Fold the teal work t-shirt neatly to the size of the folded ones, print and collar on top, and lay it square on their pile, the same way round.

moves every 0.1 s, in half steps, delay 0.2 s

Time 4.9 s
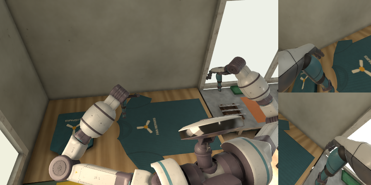C542 R630728526499600500471500596119t521486652i530630654m506630655e710743446 L466731469500600500530500404119t522514652i530370654m506370654e406729367

hold
B497502497
B489509490
B478517481
B469525472
B462530467
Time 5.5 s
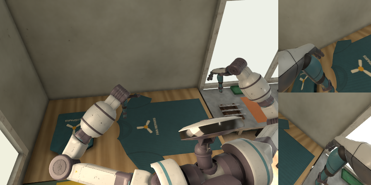C542 R634730520499600500474500596119t521486652i530630654m506630655e712743437 L469732468500600499527499404119t522514652i530370654m506370654e405729367

B460532464
B461531465
B466527469
B473521476
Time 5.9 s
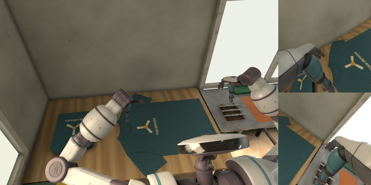C542 R645728492499600501484499599119t521486652i530630654m506630655e714743402 L475731457500600500517500401119t522514652i530370654m506370654e402728365

B483514484
hold
hold
hold
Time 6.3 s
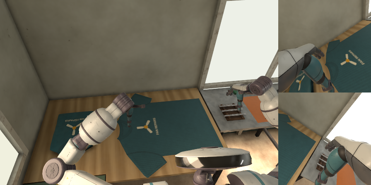C542 R649728478499600501489499599119t521486652i530630654m506630655e714743386 L478731452500600500512500401119t522514652i530370654m506370654e400728364

hold
hold
hold
hold
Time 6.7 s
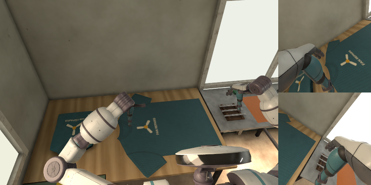C542 R649728480499600500489500599119t521486652i530630654m506630655e714743387 L478731454500600500512500401119t522514652i530370654m506370654e400729365

hold
hold
hold
hold
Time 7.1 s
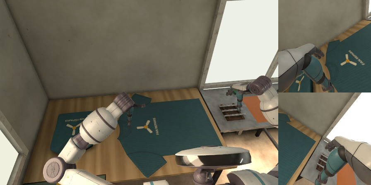C542 R649729480499600500489500599119t521486652i530630654m506630655e714743386 L478731454500600500512500401119t522514652i530370654m506370654e400729364

R500502500 L500502500
Re502496496 Le500496496
Re503490492 Le500492494
Re503486488 Le499488490
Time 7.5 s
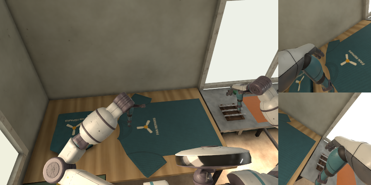C542 R649729480499600500489500599119t521486652i530630654m506630655e714743386 L478731454500600500512500401119t522514652i530370654m506370654e400729364

Re503484486 Le497486488
R500502500e505482486 Le497482488
Re507480483 Le497482486
Re507476481 L500502502e497478486
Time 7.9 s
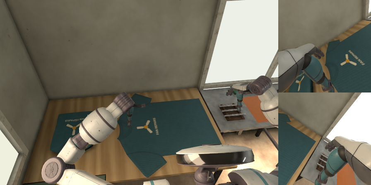C542 R649729480499600500489500599119t521486652i530630654m506630655e715739383 L478731453500600500512500401119t522514652i530370654m506370654e400725362

Re505474480 Le497478484
Re507472479 Le497476482
Re507472479 Le497474482
Re505472480 Le497476484
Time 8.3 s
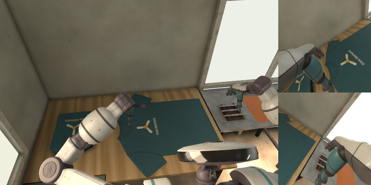C542 R649729480499600500489500599119t521486652i530630654m506630655e716734379 L478731454500600500512500401119t522514652i530370654m506370654e399720359

Re507468479 Le499472484
R500502500e507468479 Le497472484
Re505472482 Le499474486
Re505470482 Le499474486
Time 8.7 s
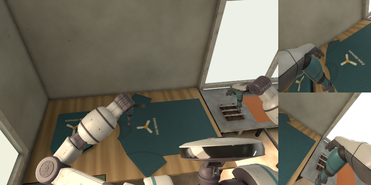C542 R649729480499600500489500599119t521486652i530630654m506630655e717729376 L478732454500600499512500401119t522514652i530370654m506370654e399716356

Re505468482 Le499472486
Re505468482 Le499472486
Re505468482 Le499470486
Re503468484 L500500500e499470486
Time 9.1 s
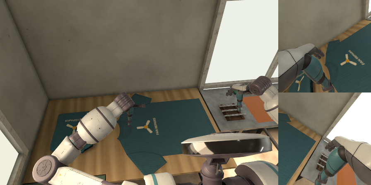C542 R649729480499600500489500599119t521486652i530630654m506630655e718722373 L478732454500600499512499401119t522514652i530370654m506370654e399710353

Re503466484 Le499468486
R500498500e503466484 Le499468486
Re503468484 Le501470488
R500500498e501474488 L500498500e501476490
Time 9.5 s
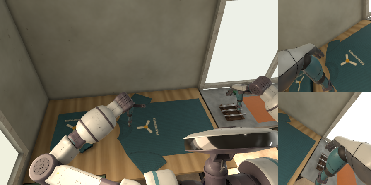C542 R649729480499600500489500599119t521486652i530630654m506630655e719713368 L478731454500600499512499401119t522514652i530370654m506370654e399702350

Re501482492 Le499482492
R500500500e502488494 Le500486494
Re500490496
R500494500 L498494500
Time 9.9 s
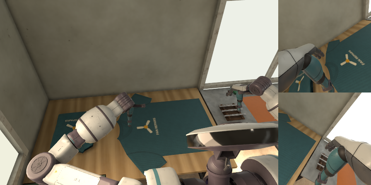C542 R649729480499600500489500599119t521486652i530630654m506630655e719710367 L478732453500600499512499401119t522514652i530370654m506370654e399698349

L500498498
R500498500
hold
L500498502
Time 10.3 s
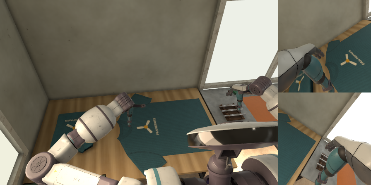C542 R649729480499600500489500599119t521486652i530630654m506630655e719708366 L478731453500600500512500401119t522514652i530370654m506370654e399696348

hold
R496502504t500502501i500498501m500497500 L498500506t500498501i500502501m500503500
R489508515t500506501i500494501m500494500 L495506516t500494501i500506501m500506500
R482516525t500509501i500491501m500491500 L492514531t500491501i500509501m500509500
R476522534t500510501i500490500m500490500 L489520543t500490501i500510500m500510500
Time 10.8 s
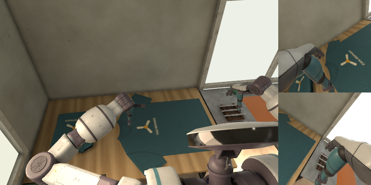C542 R649729480499600500489500599119t521487652i530629654m506630654e719709367 L478731454500600500512500401119t522513652i530371654m506370654e399697348

R471526540t500510500i500491500m500489500 L488522551t500490500i500509500m500511500
R467528544t500510500i500490500m500489500 L486522555t499490500i500510500m500511500
R465530547t500511500i500490500m500489500 L486524557t499489500i500510500m500511500
R465528549t500510500i500490500m500490500 L486526561t500490500i500510500m500510500
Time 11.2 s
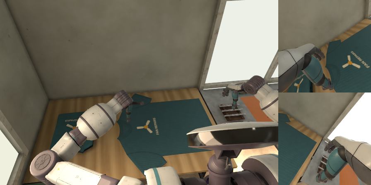C542 R643734488499600500489500599094t522501653i530615655m506615654e711716376 L476736464500600499512499401094t522499653i530385655m506385654e402700354

R463532549502498498500i500497500m500498500 L485526563i500503500m500502500e518510531
R466532551t500499500m500499500 L484526561t500502500m500501500e518508529
R467530546t500499500i500498500m500498500 L486524557t500501500i500502500m500502500e518510527
R469526542t500503500m500498500 L488524551t500498500i500502500m500501500
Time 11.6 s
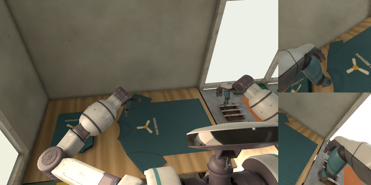C542 R637740497500600500488500599074t522511653i530605655m506606654e704721383 L473741475500600499512499401074t521489653i530395655m506394654e405702359

R473522536t501517499i500490499m500495499 L489520547t501483499i500509499m500505499
R476518532t500501500i500499500m500499500 L489516539t500499500i500501500m500501500
R484514523t499497500 L494512529t500502500m500501500
R491508511500500500500t499493500 L497506514
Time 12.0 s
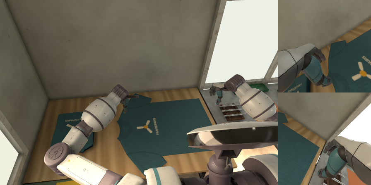C542 R629746507500600500488500599061t522519653i530599654m506603654e694726392 L469747488500600499512499401063t522482653i530400654m506397654e410705366

hold
Lt500501500
hold
R498504504t500504500i500498500m500497500 L498504504t500497500i500502500m500503500
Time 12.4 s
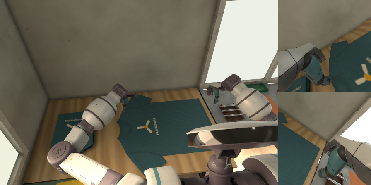C542 R628748510500600500488500599070t521513653i530603655m506603654e692727393 L469748491500600499512499401069t522487653i530397655m506397654e411706367

R493516513t500506500i500495500m500495500 L497516512t500495500i500505500m500505500
R485528519m500495500 L495528520
R482538525t500504500i500495500m500495500 L494538529t500496500i500505500m500505500
R480544530t500504500i500495500m500495500 L494544532t500496500i500505500m500505500
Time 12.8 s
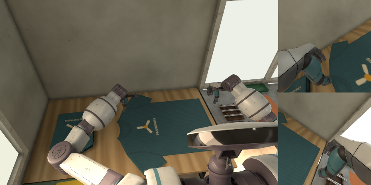C542 R627750511500600500488500599062t521517653i530599655m506600655e690728394 L468750492500600500512500401063t522484653i530400655m506400654e412707368

R478548534t500501500i500498500m500499500 L492550535t500496500e515514515
R477552536t501510499i500493499m500497499 L493552537502498500500t500498500m500501500
R475554536t500501500i500499500m500499500e467514518 L489554539t500492499i500506499m500503500
R475554536t500504500i500497500m500498500 L491558539t500499500i500500499m499500500
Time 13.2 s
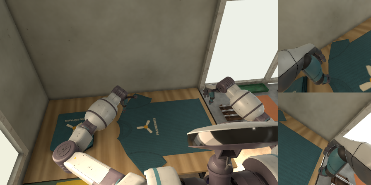C542 R623758517500600499488501599054t521520653i530595655m506595654e685731397 L467758498500600499512499401054t522480653i530405655m506405654e415710371

R477554536t499497500i500502500m500500501 L493554537i500499500
R482556527i500502500 L494554530m500499500
R491554517 L495554518
R497552508 L499550510
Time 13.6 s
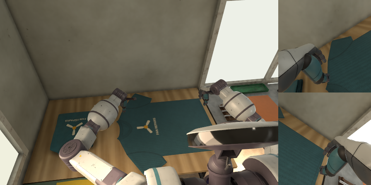C542 R617772526500600499488501599049t521524653i530593655m506594655e676735402 L465772507500600499512499401051t522477653i530406654m505406654e421716376

R500546504 L500542504
R500532504 L500532502e504508502
R500516502 L498516502
hold
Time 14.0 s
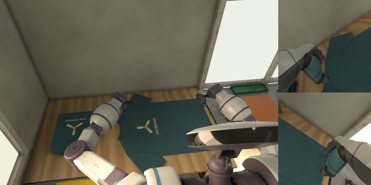C542 R616781527500600499488501599052t521522653i530594655m506594655e673738401 L465781509500600500512500401051t522478653i530406655m506406654e423719377

hold
L502500498
hold
hold
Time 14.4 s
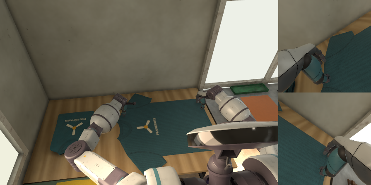C542 R616783528500600500488500599052t521522653i530594655m506594655e673739401 L464783510500600500513500401051t522478653i530406655m506406654e423719377

R500502500 L502502500
R502506498 L506504500
R502508498 L508506499
R504508498 L508506499
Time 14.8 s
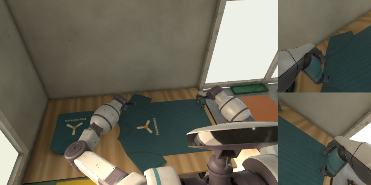C542 R616783528500600500488500599052t521522653i530594655m506594655e673739401 L465783509500600500513500401051t522478653i530406655m506406654e423719377

R504508498 L508506499
R502508498 L508508499
R502508498 L510506499
R502508498 L508506497
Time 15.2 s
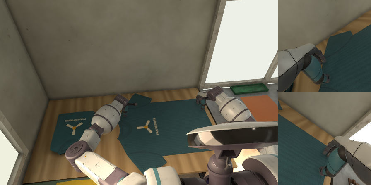C542 R617785527500600500488500599052t521522653i530594655m506594655e673740400 L466785509500600500512500401051t522478653i530406655m506406654e424720377

R502508498 L506506498
R500508500 L504508500
R500508500 L502510500
R500508500 L500512500
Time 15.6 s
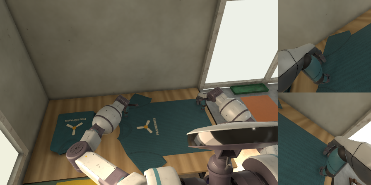C542 R617787527500600500488500599052t521522653i530594655m506594655e674741400 L468786509500600500512500401051t522478653i530406655m506406654e424721377

R500508500 L500512500
R500512500 L500510500
R500500500 L500498500
R500500500m500501500 L500494502
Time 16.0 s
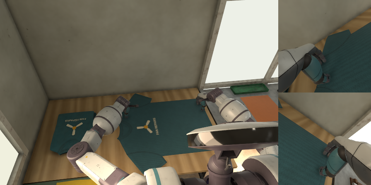C542 R617788527500600500488500599052t521522653i530594655m506594655e673741399 L468788509500600500512500401051t522478653i530406655m506406654e425722378

hold
hold
hold
hold
hold
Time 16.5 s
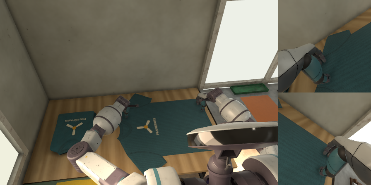C542 R617788527500600500488500599052t521522653i530594655m506594654e673741399 L468788509500600500512500401051t522478653i530406655m506406654e425722378

R500504500 L500504500
L500506500
R500506500m499500500 L500508500
L500508502
Rt500500501 L500508502
R500508500 L500508500
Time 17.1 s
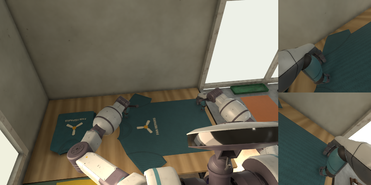C542 R617788527500600500488500599052t521522653i530594655m506594654e673741399 L468789509500600500512500401051t522478653i530406655m506406654e425722378

Ri501501500m500501500 L500510500
Rt501500500
hold
Rt501499500
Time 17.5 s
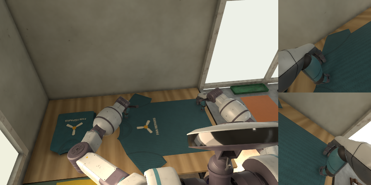C542 R617788527500600500488500599052t521522653i530595654m505595654e673741399 L468789509500600500512500401052t522478653i530406655m506406654e426723378

Rm501500500
Lt499500500i501499500m500499501
hold
Rt501499500
Rt500503500i500498500m500498500 Lt500497500i500503500m500503500
Rt500505500i500495500m500496500 Lt500495500i500505500m500505500
Lm500505500
Rt500505500i500495500m500496500 Lt500495500i500505500m500505500
Rt500505500i500495500m500496500 Lt500495500i500505500m500505500
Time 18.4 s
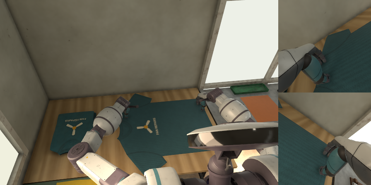C542 R617788527500600500488500599049t521524653i530593654m506593654e673741399 L468789509500600500513500401048t521477653i530408655m506408655e426723378

Rm499496500 Lt500495500i500505500m500505500
R500510502t500505499i500495500m499496500 Lt500495500i500505500m500505500
Rt500506499i500495500m500496500 Lt500494500i500505500m500505500
Rt500505500i500495500m500496501 Lt500494500i500505500m500505500
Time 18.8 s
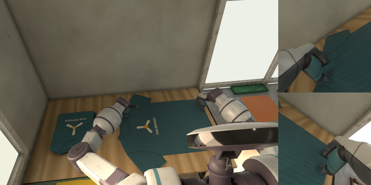C542 R617788527500600500488500599039t521528654i530587655m506587654e673741399 L468789509500600500512500401038t521473654i530414655m506415654e426723378

R500508500i500495500m500496500 Lt500494500i500505500m500505500
R500508500t500504500i500495500m500495500 Lt500493500i500505500m500505500
Rt500505500i500495500m500495500 Lt500493499i500505500m500505500
R500510502t500505500i500495500m500495500 L498508502t500492499i500505500m500505500
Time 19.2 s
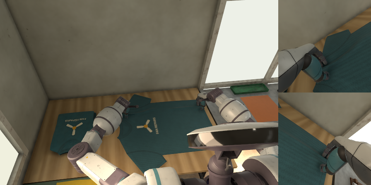C542 R617788527500600500488500599029t521532653i530582655m506582654e673741399 L468789509500600500512500401027t521469654i530420655m506421655e426723378

Rt500505500i500495500m500495500 Lt500493499i500505500m500505500
Rt500506500i500494500m500495500 Li500506500m500505500
R500508500t500506500i500494500m500495500 L500510500t500496500i500506500m500505500
Rt500506500i500494500m500495500 Lt500496500i500506500m500505500
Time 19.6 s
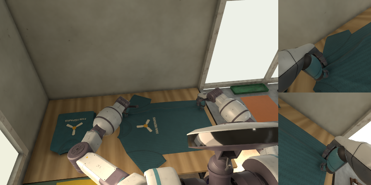C542 R617788527500600500488500599021t521536654i530577655m506577654e673741399 L468789509500600500512500401015t521462653i530425655m506427655e426723378

Rt500507500i500494500m500495500 Lt500495500i500506500m500505500
Rt500507499i500493499m500495500 Lt500495500i500506500m500505500
R500510502t500508499i500493499m500495500 Lt500494500i500507499m500505500
Rt500508499i500493499m500495500 Lt500493500m500506500
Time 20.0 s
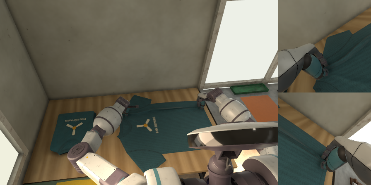C542 R617788527500600500488500599007t521542654i530570655m506570655e673741399 L468789509500600501512501401004t521457654i530433655m506433655e426723378

Rt500503499m500495500 Lt500492498i499506498m500503499
Rt500502499i500499500m500494500 Lt502478493i499515494m500508496
Rt501514496i499492497m500497498 Lt504466486i498524490m501512493
R500508500t502528491i499484494m501494496 Lt505461483i498527488m501514493
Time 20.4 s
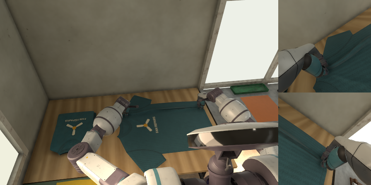C542 R617788527500600500488500599001t521543654i530566655m506565655e673741400 L468789509500600501512501401002t521457655i530435656m506436656e426723378

Rt504539484i498477489m501491494
L500508500
Rt504537484i497477489m501489494
hold
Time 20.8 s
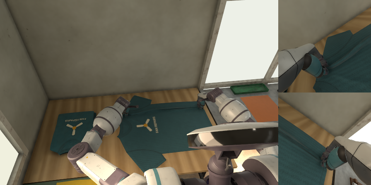C542 R617788527500600500488500599000t521545654i531564655m506564654e673741400 L468789509500600500512500401000t521457654i530437655m505437655e426723378

L500510500t504461483
R502510502
Rt505537484
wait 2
R502508500
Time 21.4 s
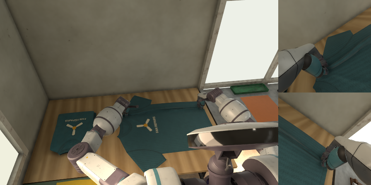C542 R617788527500600500488500599000t521546654i531564655m507564654e673741400 L468789509500600500512500401000t521457654i530437655m504438655e426723378

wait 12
R502500500 L500500498
R502492500 L500492496
R502482498500500498500 L500482496
R504472494 L500472494
R503468486 L499468486
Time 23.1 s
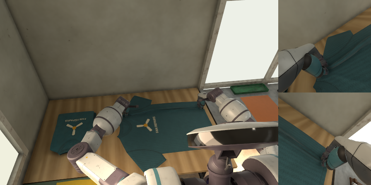C542 R617787527500600500488500599000t521546654i531564655m507564654e674741399 L468789509500600500512500401000t522457654i530437655m504438655e425723377

R505470480 L503470480
R506472475 L502472476
R504470476 L502470474
R502468474 L502468472
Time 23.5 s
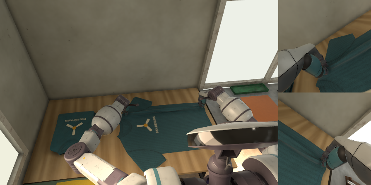C542 R618780523501600500488500599000t520546654i531564655m507564654e678739398 L469782505500600500512500401000t522457654i530437655m504438654e421720374

R504468472 L502468472
R504470472 L500468474e481480485
R506470473 L502468474498502500500
R506470477 L502470476
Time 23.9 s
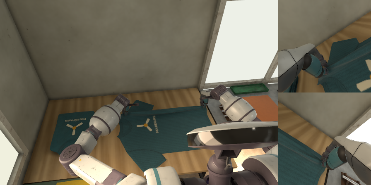C542 R618774518501600501488500599000t520546654i531564655m507564654e681738396 L469775500500600501513501401000t522457654i530437655m504438654e418718371

R502472478 L502474476
R503474480 L500474478
R505476482 L501476480
R503480482 L503480484
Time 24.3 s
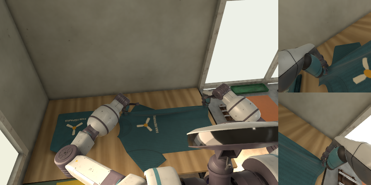C542 R619766512501600500488500599000t520546654i531564655m507564654e686736393 L470768494500600500512500401000t522457654i530437655m504438654e414714367

R501484486 L503484488
L500490494
R502498500
hold
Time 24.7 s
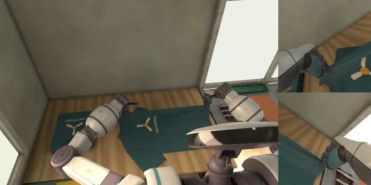C542 R620763509501600500488500599000t520546654i531564655m507564654e688735392 L470764491500600500512500401000t522457654i530437655m504438654e413713366

L500500500
hold
hold
hold
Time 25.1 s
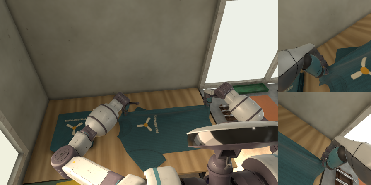C542 R620762509501600500488500599000t520546654i531564655m507564654e688735392 L470764491500600500512500401000t522457654i530437655m504438654e412713366

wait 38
R501490490 L501492492
R503482482e518488493 L501482482
R504474476 L502474474
R504470472 L504472470t504461483
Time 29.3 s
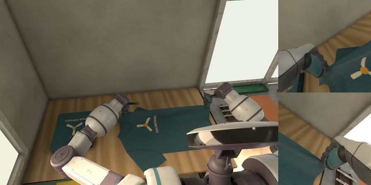C542 R620761508501600500488500599000t520546654i531564655m507564654e690734391 L470763490500600500512500401000t522457654i530437655m504438654e411712365

R504468468 L504468468
R506466466 L502466466e483478481
R503464464 L503464464e480476479
R505460462 L503460462
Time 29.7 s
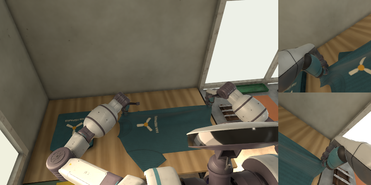C542 R621755501501600500488500599000t520546654i531564655m507564654e694731388 L471756483500600500512500401000t522456654i530437655m505439654e408709361

R505460460 L505460460
R507456459 L503456458
R507458457 L503456458
R505458458 L503456458
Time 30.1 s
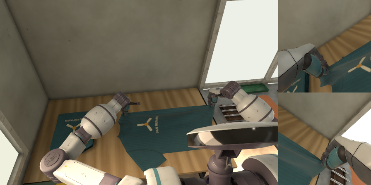C542 R622746493501600501488499599000t520546654i531564655m507564654e699727385 L472748475500600500512500401000t522456654i530437655m505439654e404705356

R505458460 L505458460
R505460460 L505460460
R505462464 L503462464
R506464466 L504466466
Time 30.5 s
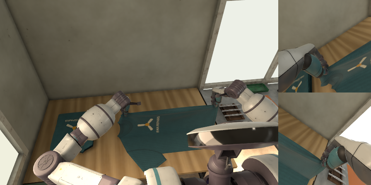C542 R623737484501600501488500599000t520546654i531564655m507564654e704724382 L473739466500600500512500401000t522456654i530437655m505439654e401701351

R506468470 L502468468e489478485
R504470472 L502470470
R504474476 L502474476
R503478480 L503480480
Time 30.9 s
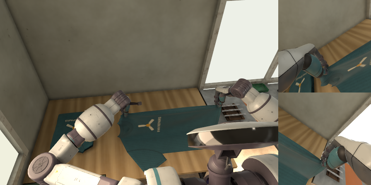C542 R624730476501600500488500599000t520546654i531564655m507564654e707720380 L474731458500600500512500401000t522456654i530437655m505439654e399697348

R501488488 L501486488
hold
hold
hold
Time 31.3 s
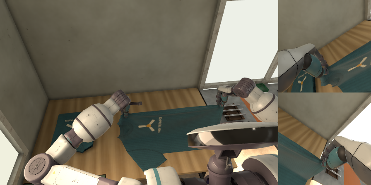C542 R625726473501600500488500599000t521546654i531564655m507564654e708719379 L474728454500600500512500401000t522456654i530437655m505439654e398696346

hold
L500500500
hold
hold
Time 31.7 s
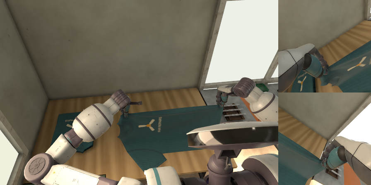C542 R625726473501600500488500599000t521546654i531564655m507564654e708719379 L474728455500600500512500401000t522456654i530437655m505439654e398696347

hold
hold
hold
hold
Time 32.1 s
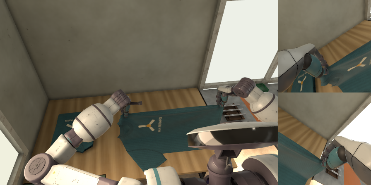C542 R625726473501600500488500599000t521546654i531564655m507564654e708719379 L474728455500600500512500401000t522456654i530437655m505439654e398696347

hold
hold
hold
hold
hold
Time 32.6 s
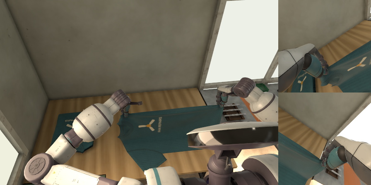C542 R625726473501600500488500599000t521546654i531564655m507564654e708719379 L474728455500600500512500401000t522456654i530437655m505439654e398696347

R501504508 L499504508
R499510518498500500500 L497510518
R498514524e491502513 L498514524498500500500
R498514526498500500500 L496514526
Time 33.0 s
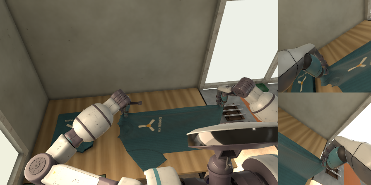C542 R624727474501600499488501599000t521546654i531564655m507564654e707719380 L474729456500600500512500401000t522456654i530437655m505439654e399697348

R498512528498500500500 L496514526498500500500
R496516528498500500500 L496514528498500500500
R496518530498500500500 L496516530496500498500
R496520532498500498500 L494520532
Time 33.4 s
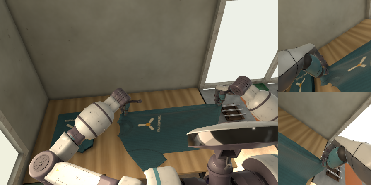C542 R624730480500600497488503599000t520546654i531564655m507564654e704721384 L473732462500600498512498401000t522456654i530437655m505439654e401699352

R496522532498500498500 L496524532498500500500
R496526532498500500500 L496528532498500500500
R496530532496500500500 L496530532496500500500e512506521
R496530532 L496530532496500500500
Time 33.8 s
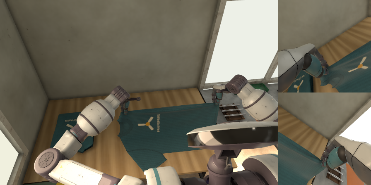C542 R623735487501600495488505599000t520546654i531564655m507564654e700723387 L472737469501600495512495401000t522456654i530437655m505439654e404702357

R496530534498500498500 L494530534498500500500
R496532534496500498500 L497532536498500500500
R497534536 L495534536496500500500
R497534538498500500500 L497534538496500498500
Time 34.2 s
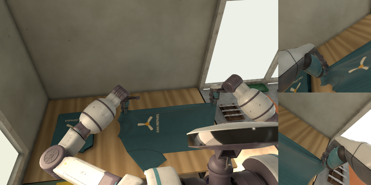C542 R622741494501600492488508599000t520546654i531564655m507564654e696725390 L472743475501600492512492401000t522457654i530437655m505440654e406703360

R497536538496500500500 L495534538496500500500
R495536538496500498500 L495534538496500500500
R495536538496500498500 L495536538
R495532536 L497534536498500500500
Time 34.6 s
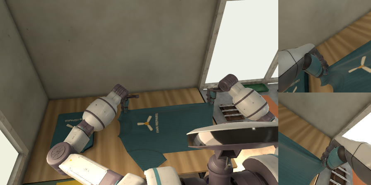C542 R621749502501599489488512599000t520546654i531564655m507564654e690728395 L471750483501599488512488401000t522457654i530437655m505440654e410706366

R498520522500500500500 L498520522498500500500
hold
L498498498
hold
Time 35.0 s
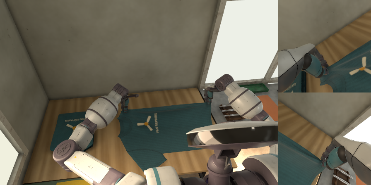C542 R620755508502599486488514598000t520546654i531564655m507564654e685729399 L470756490502599486512486402000t522457654i530437655m505440654e414709371

hold
hold
L500502502
R502500502
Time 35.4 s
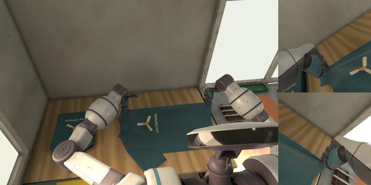C542 R620754508502599487488513598000t520546654i531564655m507564654e685729398 L470756489502599486512486402000t522457654i530437655m505440654e414709371

hold
L498500500
hold
hold
hold
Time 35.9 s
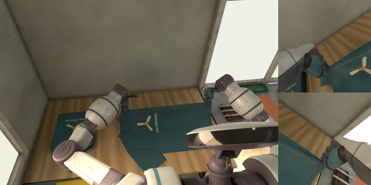C542 R621754508502599487488513598000t520546654i531564655m507564654e685729399 L470756490502599486512486402000t522457654i530437655m505440654e414709371

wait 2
R497516516498500498500 L499514516498500500500e509498511
R496530532494500498500 L496530532496500500500
R495540540494500498500 L495540540494500498500
R495540540494500498500 L495540540494500498500
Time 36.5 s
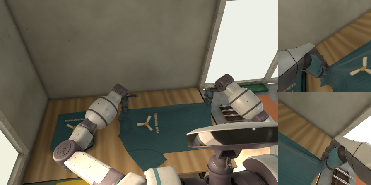C542 R620756510502599486488514598000t520546654i531564655m507564654e682729401 L470758491502599486512486402000t522457654i530437655m505440654e417709374

R495534538 L497534538496500500500
R496530534498500500500 L497530536496500500500
R496532532496500500500 L496532534496500500500
R496534534496500498500 L496534534496500500500
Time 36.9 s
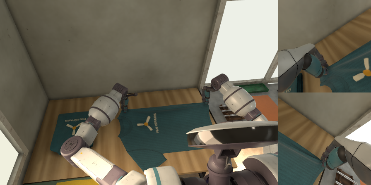C542 R619765518503598481488519597000t520546654i531564655m507564654e674730406 L469766500502598481512481403000t522457654i530437655m505440654e423712381

R497532536496500498500 L496534534496500500500
R496532534496500498500 L496532534
R496528530 L496528532498500500500
R498528528498500498500 L496528530496500500500
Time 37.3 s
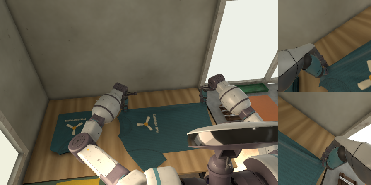C542 R618771525503597478488523597000t520546654i531564655m507564654e668730410 L468773506503597477512477403000t522457654i530437655m505440654e428714386

R498528528 L496526528e528498526
R496526528498500500500 L496526528498500500500
R496524528 L496524526
R498524526 L496526524
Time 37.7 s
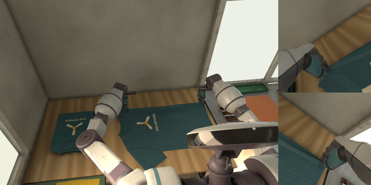C542 R618778532503597475488526596000t521546654i531564655m507564654e659729415 L467780514503597474512474404000t522457654i530437655m505440654e437714393

R498524522 L498524524
R498520522 L498522522
R497518520 L499518520
R499518516500500498500 L497518516
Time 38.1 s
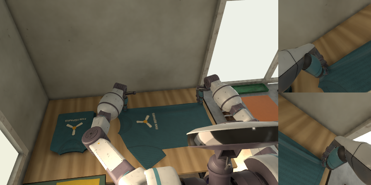C542 R617783537503597474488526596000t521546654i531564655m507564654e653728419 L466785519504596474512474404000t522457654i530437655m505440654e443716397

R499510510 L499510510
Ri498477489 L498502504
R500500500502500500500
hold
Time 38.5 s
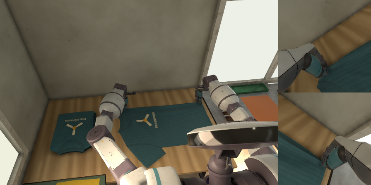C542 R616786540504596474488527596000t521546654i531564655m507564654e649727420 L466788522503596474512474404000t522457654i530437655m505440654e446716399

hold
hold
Rt505532486i499481491m500493495 Lt504465486i498521491m502507496
R502498502t503512495i500500498m499506499 Lt501486494i499502498m501492500
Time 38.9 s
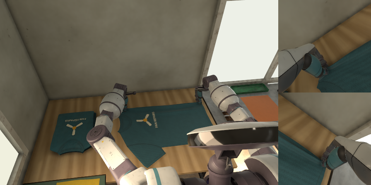C542 R616786540504597474488526596000t520546654i530564655m507564654e650727420 L466788522503597474512474404000t522457654i530437655m505440654e446716399

Rt501488499i500518501m499522501 L500498502t500510499i500480500m500478502
Rt501478500i500521500m500518500 Lt500519500i500473500m500473502
Rt501474500i500522499m500521500 Lt500522500i500473498m501480500
Rt500486500i500513499m500510500 Lt500512500i500485499m501489499
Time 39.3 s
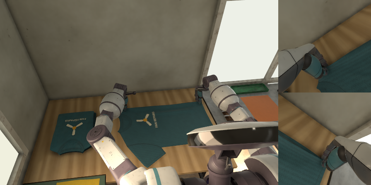C542 R617786540504597474488526596022t521538653i530579655m506581654e650727420 L466787522503597474512474404022t522464653i530423656m505420656e446716399

Rt500496500i500506500 Li500496499m500496499
Ri500501500 Li500501500
Lt500499500
Rt500501500
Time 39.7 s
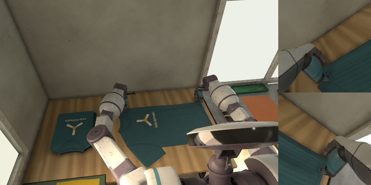C542 R617786540504597474488526596047t521524653i530591655m506591654e650727420 L466787522503597474512474404046t521476653i530409654m506409655e446716399

hold
R498498500 L500498500
hold
R500496500 L500496500
R500496500 L500496500
R500496502
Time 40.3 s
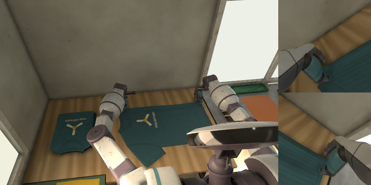C542 R616785540504597474488526596045t522525653i530591654m506591654e650727420 L466787522503597474512474404045t521475653i530409654m506409654e446716399

R500496500e504492504 L500498500
Re506494502 L498498500
hold
L500498500
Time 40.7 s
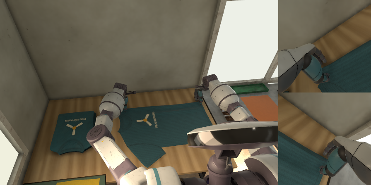C542 R617785540504597474488526596045t522525653i530591654m506591654e650726421 L466786522503597474512474404045t521475653i530409654m506409654e446716399

hold
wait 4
R500498500
L502500498
hold
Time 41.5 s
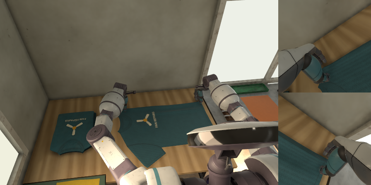C542 R616785540504597474488526596045t522525653i530591654m506591654e650726420 L466786522503597474512474404045t521475653i530409654m506409654e446715399

L500500500
hold
L500498500
R500492498 L500490498
R500480498502500500500 L500480498502500500500
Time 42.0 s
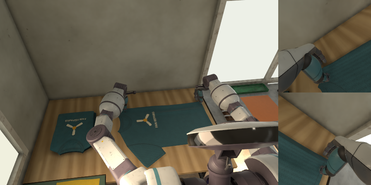C542 R617784540504597474488526596045t522525653i530591654m506591654e650726421 L466786522503597474512474404045t521475653i530409654m506409654e446716399

R500472496504500500500 L500472498504500500500
R502468496504500502500 L500468496504500500500
R502466496504500502500 L500466496504500500500
R502468498 L502468496504500502500
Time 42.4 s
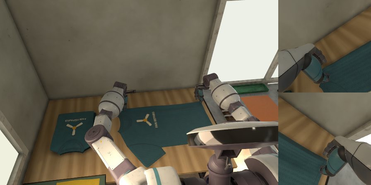C542 R616780540504597476488524596045t522525653i530591654m506591654e653726419 L466782522503597476512476404045t521475653i530409654m506409654e443714397

R500474496502500500500 L500472496e484486495
R500478498502500500500 L500478498502500500500e488486497
R500488498 L500488500
R500494500 L500496500
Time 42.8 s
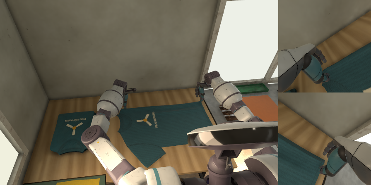C542 R617774539503598478488522597045t522525653i530591654m506591654e656725419 L466776521502598479512479403045t521475653i530409654m506409654e440713396

hold
hold
R501498488502500500500t500498500i500502500m500502500 L501498486502500500500t500502500i500498500m500498500
R504496474504500502500t500497500i500503500m500503500 L504496472t500503500i500497500m500496500
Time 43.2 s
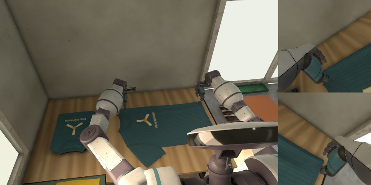C542 R617773539503598479488521597045t522525653i530591654m506591654e656725419 L466774521503598479512479403045t521475653i530409654m506409654e439712396

R505494462504500502500 L505494460504500500500t500503500i500497500m500497500
R505494458504500502500 L507490457506500500500
R507496455504500500500 L505494454506500502500
R507496451504500500500e551514462 L506496449504500500500
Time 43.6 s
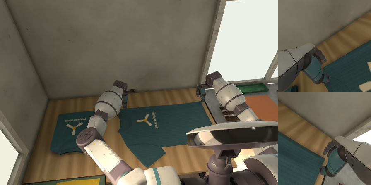C542 R617772535503598481488519597050t521523653i530593654m506594654e662728415 L467773516502598481512481403050t521477653i530407654m506406655e434713391

R506494447504500502500 L506494445504500500500
R510494443506500502500 L508494439506500500500e454498453
R510492439506500502500 L509492437506500500500
R509494437504500502500 L507492435506500500500
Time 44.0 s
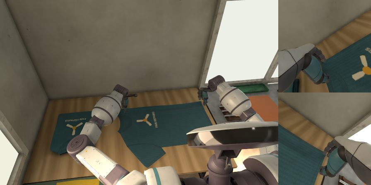C542 R619770523503599486488514598051t521522653i530594654m506594654e676732404 L468772504502599487512486402051t521478653i530406654m506406655e422714378

R509496435504500502500 L507498433504500500500
R507502435506500502500 L509504431504500500500
R507508435504500502500 L509510431504500500500
R509514433504500502500 L509514431504500500500e468496448
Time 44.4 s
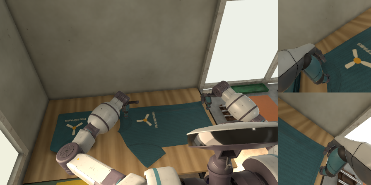C542 R621769509502600492488508599051t521522653i530594654m506594654e687735393 L470771490501600492512492401051t521478653i530406654m506406655e413715367

R509516435504500502500 L507516431504500500500
R509516437504500502500 L507514433504500500500
R508516439504500502500e543494451 L509516435504500500500
R506514441 L510514439504500502500
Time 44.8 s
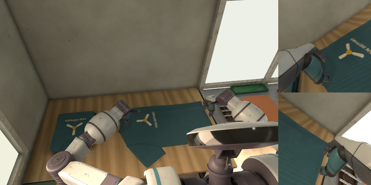C542 R622771497501600496488504599051t521522653i530594654m506594654e694736384 L472773477501600496512496401051t521478653i530406654m506406655e408714358

R506516447502500500500 L506516445
R507520455502500500500 L505520452502502500500
R505530464 L505528462
R504536474500500500500 L504536470e495502482
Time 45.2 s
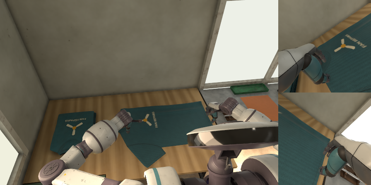C542 R624774485501600499488501599051t521522653i530594654m506594654e703735373 L474776464500600499512499401051t521478653i530406654m506406655e404715348

R503536480 L502538478e497502488
R503532484 L503532484
R501520490 L501518490
L500506496
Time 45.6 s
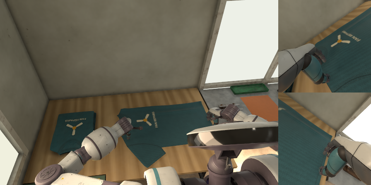C542 R625781478501600500488500599051t521522653i530594654m506594654e706735367 L475783457500600500512500401051t521478653i530406654m506406655e402715343

hold
hold
R498504500 L500504500
R498508500500500502500 L500508500500498500500
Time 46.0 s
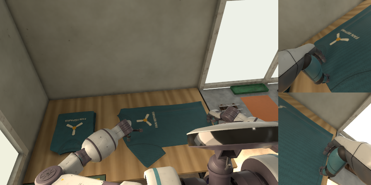C542 R625784477501600500488500599051t521522653i530594654m506594654e706736366 L475785455500600500512500401051t521478653i530406654m506406655e402716342

R498512498 L500512500
R498512498 L500512500
R496512498 L500510500
R498508498 L500508500
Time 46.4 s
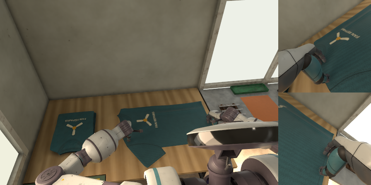C542 R625786477500600500488500599051t521522653i530594654m506594654e706737366 L475787455500600500512500401051t521478653i530406654m506406655e402717342

R498504498 L500506500
hold
hold
hold
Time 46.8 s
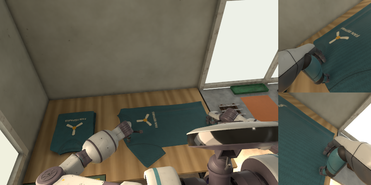C542 R624787476500600500488500599051t521522653i530594654m506594654e706737365 L475789455500600500512500401051t521478653i530406654m506406655e403718342

R500502502
R500504502 L500504500
R500506500 L500506500
R500508500 L500508500
R500508500 L500508500
hold
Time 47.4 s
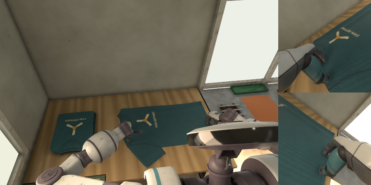C542 R624788476500600500488500599051t521522653i530594654m506594654e705738365 L475789455500600500512500401051t521478653i530406654m506406654e403718342

R500508500
Rm500501501 L500508500t500501500
hold
Rt500499501i500501501
Lm500499500
Li500499501
Rt500499500
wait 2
R500508500t500504500i500495500m500497500 Lt500497500i500504500m500503500
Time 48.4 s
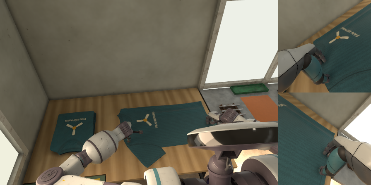C542 R624788476500600500488500599051t521522653i530594655m506594655e705738365 L475789455500600500512500401052t521478653i530406655m506406654e403718342

Rt500505500i500493500m500495500 Lt500495500i500507500m500505500
Rt500505500i500493499m500495500
Rt500505500i500492499m500495500 Lt500495500i500507499m500505500
Rt500505500i500493500m500495500 L500508498t500496500i500507499m500505500
Rt500505500i500495500m500495500 Lt500496500i500506500m500505500
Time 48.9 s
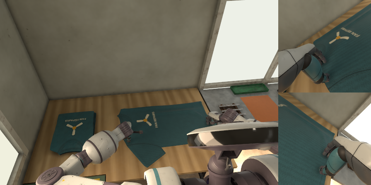C542 R624788476500600500488500599044t521525654i530589655m506590654e705738365 L475789456500600501512501401044t521475653i530411655m506410654e403718342

R500506500t500506500i500495500m500495500 Lt500495500i500505500m500505500
Rt500506499i500494499m500495500 Lt500495500i500505500m500505500
R500508502t500507499i500494500m500495500 Lt500495500i500506500m500505500
Rt500506500i500495500m500495500 Lt500494500i500506500m500505500
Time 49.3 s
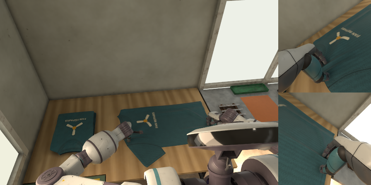C542 R624788476500600500488500599034t521528654i530582655m506584654e705738365 L475789455500600500512500401035t521472653i530417655m506416654e403718342

Ri500495500m500495500 Lt500494500i500506500m500505500
Rt500505500i500494500m500495500 Lt500494500i500507500m500505500
Rt500507500i500494500m500495500 Lt500494500i500507500m500505500
Rt500507499i500494499m500495500 Lt500494499i500507499m500505500
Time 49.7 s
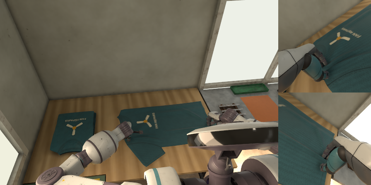C542 R624788476500600500488500599023t521534654i530576655m506577654e705738365 L475789455500600500512500401023t522466654i530423655m506422654e403718342

Rt500507499i500493499m500495500 Lt500494499i500508499m500505500
Rt500507500i500494500m500495500 Lt500494500i500507500m500505500
R500506500i500495500m500495500 Li500506500m500505500
Rt500506500i500494500m500495500 L500510500t499495500i500507499m500506500
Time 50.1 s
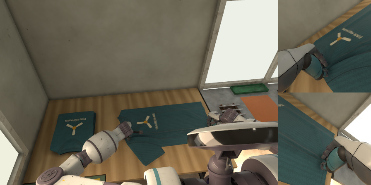C542 R624788476500600500488500599011t521539653i530569655m506571654e705738365 L475789455500600500512500401010t522460653i530430655m506428655e403718342

Rt500508499i500494499m500495500 Lt499493499i500504499m500506500
R500508502t500503499m500495500 Lt499497499m500506499
Rt500505499m500499500 L498508498t500495499i500504499m500502499
Rt502517495i499488496m500496498 Lt501483495i499512496m501505497
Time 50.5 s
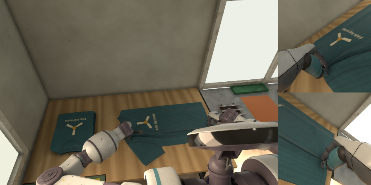C542 R624788476500600500488500599001t521543654i530564655m506565655e705738365 L475789455500600500512500401003t522458654i530435656m506434656e403718342

Rt503530489i499481492m501492495 Lt502470489i499520491m501509495
Rt505538484i498475489m501489494 L500510500t504462484i498526488m501512494
L500508500
Ri493481491 Li493522490
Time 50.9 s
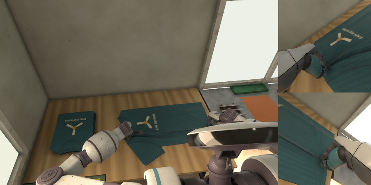C542 R624788476500600500488500599000t521546654i535560654m506563654e705738365 L475789455500600500512500401001t523458654i535438655m506435655e403718342

Ri496479490 Lt504462484i496523489
L498508500t505461484i497524489m501512494
R502508500
hold
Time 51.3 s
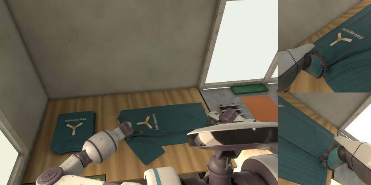C542 R624788476500600500488500599000t519547653i531560654m506563654e705738365 L475789455500600500512500401000t521458654i531439655m506435655e403718342

Lm501513493
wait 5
R502498506 L496498504
R503486510 L497488508
R501476514 L495478512
R499470516 L497470516
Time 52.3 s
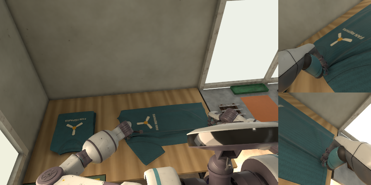C542 R624787477500600500488500599000t519547653i531560654m506563654e705738366 L475788456500600500512500401000t521458654i531439654m505435655e403718342

R497472520 L496468522
R498472528 L496472528
R498472534 L494472532
R499470536 L494470534
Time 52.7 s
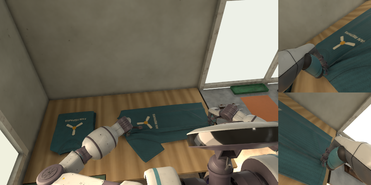C542 R624780482500600500488500599000t519547653i531560654m506563654e703737370 L474782461500600500512500401000t521458654i531439654m505436655e403716345

R497468536 L494468534m502512494
R495466538 L497466538
R495464538 L495462540
R497464542 L493462541t505462484e508486529
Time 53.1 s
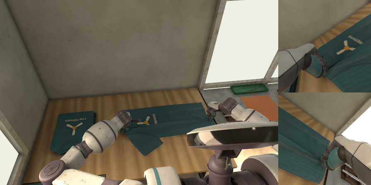C542 R623774489500600500488500599000t519547653i531560654m506563654e701736375 L473776467500600500512500401000t521456654i531439654m506441653e405716349

R495462544 L495462542e510484533
R497460544 L495462544
R497458544 L493458545
R495458546 L493458547
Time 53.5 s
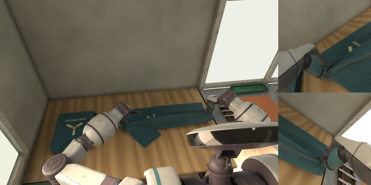C542 R622766498500600500488500599000t519547653i531560654m506563654e696735383 L472768477500600499512499401000t521456654i531439654m506440653e407713356

R495458546 L493458547
R495458548 L493458547
R495458548 L495458546
R495458546e475476542 L493458547
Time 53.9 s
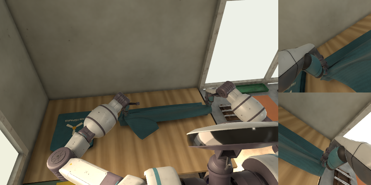C542 R621757508500600500488500599000t519547653i531560654m506563654e690733391 L470758487500600499512499401000t521456654i531439654m506440653e410712363

R495458546 L495458546
R495458546 L493458547e517478535
R495458544 L493458545
R497460544 L493458543
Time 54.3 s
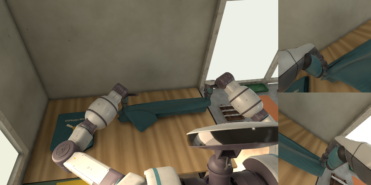C542 R619747519500600500488500599000t519547653i531560654m506563654e682727402 L469748498500600499512499401000t521456654i531439654m506440653e415708373

R497460544 L495460542
R497462542 L495460542
R495464540500500498500 L495464540
R495466538 L495466538
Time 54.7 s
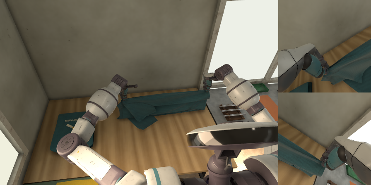C542 R619739528499600499488500599000t519547653i531560654m506563654e677724408 L468741506500600499512499401000t521456654i531439654m506440653e418705378

R497466538 L495468538
R499468536 L495470536
R497474536 L497476536
R497480536 L494480534
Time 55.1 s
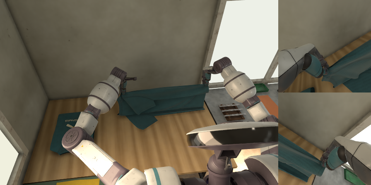C542 R618731537500600499488501599000t519547653i531560654m506563654e669717416 L467733516500600499512499401000t521456654i531439654m506440653e424701387

R496482534 L496482534
R498484530 L496484530e518482521
R496484528 L498484528
R498486524 L496484522
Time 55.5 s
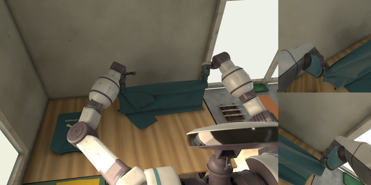C542 R617728544500600499488501599000t519547653i531560654m506563654e664713420 L466729522500600499512499401000t521456654i531439654m506440653e428699391

R499490514 L497492514
hold
L500500500
hold
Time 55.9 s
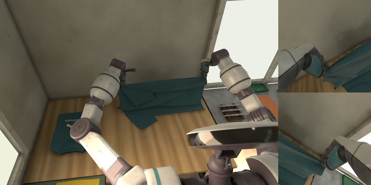C542 R616725548500600499488501599000t519547653i531560654m506563654e660710423 L465727527500600500513500401000t521456654i531439654m506440653e431696395

hold
hold
hold
hold
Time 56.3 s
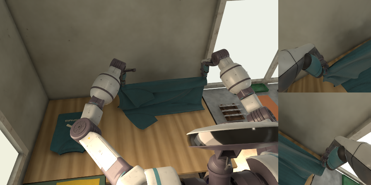C542 R616725548500600499488501599000t519547653i531560654m506563654e660710423 L465727527500600500513500401000t521456654i531439654m506440653e431696394

hold
hold
hold
hold
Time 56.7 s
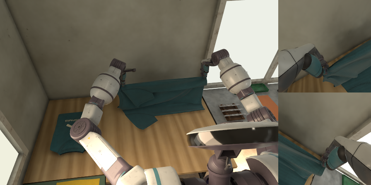C542 R616725548500600499488501599000t519547653i531560654m506563654e660710423 L465727527500600500513500401000t521456654i531439654m506440653e431696394

hold
hold
hold
hold
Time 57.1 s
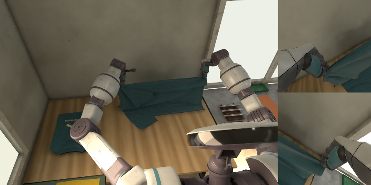C542 R616725548500600499488501599000t519547653i531560654m506563654e660710423 L465727527500600500513500401000t521456654i531439654m506440653e431696394

hold
hold
hold
hold
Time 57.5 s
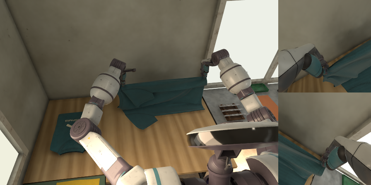C542 R616725548500600499488501599000t519547653i531560654m506563654e660710423 L465727527500600500513500401000t521456654i531439654m506440653e431696394

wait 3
R502508494 L500508494
R501516488502500500500 L501516488
R503522486 L501522484502500502500
R503522484 L503522484
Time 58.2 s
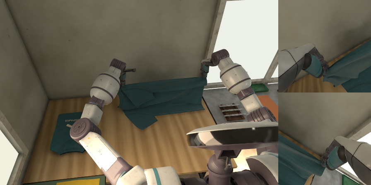C542 R616726548500600500488500599000t519547653i531560654m506563654e660710423 L465727526500600500513500401000t521456654i531439654m506440653e431697394

R503526480502500500500e523516482 L501526480502502500500
R502526476 L500526476
R504520470502500502500 L502522470502500500500
R503520464502500502500 L503520464502500500500
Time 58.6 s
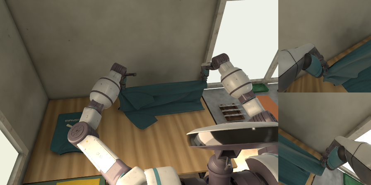C542 R617732543500600501488499599000t519547653i531560654m506563654e666716418 L466733522499600502512502401000t521456654i531439654m506440653e427701389

R507518461 L503516460504500500500
R505518460502500500500 L505518460
R505520460504500500500 L503520460502500500500
R505522460 L503524460502500500500e473508466
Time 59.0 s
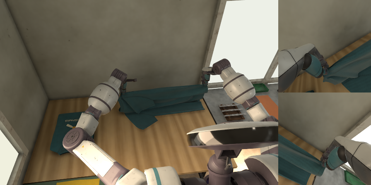C542 R618736536500600503488497599000t519547653i531560654m506563654e673721412 L467737514499600504512504401000t521456654i531439655m506440653e421704382

R507528461502500502500 L503526462504500500500e473508466
R505530464502500502500 L503530464
R506532466502500500500 L504532466502500500500
R504528468504500500500 L502528468502500502500
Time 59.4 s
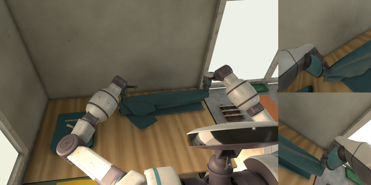C542 R619742527499600506488494599000t519547653i531560654m506563654e680727405 L468743506499600507512507401000t521456654i531439655m506440653e416707375

R504530468 L502530468502500502500
R506530470502500502500 L502528468504500500500
R504526472502500502500 L504526470
R504524472502500500500e524506472 L504524474502502500500
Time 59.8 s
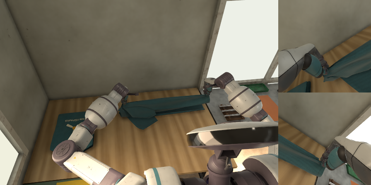C542 R620747521499600508488492599000t519547653i531560654m506563654e684730399 L468748500498600509512509401000t521456654i531439655m506440653e414709370

R504522476502498500500 L502522476
R504522478502500500500 L500522478502500500500
R503520480502500500500 L501520480
R501514484 L501514484502500500500
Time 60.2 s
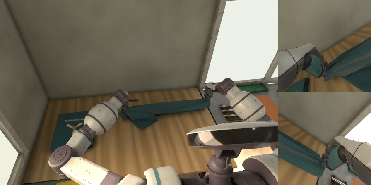C542 R621753515499599511488489599000t519547653i531560654m506563654e689732392 L469754493499599511512511401000t521456654i531439655m506440653e410712363

R501508492 L501508490
hold
L500500500
R502500500m501489494
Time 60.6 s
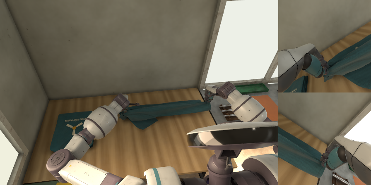C542 R621755512499599512488488599000t519547653i531560654m506563654e691733390 L470757490499599512512512402000t521456654i531439655m506440653e409713361

hold
Rt506536484
hold
R500500500
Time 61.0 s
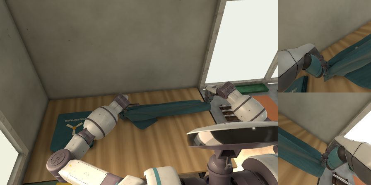C542 R621756512499599512488488599000t519547653i531560654m505562654e691733390 L470757490499599512512512401000t521456654i531439655m506440653e409713361

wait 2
R502508494502500500500 L500508494502500502500
R501516490504500500500 L501516490
R503522484504500502500 L501522486504500500500e493502484
R503524484504500502500 L501524484506500500500
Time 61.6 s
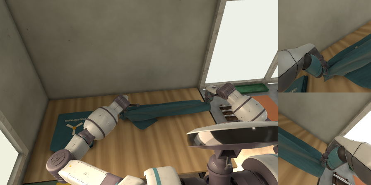C542 R621757511499599513488487598000t519547653i531560654m505562654e692734388 L470759489498599513512513402000t521456654i531439655m506440653e409714360

R503528482506500500500 L501528480506500502500
R500532478506500500500 L500532478506500502500
R502530474506500502500 L502530476506500502500
R506530471506500502500 L504532470506500502500
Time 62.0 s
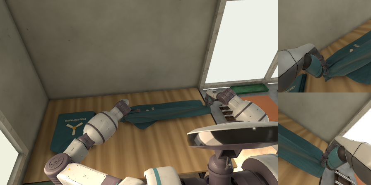C542 R621762508498599516488484598000t519547653i531560654m505562654e694736384 L470763486497599517512517402000t521456654i531439655m506440653e408715357

R506528466506500500500 L503528464506500500500
R505528462506500502500 L503526462506500500500
R505526460506500502500 L503526460506500502500
R505526460506500500500 L503528460504500502500
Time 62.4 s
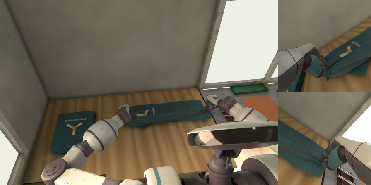C542 R622769500497598521488478597000t519547653i531560654m505562654e699739374 L471770479497598522512522403000t521456654i531439655m506440653e405718349

R505526462504500500500 L503526462504500500500e488500471
R505528464504500500500 L505526464504500500500
R504530466e518498469 L504530466
R504532468 L504532470
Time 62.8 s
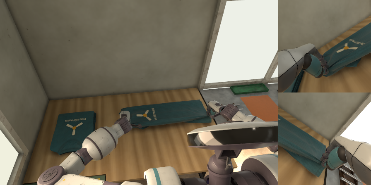C542 R623775492497597525488475596000t519547653i531560654m505562654e703740366 L472776470497597526512526404000t521455654i531439655m506440653e403719342

R504528472 L504530474
R502528476 L502528476
R503522480 L502522478
R501518482 L501518482
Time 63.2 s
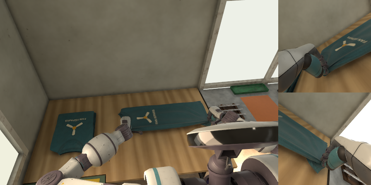C542 R624781486497597526488474596000t519547653i531560654m505562654e706741360 L473782464497597526512526404000t521455654i531439655m506440653e403720338

R501510488 L501510490
L500504496
hold
hold
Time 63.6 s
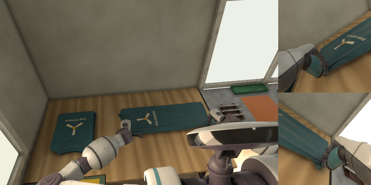C542 R624783483497597525488474596000t519547653i531560654m505562654e706741358 L473785462497597526512526404000t521455654i531439655m506440653e402721336

L500500500
hold
R500502496 L500502496
R501502492 L500502494
R503504488 L501504492
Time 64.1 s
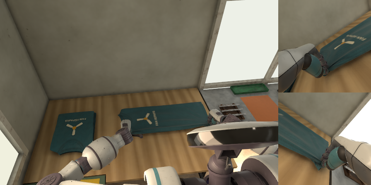C542 R624783483497597525488475596000t519547653i531560654m505562654e706741358 L473785462497597526512526404000t521455654i531439655m506440653e402721336

R503504486 L501504490
R503504486 L501504488
R503502488 L499504490
R501502492
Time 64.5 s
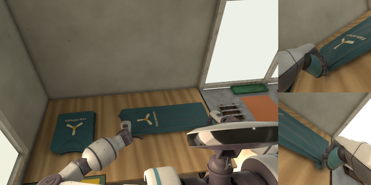C542 R624784480497597525488474596000t519547653i531560654m505562654e708740356 L474786460497597526512526404000t521455654i531439655m506440653e402721335

L500502498
R500500500
hold
hold
hold
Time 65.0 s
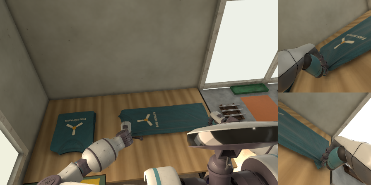C542 R625785479497597525488475596000t519547653i531560654m505562654e708740355 L474786459497597526512526404000t521455654i531439655m506440653e402721334

hold
Rt506532486i497482491m502492495 Lt504466486i497520491m500505497
Rt504514494i499501499m501504499 Lt502484493i498501499m500493500
R500498500t502491499i499520502m501518501 L500498500t501508499i499481502m500478502
Rt502480501i500525501m501522501 Lt501518500i499481499m500473502
Rt502476502i498522500m501521501 Lt501524502i499478499m500479501
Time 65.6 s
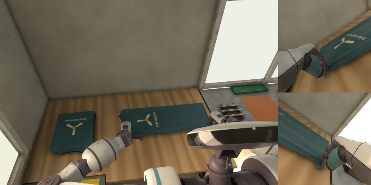C542 R624784479497597525488475596000t520549652i531567655m505569654e708740355 L474786459497597525512526404000t521451652i530432656m506432653e402721334

Rt500486501i499513499m500511500 Lt500513501i500487499m500490500
Rt500496500i499504499m500504500
hold
Lm500501500
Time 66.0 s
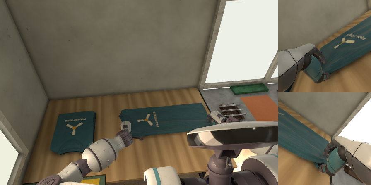C542 R625784479497597525488475596041t521527653i530589655m506589655e708740355 L474786459497597525512526404041t522473654i530412655m506411655e402721334

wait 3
R500498500 L500498500
R500496500 L500496500
hold
R500498500 L500498500
hold
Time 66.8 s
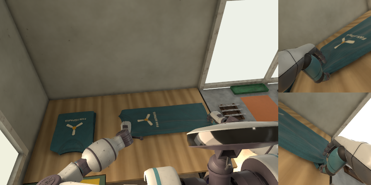C542 R625784479497597525488475596041t521527653i530588655m506589655e708740355 L474785459497597525512526404041t522473654i530412655m506412654e402721334

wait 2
R500486500498500500500 L500486500498500500500
R500472502496500500500 L500472502496500500500
R500458504494500500500 L500458502494502500500e493474511
R500454502494500500500 L500454502494502498500e493472513
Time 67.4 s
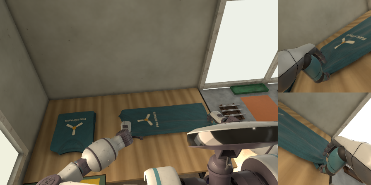C542 R624783479497597525488475596041t521527653i530588655m506589655e708739356 L474784459497597525512525404041t522473654i530412655m506412654e401720335

R500450502494500498500 L498450502494500498500e493474511
R500454502492500499500 L498452502492500499500
R500456504494500498500 L500456502494500498500
R500466502494500500500e503480518 L500466502494500500500
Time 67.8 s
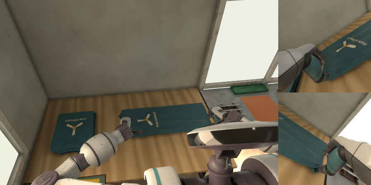C542 R625773479498598521488479597041t521527654i530588655m506589655e710736360 L474775459497598521512521403041t522473654i530412655m506412654e400715337

R500482500496500500500 L500482502496500500500
hold
hold
hold
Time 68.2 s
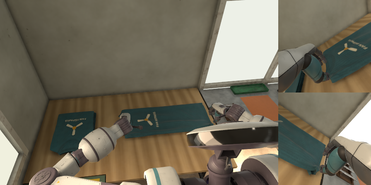C542 R625766479498599517488483598041t521527653i530588655m506589655e710732363 L473768459498599517512517402041t522473654i530412655m506412654e400712338

B501500501
B509504505
B523509513
B537515521
B544518525
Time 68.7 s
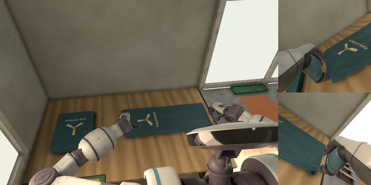C542 R623766480498598517488483598041t521527653i530588655m506589655e709732365 L472767459497598517512517402041t522473654i530412655m506412654e399712339

B542517523
B532513518
B515506509
hold
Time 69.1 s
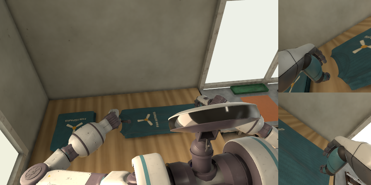C542 R601767501497599516481484597041t521527653i530588655m506589655e695732391 L452769471497599516519517403041t522473654i530412655m506412654e387712344

hold
hold
R496502504
hold
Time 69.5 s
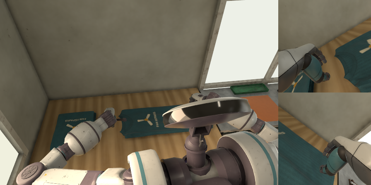C542 R597766504497599517480483596041t521527653i530588655m506589655e691732396 L448767471496599517520517404041t522473654i530412655m506412654e384712344

hold
hold
hold
hold
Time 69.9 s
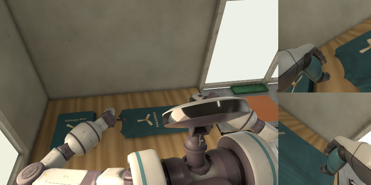C542 R596766505497599516480483596041t521527653i530588655m506589655e691732396 L447768472496599516520517404041t522473654i530412655m506412654e384712344

R494500496500494500500 L511502509500506500500m500499500
R489500491498488498500t500497500i500504500m500503500 L523500518498512500500t500504500i500496500m500495500
R487500487498486498500t500493500i500507500m500507500 L530498522498516500500t500507500i500493500m500492500
R487500485498484500500t500492500i500508500m500508500 L532498524498516500500t500508500i500492500m500492500
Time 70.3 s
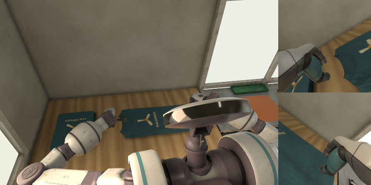C542 R596766504496599517478483596041t521527653i530588655m506589655e692732396 L448768472496599517519517403041t522473654i530412655m506412654e385713345

R483500483498482500500 L536500525498518500500
R483498483496480498500 L540498527498520500500
R481500481496478498500 L542500529498522500500
R481500481498478498500 L544498533498522500500
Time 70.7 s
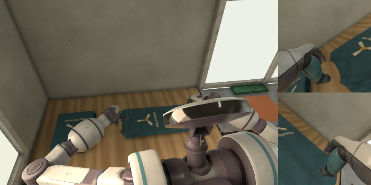C542 R592766500496599514465485592057t521520653i530597655m506597655e693729397 L457768478498599515504515401057t522481654i530403655m506403655e388715353

R478500480496476498500 L549498535496524500500e517500547
R476498478496476500500 L549498537496526500500e518496551
R476498478496474500500 L551498536498526500500
R476500476496472498500 L555500538498528500500
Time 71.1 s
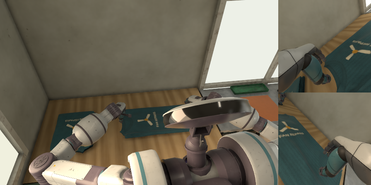C542 R587766496495599511449488585058t521519653i530597655m506597655e694727397 L467767485500599513487513402058t522481654i530403655m506403655e391716363

R476498476496472498500 L557496540496528500500
R474500474494472498500 L557498542496530500500
R472498474494470498500 L559498542498530500500
R472498476496470498500 L559500542496530500500e537494562
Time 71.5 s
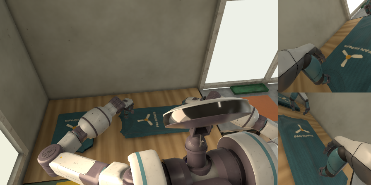C542 R583766491495600508435490575058t521519653i530597655m506597655e694726399 L477767492501599510469510405058t522481654i530403655m506403655e396716372

R470500474496470498500 L561498544496530500500e541490565
R470502474496470498500 L561496546496532500500
R466504478496470498500 L563500544496532500500
R465508481496472498500 L561498544498530500500
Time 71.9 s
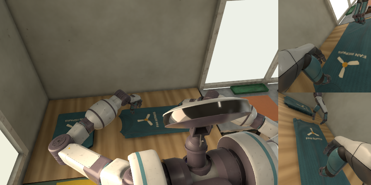C542 R576766484496600504418494557058t521519653i530597655m506597655e691726403 L492767503503600506446507416058t522481654i530403655m506403655e406715390

R463510483498472498500 L563504536498530500500
R463510481498472498500 L566506527498532502500
R465510481498472498500 L568510523500532502500
R465508483500472500500 L566510523500532502500e560500550
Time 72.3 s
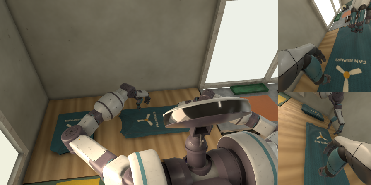C542 R569767480497600502409496540058t521519653i530597655m506597655e687728407 L503767510503600503430505429058t522481654i530403655m506403655e415716400

R467510482500474498500 L564512523498530502500e562498550
R467508482498476498500 L562510524498528502500
R469508484498476498500 L560512520498528502500
R469506486498476498500 L558508520500528502500
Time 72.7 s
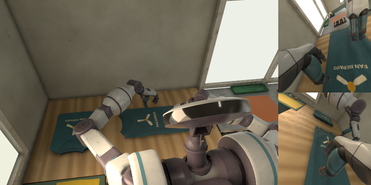C542 R561770476499600501402498518058t521519653i530597655m506597655e679732413 L519770516502600501413503450058t522481654i530403655m506403655e432716414

R471508486498478498500 L555508518500526502500
R473508486500480498500 L551510518500524502500
R477516488500484500500 L547510517500522502500
R483526493500486500500 L543514513500520502500
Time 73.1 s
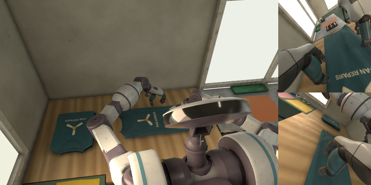C542 R555771473500600500400500503058t521519653i530597655m506597655e675734416 L530772520501600500406501467058t522481654i530403655m506403655e443717420

R488530497500490500500 L535524510500516502500e550498520
R488528497500492500500 L529534506500512502500e539504513
R490526497500492500500 L522536502500510500500e535510508
R492524497500494500500 L518534501500510500500e530512506
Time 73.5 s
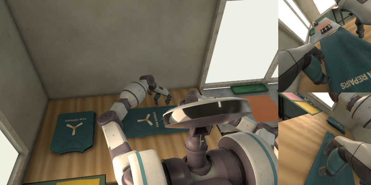C542 R551776471500600500400500492058t521519653i530597655m506597655e670738418 L540776523500600500402500483058t522481654i530403655m506403655e458717427

R494512498 L510518501
L504508500
hold
hold
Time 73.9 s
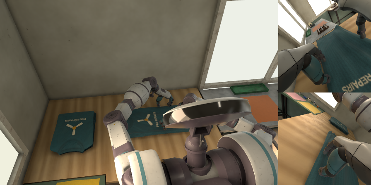C542 R550781470500600500401500488058t521519653i530597655m506597655e668739418 L543782523500600500401500488058t522481654i530403655m506403655e462719428

R500506502 L500506496
R500510504 L500510494
R498514502 L499514492
R498514502 L499514490
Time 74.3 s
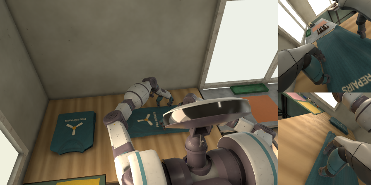C542 R549781471500600500401500488058t521519653i530597655m506597655e668739418 L543782523500600500401500488058t522481654i530403655m506403655e462719427

R498516502 L499516492
R500516502 L500516496
R500516500e500498500 L502514498
R500512500 L502512498
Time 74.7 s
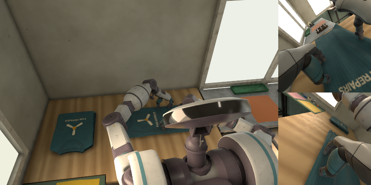C542 R549784471500600500401500488058t521519653i530597655m506597655e668741418 L543785521500600500401500488058t522481654i530403655m506403655e461721426

R500506500 L500508498
hold
hold
hold
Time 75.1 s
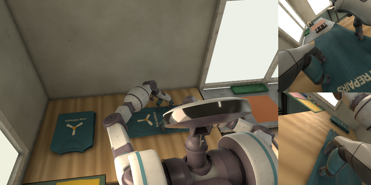C542 R549786471500600500401500488058t521519653i530597655m506597655e668740418 L543788521500600500401500488058t522481654i530403655m506403655e461722426

R500502500 L500502500
R500504500 L500504500
R500506500 L500508500
R500508500 L500508502
R500508500 L500508502
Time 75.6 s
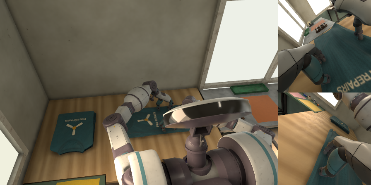C542 R549787471500600500401500488058t521519653i530597655m506597655e668741417 L543788521500600500401500488058t522481654i530403655m506403655e461723426

R500508500 L500508500t499500499
L500508500
hold
Rm499501500 L498508502
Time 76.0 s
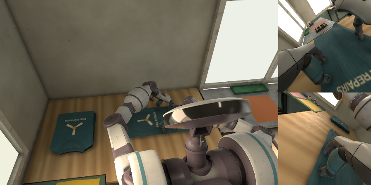C542 R549787471500600500401500488058t521519653i530597655m506597654e668741417 L543789521500600500401500488059t522482653i530403655m506403654e462723426

Rt501500499 Lt499499500
hold
R502508502 Li499500500
Rt501500500 L498510500t499498501
Ri500501500
R500508500t501500501m500501501
L500510502
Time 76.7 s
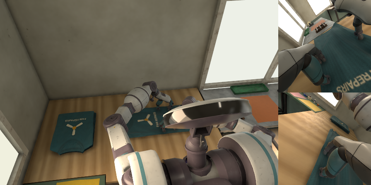C542 R549787471499600500401500488058t521519652i530597655m505597654e668741417 L543789521500600500401500488059t521482653i529403655m506403654e462723425

Lt500499500
Rt501503500i500497500m500497500 Lt500496500i501504500m500503501
Rt500505500i500495500m500495500 L498508502t500494499i501505500m500505500
Li500505500
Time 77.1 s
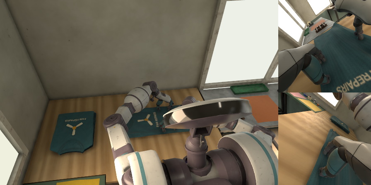C542 R549787471500600501401500488058t521518653i530597654m505597654e668741417 L543789521500600500401500488058t521482654i529403655m506403654e462723426

Rt500505500i500495500m500495500 L498510502t500495500i500505500m500505500
R502508502t500504500i500495500m500495500 Lt500496500i500505500m500505500
Rt501504500i500495500m500495500 Li500505500m500505500
Rt501505500i500495500m500495500 Lt500495500i500506500m500505500
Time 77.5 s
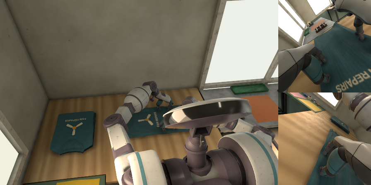C542 R549787471500600501401500488051t521522653i530593654m505592654e668741417 L543789521500600500401500488050t521478653i530407655m506407654e462723426

Ri500495500m500495500 Li500506500m500505500
Rt500505500i500495500m500495500 Lt500495500i500506500m500504500
Rt500505500i500495500m500496500 Lt500495500i500506500m500504500
Rt500506500i500495500m500496500 Lt500494500i500506500m500504501
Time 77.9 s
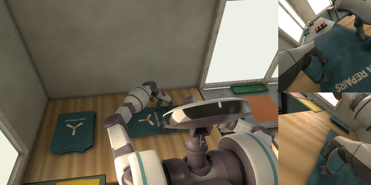C542 R549787471500600501401500488042t521525653i529587655m505587654e668741417 L543789521500600500401500488041t521475653i530414655m506414654e462723426

Rt500506500i500495500m500496500 Lt500494500i500507500m500504501
Rt500506500i500495500m500496500 Lt501493499i500507499m500505500
Rt500507500i500495500m500495501 Lt501493500i500507500m500506500
Rt500507500i500494500 L498508500i500507500m500505500
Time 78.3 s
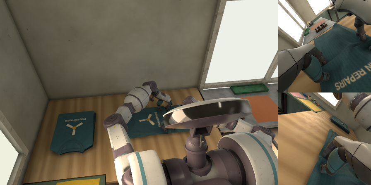C542 R549787471500600501401500488031t521530654i529581655m505581654e668741417 L543789521500600500401500488030t521470654i530421655m506419655e462723426

Rt501507500i500494500m500495500 Lt500494500i500506500m500505500
Rt501507499i500494499m500494499 L498510500t500493499i500508499m500505500
Rt501508499i500493499m500494499 Lt500493499i500508499m500505500
Rt500507499m500495500 Lt500493499i500507499m500505500
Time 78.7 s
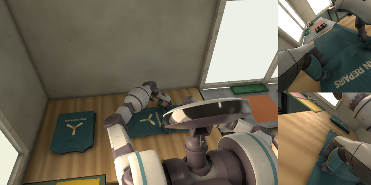C542 R549787471500600501401500488019t521536654i529575655m505576655e668741417 L543789521500600500401500488018t521465654i530428655m506426655e462723425

Ri500496500m500496500 Lt501494500i500507500m500505500
Rt500506499i500496500m500495500 Lt501499500i500507499m500505500
Rt500506500i500495500m500495500 Li500502499m500506500
Rt500502500i501495500m500495500 Lm500506499
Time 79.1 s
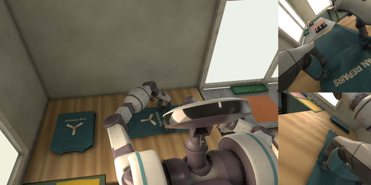C542 R549787471500600501401500488009t521541654i529570655m505571654e668741417 L543789521500600500401500488009t521462654i530434656m506431655e462723425

Ri500494500m501500500 Lm500506499
Ri500493499 Lt501490498i499506498m500502498
Rt502517495i499491496m501495498 L498510502t502478494i499515495m500505497
Rt503530490i499484492m500490496 Lt504466488i499522491m501509495
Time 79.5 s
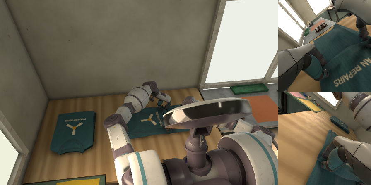C542 R549787471500600501401500488007t521540654i530566656m506568655e668741417 L543789521500600500401500488008t521463654i530434655m506436655e462723425

R502508500t505540484i499478489m500487494 Lt504464486i499523489m501511494
Lt505464486i500523489
Lm501512494
R500510502 Li500524489
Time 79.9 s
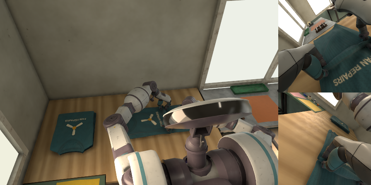C542 R549787471500600501401500488004t520542654i529566655m505567654e668741417 L543789521500600500401500488004t520460653i527436655m506435654e462723426

Lt505464486
R502508502
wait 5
R498500500 L498500500
R494490500498498498500 L498490500
R490480499 L498480502m501513494
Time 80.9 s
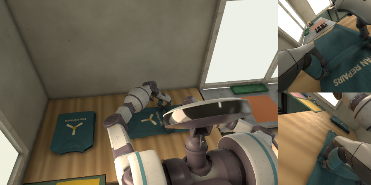C542 R549787471500600500401500488003t521543654i530566655m505567654e668741417 L543789521500600500401500488004t521460653i530437655m506435654e462723426

R488472499 L496470502t505463486
R484468497 L488466499i499524489
R478468496 L480468495t505463485
R472468496 L474468496m500514493
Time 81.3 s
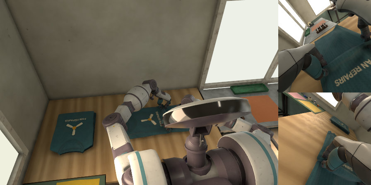C542 R547783471500600500401500488003t521543654i530566655m504567654e666740420 L542784521500600500401500488003t521460654i530437655m507435655e460721426

R468466498 L470466498i499525488
R468464498 L468464498
R468464496 L468464496t505462485e472480496
R466462494 L468464494m501514493e470478496
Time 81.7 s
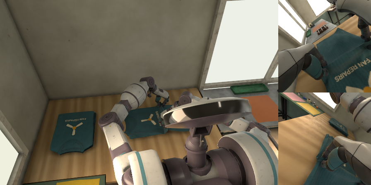C542 R541775470501600500401500487003t521543654i530566655m504567654e661739424 L536776520500600500401500488003t520460654i530437655m506435655e454718425

R466462494 L466464494
R466462496 L466464496
R466462498 L466462498
R470464496 L470464496
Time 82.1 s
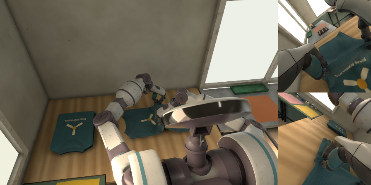C542 R534767469500600500401500487003t521543654i530566655m504567654e655738429 L529768519500600500401500488003t520460654i530437655m505435655e447714423

R470466496 L470466496
R472468496 L472468496
R472468498 L472470498
R474472498 L476472498
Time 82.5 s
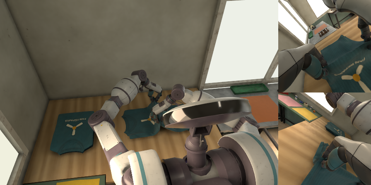C542 R527760468500600499401500487003t521543654i530566655m504567654e651737432 L524762519500600500401500488003t520460654i530437655m505435655e443712422

R478476498 L478474498
R482478497 L482478497e486484497
R484482497 L484482497e488484499
R490490499 L490490499
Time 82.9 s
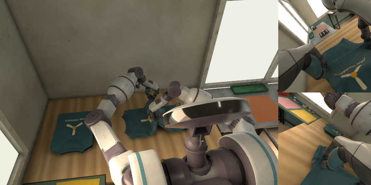C542 R521753468500600499401500487003t521543654i530566655m504567654e644735437 L517755518500600500401500488003t520460654i530437655m505435655e439709421

hold
hold
hold
hold
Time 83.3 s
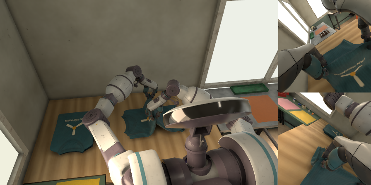C542 R520752467501600499401500487003t521543654i530566655m504567654e643735438 L516753518500600500401500488003t520460654i530437655m505435655e438708420

hold
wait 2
R494492500 L494492498
R486484499 L486484499
R478478498 L478478498
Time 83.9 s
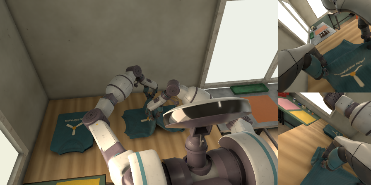C542 R520751467500600499401500487003t521543654i530566655m504567654e643734438 L516753518500600500401500488003t520460654i530437655m505435655e438707420

R476478496 L476476498
R476476496 L474474498
R474472496 L474472496
R472470496 L472472496
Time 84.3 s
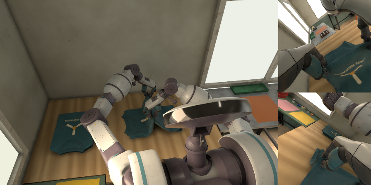C542 R515747467500600499401500487003t521543654i530566655m504567654e638733441 L511748517500600500401500488003t520460654i530437655m505435655e435705419

R470468496 L470468496
R468466496 L466466496
R466464496e470478522 L466464496
R466464496 L466462496e481476493
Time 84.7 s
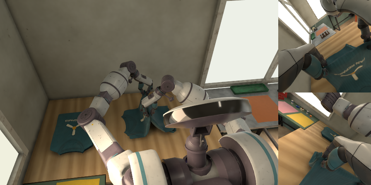C542 R510741466500600499401500487003t521543654i530566655m504567654e633731444 L506742516500600500401500488003t520460654i530437655m505435655e432703418

R464462497 L464462497e479474493
R464460497 L462460495
R462462495 L462462495
R460458497 L460458497
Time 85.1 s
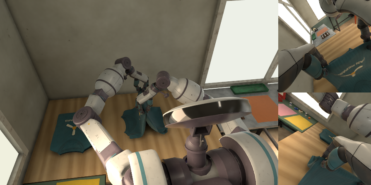C542 R502733465501600499401500487003t521543654i530566655m504567654e625726448 L498734516500600500401500488003t520460654i530437655m505435655e428699416

R460460495 L460458495
R460458495 L460458495
R462458495 L460458495
R462458495 L460460495
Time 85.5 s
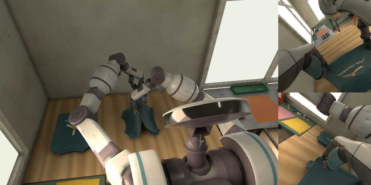C542 R493724464501600499401500487003t521543654i530566655m504567654e614720453 L488725514500600500401500488003t520460654i530437655m505435655e423694414

R462460495 L462460495e485470493
R462460495 L464460497
R464462495 L464460497
R466464496 L464464495
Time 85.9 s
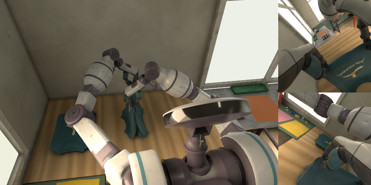C542 R484715463501600499401500487003t521543654i530566655m504567654e604714456 L480716513500600500401500488003t520460654i530437655m505435655e420689412

R466464496 L466462496
R474464496 L472462496
R482462495502498502500 L480464495500498502500
R490464495502496502500 L484464495500496502500
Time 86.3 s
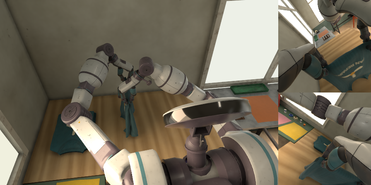C542 R477707462501600499401500487003t521543654i530566655m504567654e596709458 L472708512500600500401500488003t520460654i530437655m505435655e418685411

R492466495500496500500 L488466495500496500500
R492468497500496500500 L488470495498496500500
R492472497500496500500 L486476497498496500500
R494474496 L486476497500496500500
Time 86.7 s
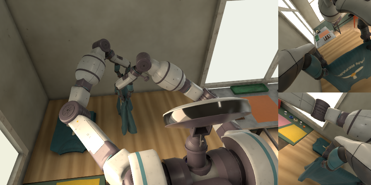C542 R474699461500600500401500485003t521543654i530566655m504567654e593704459 L469700511500600500401500485003t520460654i530437655m505435655e417682411

R494478496500498500500 L490478497
R496486498 L494486498
hold
hold
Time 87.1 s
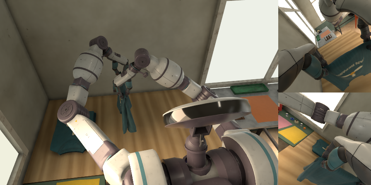C542 R473694461500600500402500483003t521543654i530566655m504567654e590701459 L466695511500600500401500483003t520460654i530437655m505435655e416680410

L502500500
hold
hold
hold
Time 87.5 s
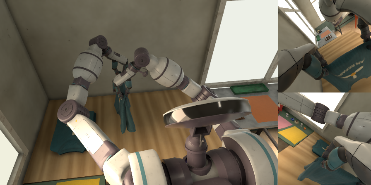C542 R473694461500600500402500483003t521543654i530566655m504567654e590701459 L466696511500600500401500483003t520460654i530437655m505435655e416680410

hold
hold
hold
hold
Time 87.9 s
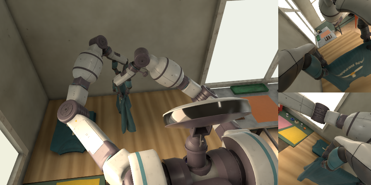C542 R473694461500600500402500483003t521543654i530566655m504567654e590701459 L466695511500600500401500483003t520460654i530437655m505435655e416680410

hold
hold
hold
hold
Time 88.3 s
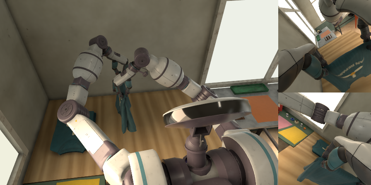C542 R473694461500600500402500483003t521543654i530566655m504567654e590701459 L466695511500600500401500483003t520460654i530437655m505435655e416680410

hold
hold
hold
hold
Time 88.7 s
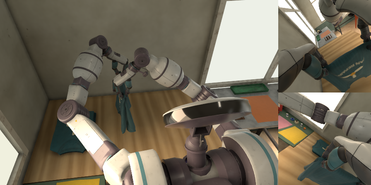C542 R473694461500600500402500483003t521543654i530566655m504567654e590701459 L466695511500600500401500483003t520460654i530437655m505435655e416680410

hold
hold
R502498496500496498500 L496498496500496500500e489494489
R504496494500492498500 L489496493500492500500
R505496492500488498500 L485494489500490498500
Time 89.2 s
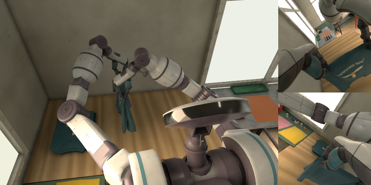C542 R473694461500600500402500482003t521543654i530566655m504567654e590701459 L466695511500600500401500483003t520460654i530437655m505435655e416680409

R505496492500488498500 L487496487500488498500
R505494492500488498500 L485496487502488498500
R507494491500486498500e498488502 L485496485502486498500
R507494491502484496500e502480504 L481494483500484498500
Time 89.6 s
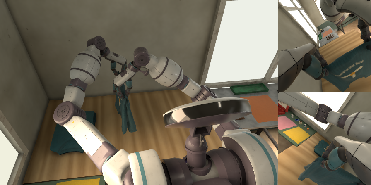C542 R474693459501600500403501475003t521543654i530566655m504567654e589701459 L464695509501600500403501476003t520460654i530437655m505435655e412680406

R507494491502484496500e504474506 L481492483500484496500
R507494489500484496500e506474506 L481492481502484496500
R509494489500484498500e504478504 L480494479502484498500m502515493
R509492489502482498500e500476504 L478492478502482498500
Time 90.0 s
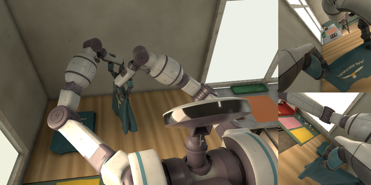C542 R476692457503600501407504465003t522543654i530566655m504567654e590697460 L460693505502600500406502465003t520460654i530438655m505435655e407681400

R509494489502480496500e504470504 L478494478502482498500
R507492489500480496500e506462506 L478494476500482496500
R507490491500482496500e502470504 L478490476500480496500m500515492
R509494491502482496500e494482502 L478494474502480498500
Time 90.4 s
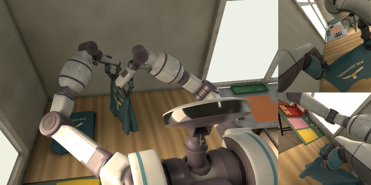C542 R478691455506600503413506451003t522543654i530567655m504567654e591689461 L455692500504600502412505452003t519460654i530438655m507435656e399682390

R507494491502480496500e498474502 L478492474502480498500
R507494491502478496500e504464502 L478494472502480498500
R508496493502478498500e500470502 L478496472502480498500
R508500493502480498500e494486500 L478498470502480496500
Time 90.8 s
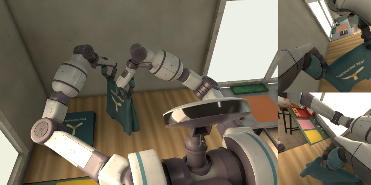C542 R479690453507600505420509441003t523543654i530567655m505566654e591686462 L451691495505600504420506441003t519460654i530438655m506435656e394682383

R508500493502480496500i499476489e496480500 L480502469502480496500
R506498494502480496500e500466500 L480498471502480498500
R506500496502480496500 L482500471502480498500
R506500496502482498500m502489495e496478500 L484500471502480498500
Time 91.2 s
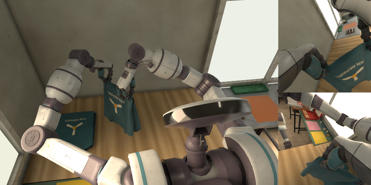C542 R481689452508599508431511429003t523543654i529567655m505566654e591681462 L447690489507600506430509429003t518460654i530438655m506435656e388682372

R506500496502482498500e498476500 L484500471502482498500
R506498496504482498500e498474500 L484498473502484498500
R504498496502482498500e496476500 L484500473502484500500
R502500498502484498500e498476498 L486502475502484500500
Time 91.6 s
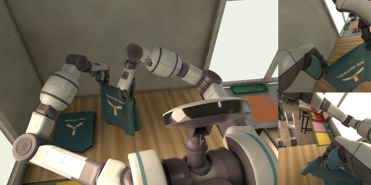C542 R482689451509599511443514419003t523543654i528567655m506565654e590674462 L443690482507599509442511419003t518460653i530438655m506435656e383682360

R502498498502486498500e498474498 L490498477502486498500
R502498498502488498500e500474498 L490498477502488498500
R504504498502488498500e500484500 L490504479500488500500i498523489
R502496500502488500500 L491496483502488500500
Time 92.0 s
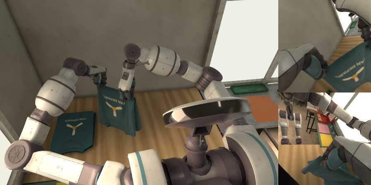C542 R483689451508599514452516414003t524543654i528567655m506565654e590669462 L440690478507599511451513414002t517460653i530439654m506435656e381681354

R502502498502490498500 L493500484500490500500
hold
L500500498500498500500
Rt502538484
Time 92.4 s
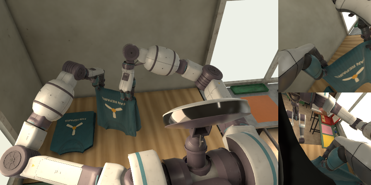C542 R483689450508598516460518410002t524543654i528567655m506565654e589667462 L438690473506599512459514410002t517460653i530439654m506435656e380681348

hold
hold
Ri501475489
hold
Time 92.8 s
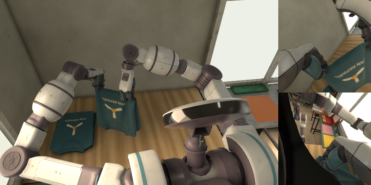C542 R483689450508598516460518410002t524543654i528567655m506565654e589667462 L438690473506599512459514410002t517460653i530439654m506435656e379681348

hold
hold
hold
hold
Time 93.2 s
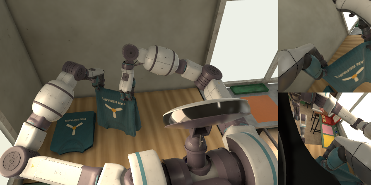C542 R483689450508598516460518410002t524544654i527568655m506565654e589667462 L438690473506599512459514410002t517460653i530439654m506435656e379681348

hold
hold
hold
hold
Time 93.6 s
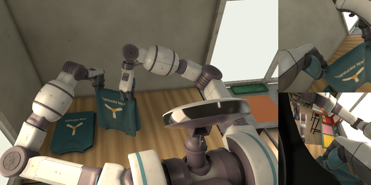C542 R483689450508598516460518410002t524544654i527568655m506565654e589667462 L438690473506599512459514410002t517460653i530439654m506435656e379681348

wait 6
B501500503
B503501513
B507501527
R496500500500500500500 B511502542
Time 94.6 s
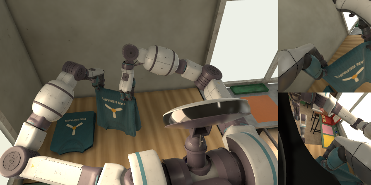C542 R483689450508598516460518410002t524544654i527568655m506565654e588667462 L438690473506599512460514410002t517460653i530439654m506435656e379681347

Rm501489495 B514503554
B516504563
B517504569
Ri502474488 B518504573
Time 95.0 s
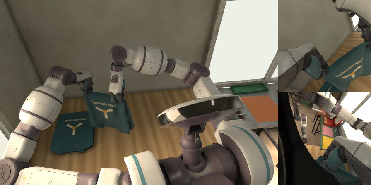C542 R467689446506598516471517406002t524544654i527568655m506565654e570668469 L419690463504599513470514406002t516460653i530439654m506435656e375681331

B518504574
B518504571
Rm501490494 B517504565
B515503557
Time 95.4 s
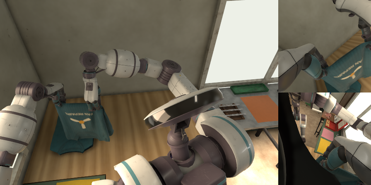C542 R433689429502598517494518402002t526544654i528568655m506564654e523667477 L383690435501599514494514401002t515460653i530439654m506434656e372681292

B511503547
R504498500 B508502534
B505501520
hold
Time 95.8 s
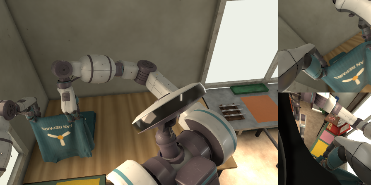C542 R414689415500598518509518402001t526544654i528568656m506564654e502667476 L364691413499599514508514401002t515460653i530440654m506434656e374681275

hold
hold
hold
hold
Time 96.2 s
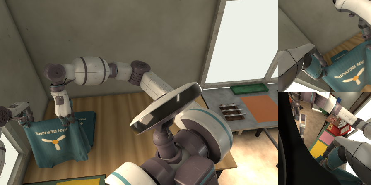C542 R411689412499598518512518402001t526544654i528568656m506564654e496667475 L361690408499599514512514402002t515460653i530440654m506434656e375681270

hold
L500500500
hold
hold
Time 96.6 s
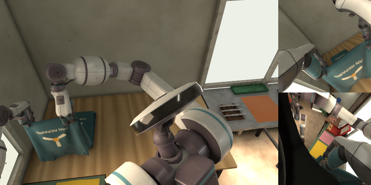C542 R411689411499598518512518402001t526544654i528568656m506564654e496667475 L360690408499599514512514402002t515460653i530440654m506434656e375681270

hold
hold
hold
hold
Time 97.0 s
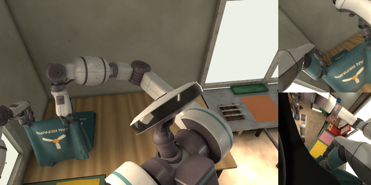C542 R411689411499598518512518402001t526544654i528568656m506564654e496667475 L361690408498599514512514402002t515460653i530440654m506434656e375681270

hold
hold
hold
hold
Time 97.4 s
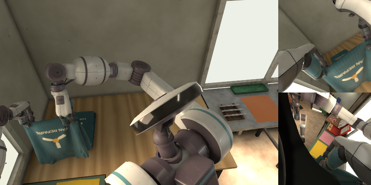C542 R411689411499598518512518402001t526544654i528568656m506564654e496667475 L361690408499599514512514402002t515460653i530440654m506434656e375681270

hold
hold
hold
hold
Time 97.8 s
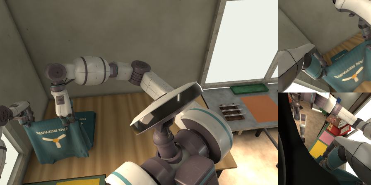C542 R411689411499598518512518402001t526544654i528568656m506564654e496667475 L361690408498599514512514402002t515460653i530440654m506434656e375681270

hold
hold
hold
hold
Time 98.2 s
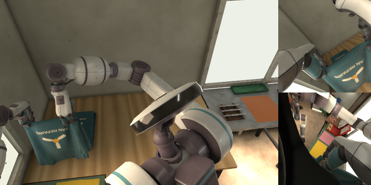C542 R411689411499598518512518402001t526544654i528568656m506564654e496667475 L361690408498599514512514402002t515460653i530440654m506434656e375681270

hold
hold
hold
hold
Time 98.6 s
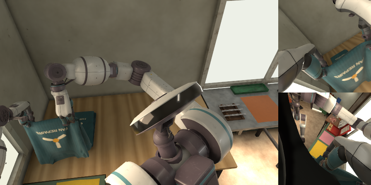C542 R411689411499598518512518402001t526544654i528568656m506564654e496667475 L361690408498599514512514402002t515460653i530440654m506434656e375681270

hold
hold
hold
hold
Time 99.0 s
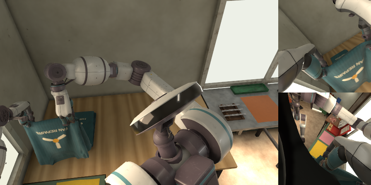C542 R411689411499598518512518402001t526544654i528568656m506564654e496667475 L361690408498599514512514402002t515460653i530440654m506434656e375681270

hold
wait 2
R500502500 L500500500
R500508500502500502500 L500508500502500500500
R500516502504500502500 L500514500
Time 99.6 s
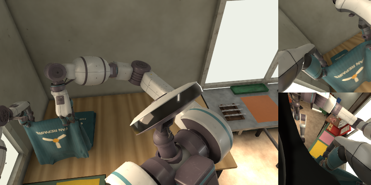C542 R411689411499598518512518402001t526544654i528568656m506564654e496667475 L361690408498599514512514402002t515460653i530440654m506434656e375681270

R500520502506500502500 L500520500502500502500
R498522502508500501500 L500522502504500502500
R500526502508500501500 L500526504
R500528502508500501500 L498526504504500500500
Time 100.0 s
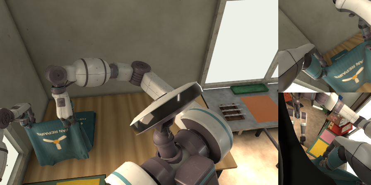C542 R411693412498598522512522403001t526544654i528568655m506564654e496669476 L361694408498599516512516402002t515460653i530440654m506434656e376683268

R500530502508500501500 L498528504
R500530504510500501500 L498530504504500500500t510462485
R499528510510500501500e500496500 L499528512
R499524518510498501500 L499524518504500502500
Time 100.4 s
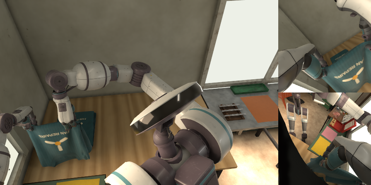C542 R411699413497596527511527405001t526544654i528567655m506564654e496670476 L360700409498598518512518402002t515460653i530440654m506434656e376684267

R498518526508498501500 L498518526506500502500
R498518532508500501500 L496516532
R497514536508500501500 L497514536504500500500
R497512538506500500500 L497512538
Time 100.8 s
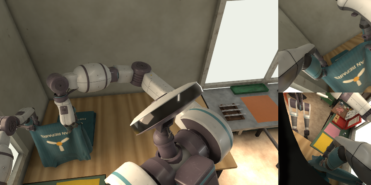C542 R410704417496594534512534407001t526544654i528567655m506564654e497670476 L360704414498598521511521403002t515460653i530440654m506434657e376686268

R495508538 L495510540
R495508540 L495508540
R495508540e515498509 L495508542e491502537
R497506542 L497506542
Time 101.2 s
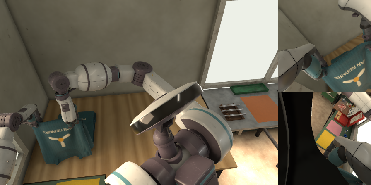C542 R409707427496593537512537408001t526544654i528567655m506563654e499671478 L359707423498597522511522403002t515460653i530440654m506434657e374690277

R497504542 L495506540
R497510540 L495508540
R495512540 L495512540
R495516538 L497516538
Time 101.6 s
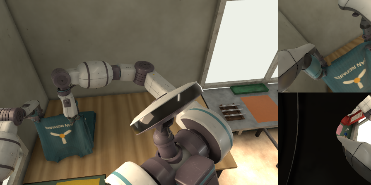C542 R408708435496593537512537408001t526544654i528567655m506563654e501671480 L358709431498598522511522403002t515460653i530440654m506434657e372690284

R497520536 L495520536
R496520534 L496520534
R496520532 L496520534
R496520532 L496520532
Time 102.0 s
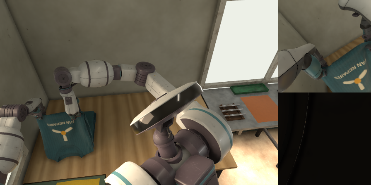C542 R407712443496593537512537408001t526544654i528567655m506563654e503673481 L357713439498598522511522403002t515460653i530440654m506434657e371692292

R496520532 L496520530
R498518530e508502505 L496518530
R498518526 L498518528498498500500e498500528
R498516526 L498518526
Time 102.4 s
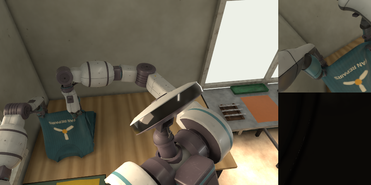C542 R406717451496593537512537408001t526544654i528567655m506563654e505676482 L356717447498598522511522403002t515460653i530440654m506434657e371695300

R498516524 L498514524500500502500
R498516522 L498516524
R498514522 L498514522
R497512520 L497512520
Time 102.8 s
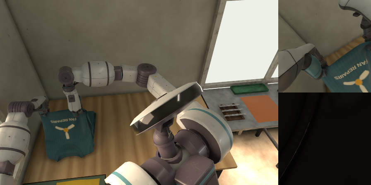C542 R405721456496593537512537408001t526544654i528567655m506563654e506677483 L355721453497598521512521403002t515460653i530440654m506434657e371696305

R499510518 L497510518
R499510516 L499510514
L499506508
hold
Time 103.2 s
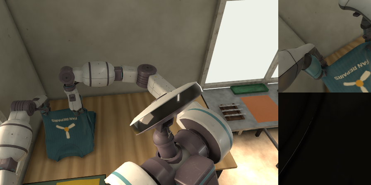C542 R405723460496593537512537408001t526544654i528567655m506563654e506678483 L355723457497598521512521403002t515460653i530440654m506434657e371697308

hold
hold
R500500500
hold
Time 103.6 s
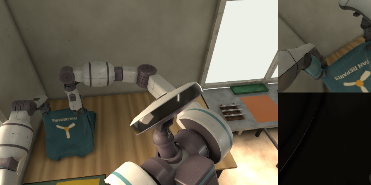C542 R405723460496593537512537408001t526544654i528567655m506563654e506679483 L355724457497598521512522403002t515460653i530440654m506434657e371698309

R500500502
R502500502 L500500502
hold
L502500500
hold
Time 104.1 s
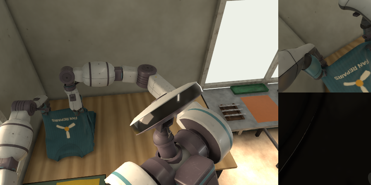C542 R405723461496593537512537408001t526544654i528567655m506563654e506679483 L355724457497598521512522403002t515460653i530440654m506434657e371698309

hold
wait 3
R498506506 L498506506498500500500
R499512514 L497512514
R497518518 L497518520498500498500
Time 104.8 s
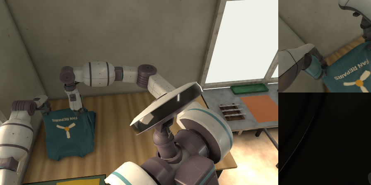C542 R405723461496593537512537408001t526544654i528567655m506563654e506679483 L355724457497598521512522403002t515460653i530440654m506434657e371698309

R497520520 L499520520
R497522520 L497522520498500500500
R498522522 L498522522
R498524524e504504502 L498524526498500500500
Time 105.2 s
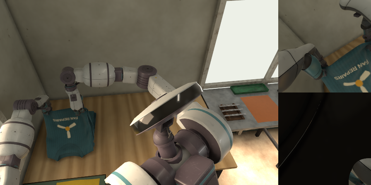C542 R404728465496593537512537408001t526544654i528567655m506563654e507681483 L354728461498598520512520403002t515460653i530440654m506434657e371699315

R498526528 L496526528
R498528530 L498528530498500500500
R498530530 L496530528
R496530530 L496530532498500500500e506502534
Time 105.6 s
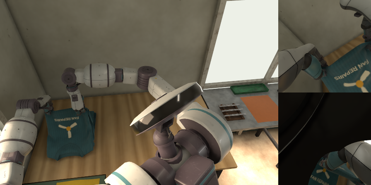C542 R404733470496593537511537408001t526544654i528567655m506563654e507683483 L354733467498598518512518402002t515460653i530440654m506434657e372702321

R496530530 L496530532496500502500
R496532530 L496530534
R498534532 L496536532496498500500
R496534534 L496536534
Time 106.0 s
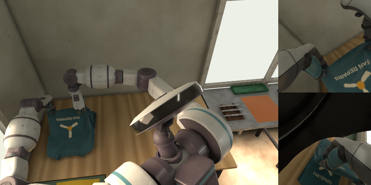C542 R403740477496593537512537408001t526544654i528567655m506563654e506686483 L353740474498599516511516402002t515460653i530440654m506434657e374703329

R496534534 L496534534498500500500
R496536532500500500500 L496536534496500500500
R496534532498500500500 L496534534496500500500
R496534532 L496536532496500500500
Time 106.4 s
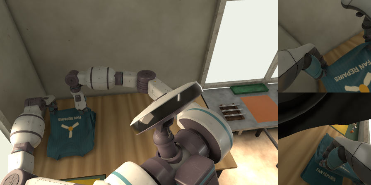C542 R402747484496593537511537408001t526544654i528567655m506563654e506690482 L352748481499599513512514402002t515460653i530440654m506434657e377705338

R496534532498500500500e492508495 L496536532496500500500
R496534530 L496534532496500500500
R498534530498500500500 L496534530496500500500
R498532528 L496532530496500502500e517498541
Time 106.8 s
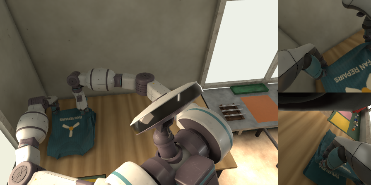C542 R401755491496594535512535407001t526544654i528567655m506563654e503692480 L351756488499599510512510401002t515460653i530440654m506434657e380708348

R498532528498500500500 L498532530496498502500
R496530526 L496528528496498500500
R498528526 L498530524
R498526524498500500500 L498528524496500500500
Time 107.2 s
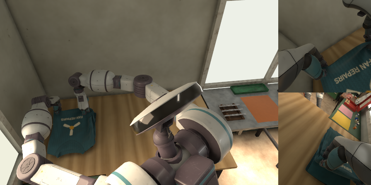C542 R401762497496594533512533406001t526544654i528567655m506564654e500696477 L350763494499600507512507401002t515460653i530440654m506434656e385708357

R497526520496500500500 L498528522496500500500
R497526518496500500500 L497524520496500500500
R497524518496500500500 L497524516494500500500
R497518514496500500500 L497520516
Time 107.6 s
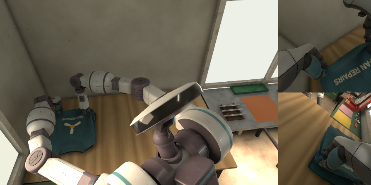C542 R400768502496595530512530405001t526544654i528567655m506564654e496698474 L350769499500600504512504401002t515460653i530440654m506434656e389709366

R499516512 L499518512496500500500
R500510506500500500500 L500512506
L500502502498500502500
hold
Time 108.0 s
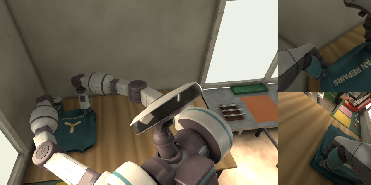C542 R400773505497596527511528405001t526544654i528567655m506564654e493699471 L349773502501600501512500401002t515460653i530440654m506434656e393709372

hold
R500500502 L500502502
R498502504 L498504506498500500500
R498506506498500498500 L499506510
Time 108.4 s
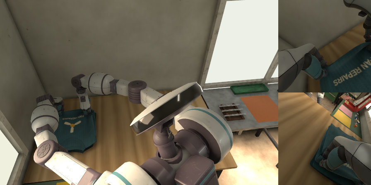C542 R400772505496596528511528405001t526544654i528567655m506564654e493699471 L349773502500600500512500401002t515460653i530440654m506434656e393709372

R498508506 L497508514496500498500
R499508508 L497510514494500498500
R498506506500500500500 L499508516494500500500
R500506506 L499506512
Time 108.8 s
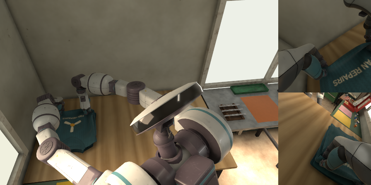C542 R399774506497596527512527404001t526544654i528567655m506564654e490699469 L349775504501600498512498401002t515460653i530440654m506434656e398707379

R500504504 L498504506
R498502502500500500500 L498502502498500500500
hold
hold
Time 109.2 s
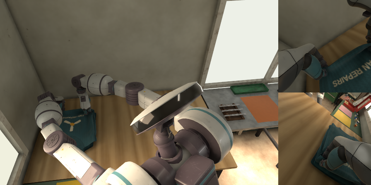C542 R399775507497596526512526404001t526544654i528567655m506564654e489700468 L349776506501600495512495401002t515460653i530440654m506434656e402706384

Ri500475489m500491495 Lt510462486
Rt498525490i501486494m500499498 Lt509474491i499510495m500506495
Rt496501497i501507498m500514500 Lt507498498i500485502m499488498
Rt494483499i499521499m500524501 Lt506514500i500474501m500478498
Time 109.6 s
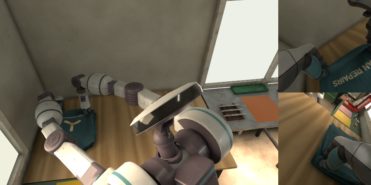C542 R399775507497596526512526404002t527544654i530567656m506564654e488699467 L349776506501600495512495401002t515460653i530440654m506434656e402705384

Rt494479500i499520500m500521501 Lt506518500i501475500
Rt497480501i500518500m500515501 Lt502517501i500480499m500485500
R500498500t499493500m500507500 Lt501506500i500491499m500494500
Rt500499500i500506500m500504500 Lt500501500i500498500
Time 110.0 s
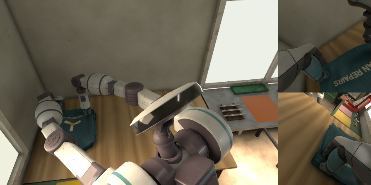C542 R399775507497596526512526404038t521528653i530586655m506587654e488699467 L349776506501600495512495401038t521472653i530414655m506413654e402705384

Rm500503500
R500502500t500501500
Rm500501500
R500500500i500501500 L500498502t500499500
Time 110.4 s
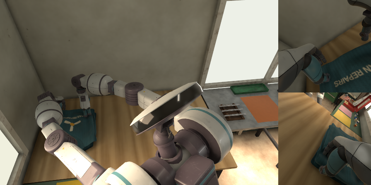C542 R399774507497596526512526404047t521525653i530593654m506592654e488699468 L349776506501600495512495401046t522475653i530409655m506409654e402705384

R500498500
Ri501500500 L500496502
R500498502m500500501
Ri500499500 L500496502
R498496500m500499500
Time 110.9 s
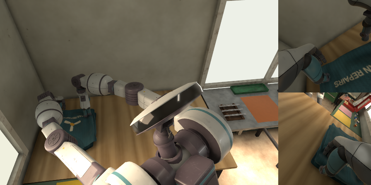C542 R399774507497596526512526404047t521525653i530593654m506592654e488699468 L349775506501600495512495401045t522475653i530409655m506409654e402705385

L500498502
R500498502i500499500 L500498502
Rm500499500
hold
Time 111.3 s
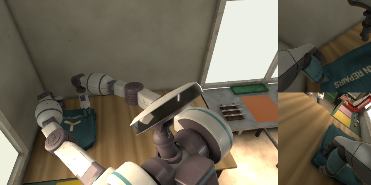C542 R399773507497596526512526404046t521525653i530592654m506591654e488699467 L349775506501600495512495401045t522475653i530409655m506409654e402705385

hold
hold
R500494500t500496500i500504500m500504500 L500484498t500504500i500496500m500496500
R500488500t500493500i500507500m500508500 L500468496502500500500t500507500i500493500m500493500
R500482500t500490500i500510500m500510500 L500454494504500500500t500510500i500490500m500490500
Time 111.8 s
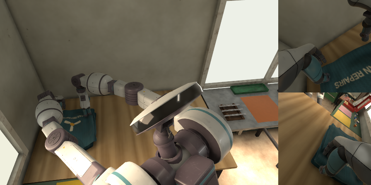C542 R399773508497596526512526404046t521525653i530591654m506591654e488699467 L349775507501600495512495401045t522475653i530409655m506409654e402705386

R500482498t500489500i500511500m500511500 L499450492504500500500t500511500i500489500m500489500
R500480500t500489500i500510500m500510500 L501444492504500500500t500511500i500489500m500489500e470478470
R502480502498500500500i500507500 L501442490m500493500e471474466
R502476502 L506446477502496500500
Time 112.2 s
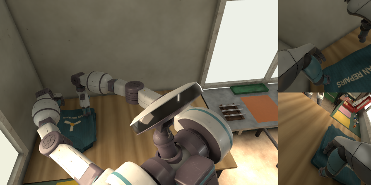C542 R399770507497596526512527404069t521513653i530603654m506603655e489697469 L349765505500600497512497401069t522486653i530397655m506397654e395702378

R502476500 L515454463502494500500
R500472498 L517452453502492500500
R498472498e504478506 L518452447502492498500
R500470500e502478506 L520452444500492498500
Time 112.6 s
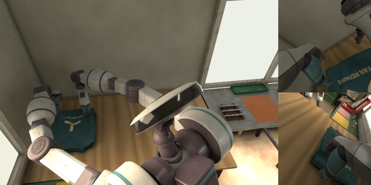C542 R399765508497597526512526404080t521508653i530608654m506608655e490695470 L351753500499600499515499401079t522492653i530392655m506392654e386699365

R500468502 L520450444500492498500
R506474502500498500500 L520448444500492498500
R510474503 L520450442500492498500
R512474505 L520448440500490498500
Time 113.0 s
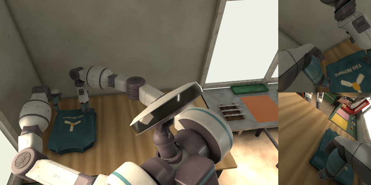C542 R399758508497597526512526404080t521508653i530608654m506608655e492691472 L355743488499600500521500402079t522492653i530392655m506392654e378696349

R512474503500498500500 L520450440500490498500e477476437
R512476503 L520456438498490498500
R514476505500498500500 L517464435498490498500
R514478503500498500500 L515468437498490498500
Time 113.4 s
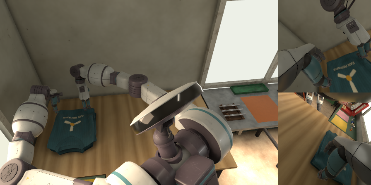C542 R402752508496596526513526404080t521508653i530608654m506608655e495689475 L360732475499600501528501404079t522492653i530392655m506392654e373692335

R512478503502498500500 L514468439496490498500
R510478505 L514468441496490498500
R510478503500498500500 L514470443496492498500e491480453
R510480503 L514474447498492496500
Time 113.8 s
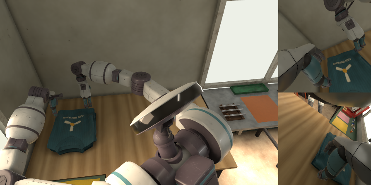C542 R404748509496596527514527405080t521508653i530608654m506608655e499687478 L363726463500600500535500406079t522492653i530392655m506392654e371690326

R510482503500498500500 L512474451498492498500
R508482503 L511476455498492498500
R508486501 L509478459496494498500
R506488502500498500500 L508482465498494498500
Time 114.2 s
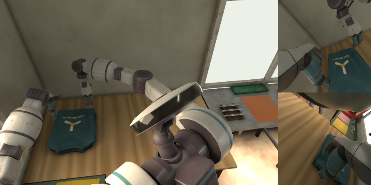C542 R407744510495596527516528405080t521508653i530608654m506608655e501686480 L366720452500600499541499409079t522492653i530392655m506392654e370687316

R506490502 L508484471498496498500
R504494502e502486504 L505492482
Re500488502
hold
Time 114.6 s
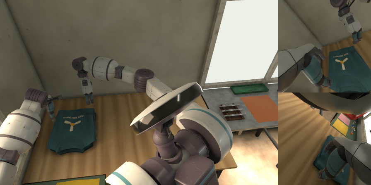C542 R408741510495596527517528405080t521508653i530608654m506608655e503684481 L369715443502600498545497411079t522492653i530392655m506392654e369685309

hold
hold
R500498500
hold
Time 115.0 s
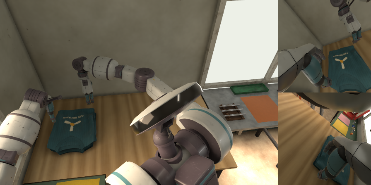C542 R408741510495596527517528405080t521508653i530608654m506608655e503683481 L368715443502600497545497411079t522492653i530392655m506392654e369685309

R500496500
R500498500 L500500500
hold
hold
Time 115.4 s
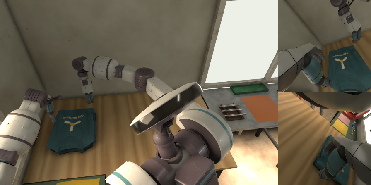C542 R408740510495596527517528405080t521508653i530608654m506608655e503683481 L369715443502600497545497411079t522492653i530392655m506392654e369685309

B496500495
B487500483
B473501466
B460502451
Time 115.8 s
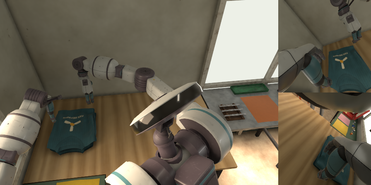C542 R410741511496596527516528405080t521508653i530608654m506608655e508683480 L370716444502600497544496410079t522492653i530392655m506392654e371685311

B451502440
B446503434
B447503434
B452503440
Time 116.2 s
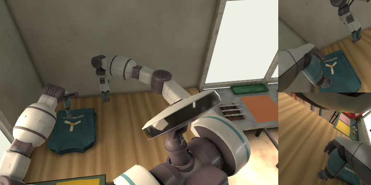C542 R451740515500596528501528404080t521508653i530608654m506608655e546683468 L401715455502600497529496405079t522492653i530392655m506392654e382685324

B461502450
B472501465
B486501482
hold
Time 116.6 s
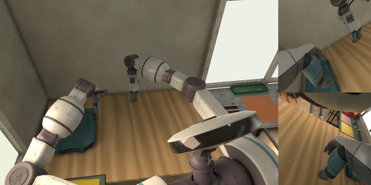C542 R496740511504596528485528405080t521508653i530608654m506608655e578683452 L436715460500600497513497401079t522492653i530392655m506392654e394685335

hold
R494506504
hold
hold
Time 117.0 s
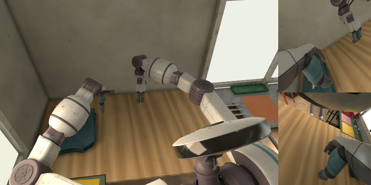C542 R499741511505596527483528405080t521508653i530608654m506608655e579683451 L439716461501600496511496401079t522492653i530392655m506392654e394685335

hold
hold
hold
hold
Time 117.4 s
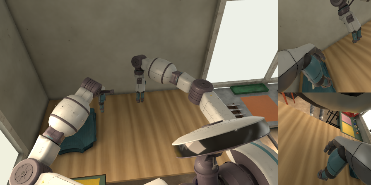C542 R500740511505596527483528405080t521508653i530608654m506608655e579683451 L440715461500600497511497401079t522492653i530392655m506392654e394685335

hold
hold
hold
hold
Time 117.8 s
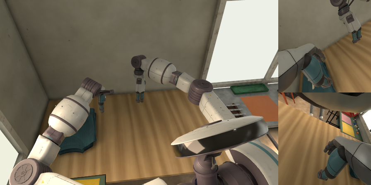C542 R500740511505596527483528405080t521508653i530608654m506608655e579683451 L439716461501600496511496401079t522492653i530392655m506392654e394685335

hold
hold
hold
hold
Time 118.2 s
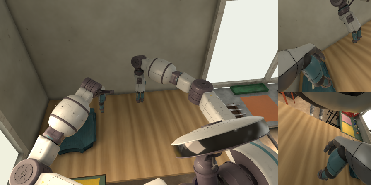C542 R500740511505596527483528405080t521508653i530608654m506608655e579683451 L439715461501600497511496401079t522492653i530392655m506392654e394685335

hold
hold
hold
hold
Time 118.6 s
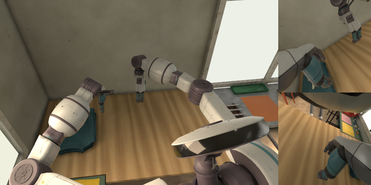C542 R500740511505596527483528405080t521508653i530608654m506608655e579683451 L439715461501600497511496401079t522492653i530392655m506392654e394685335

hold
hold
hold
hold
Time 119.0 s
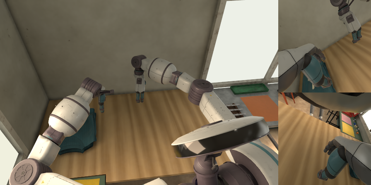C542 R500740511505596527483528405080t521508653i530608654m506608655e579683451 L439715461501600497511496401079t522492653i530392655m506392654e394685335

done
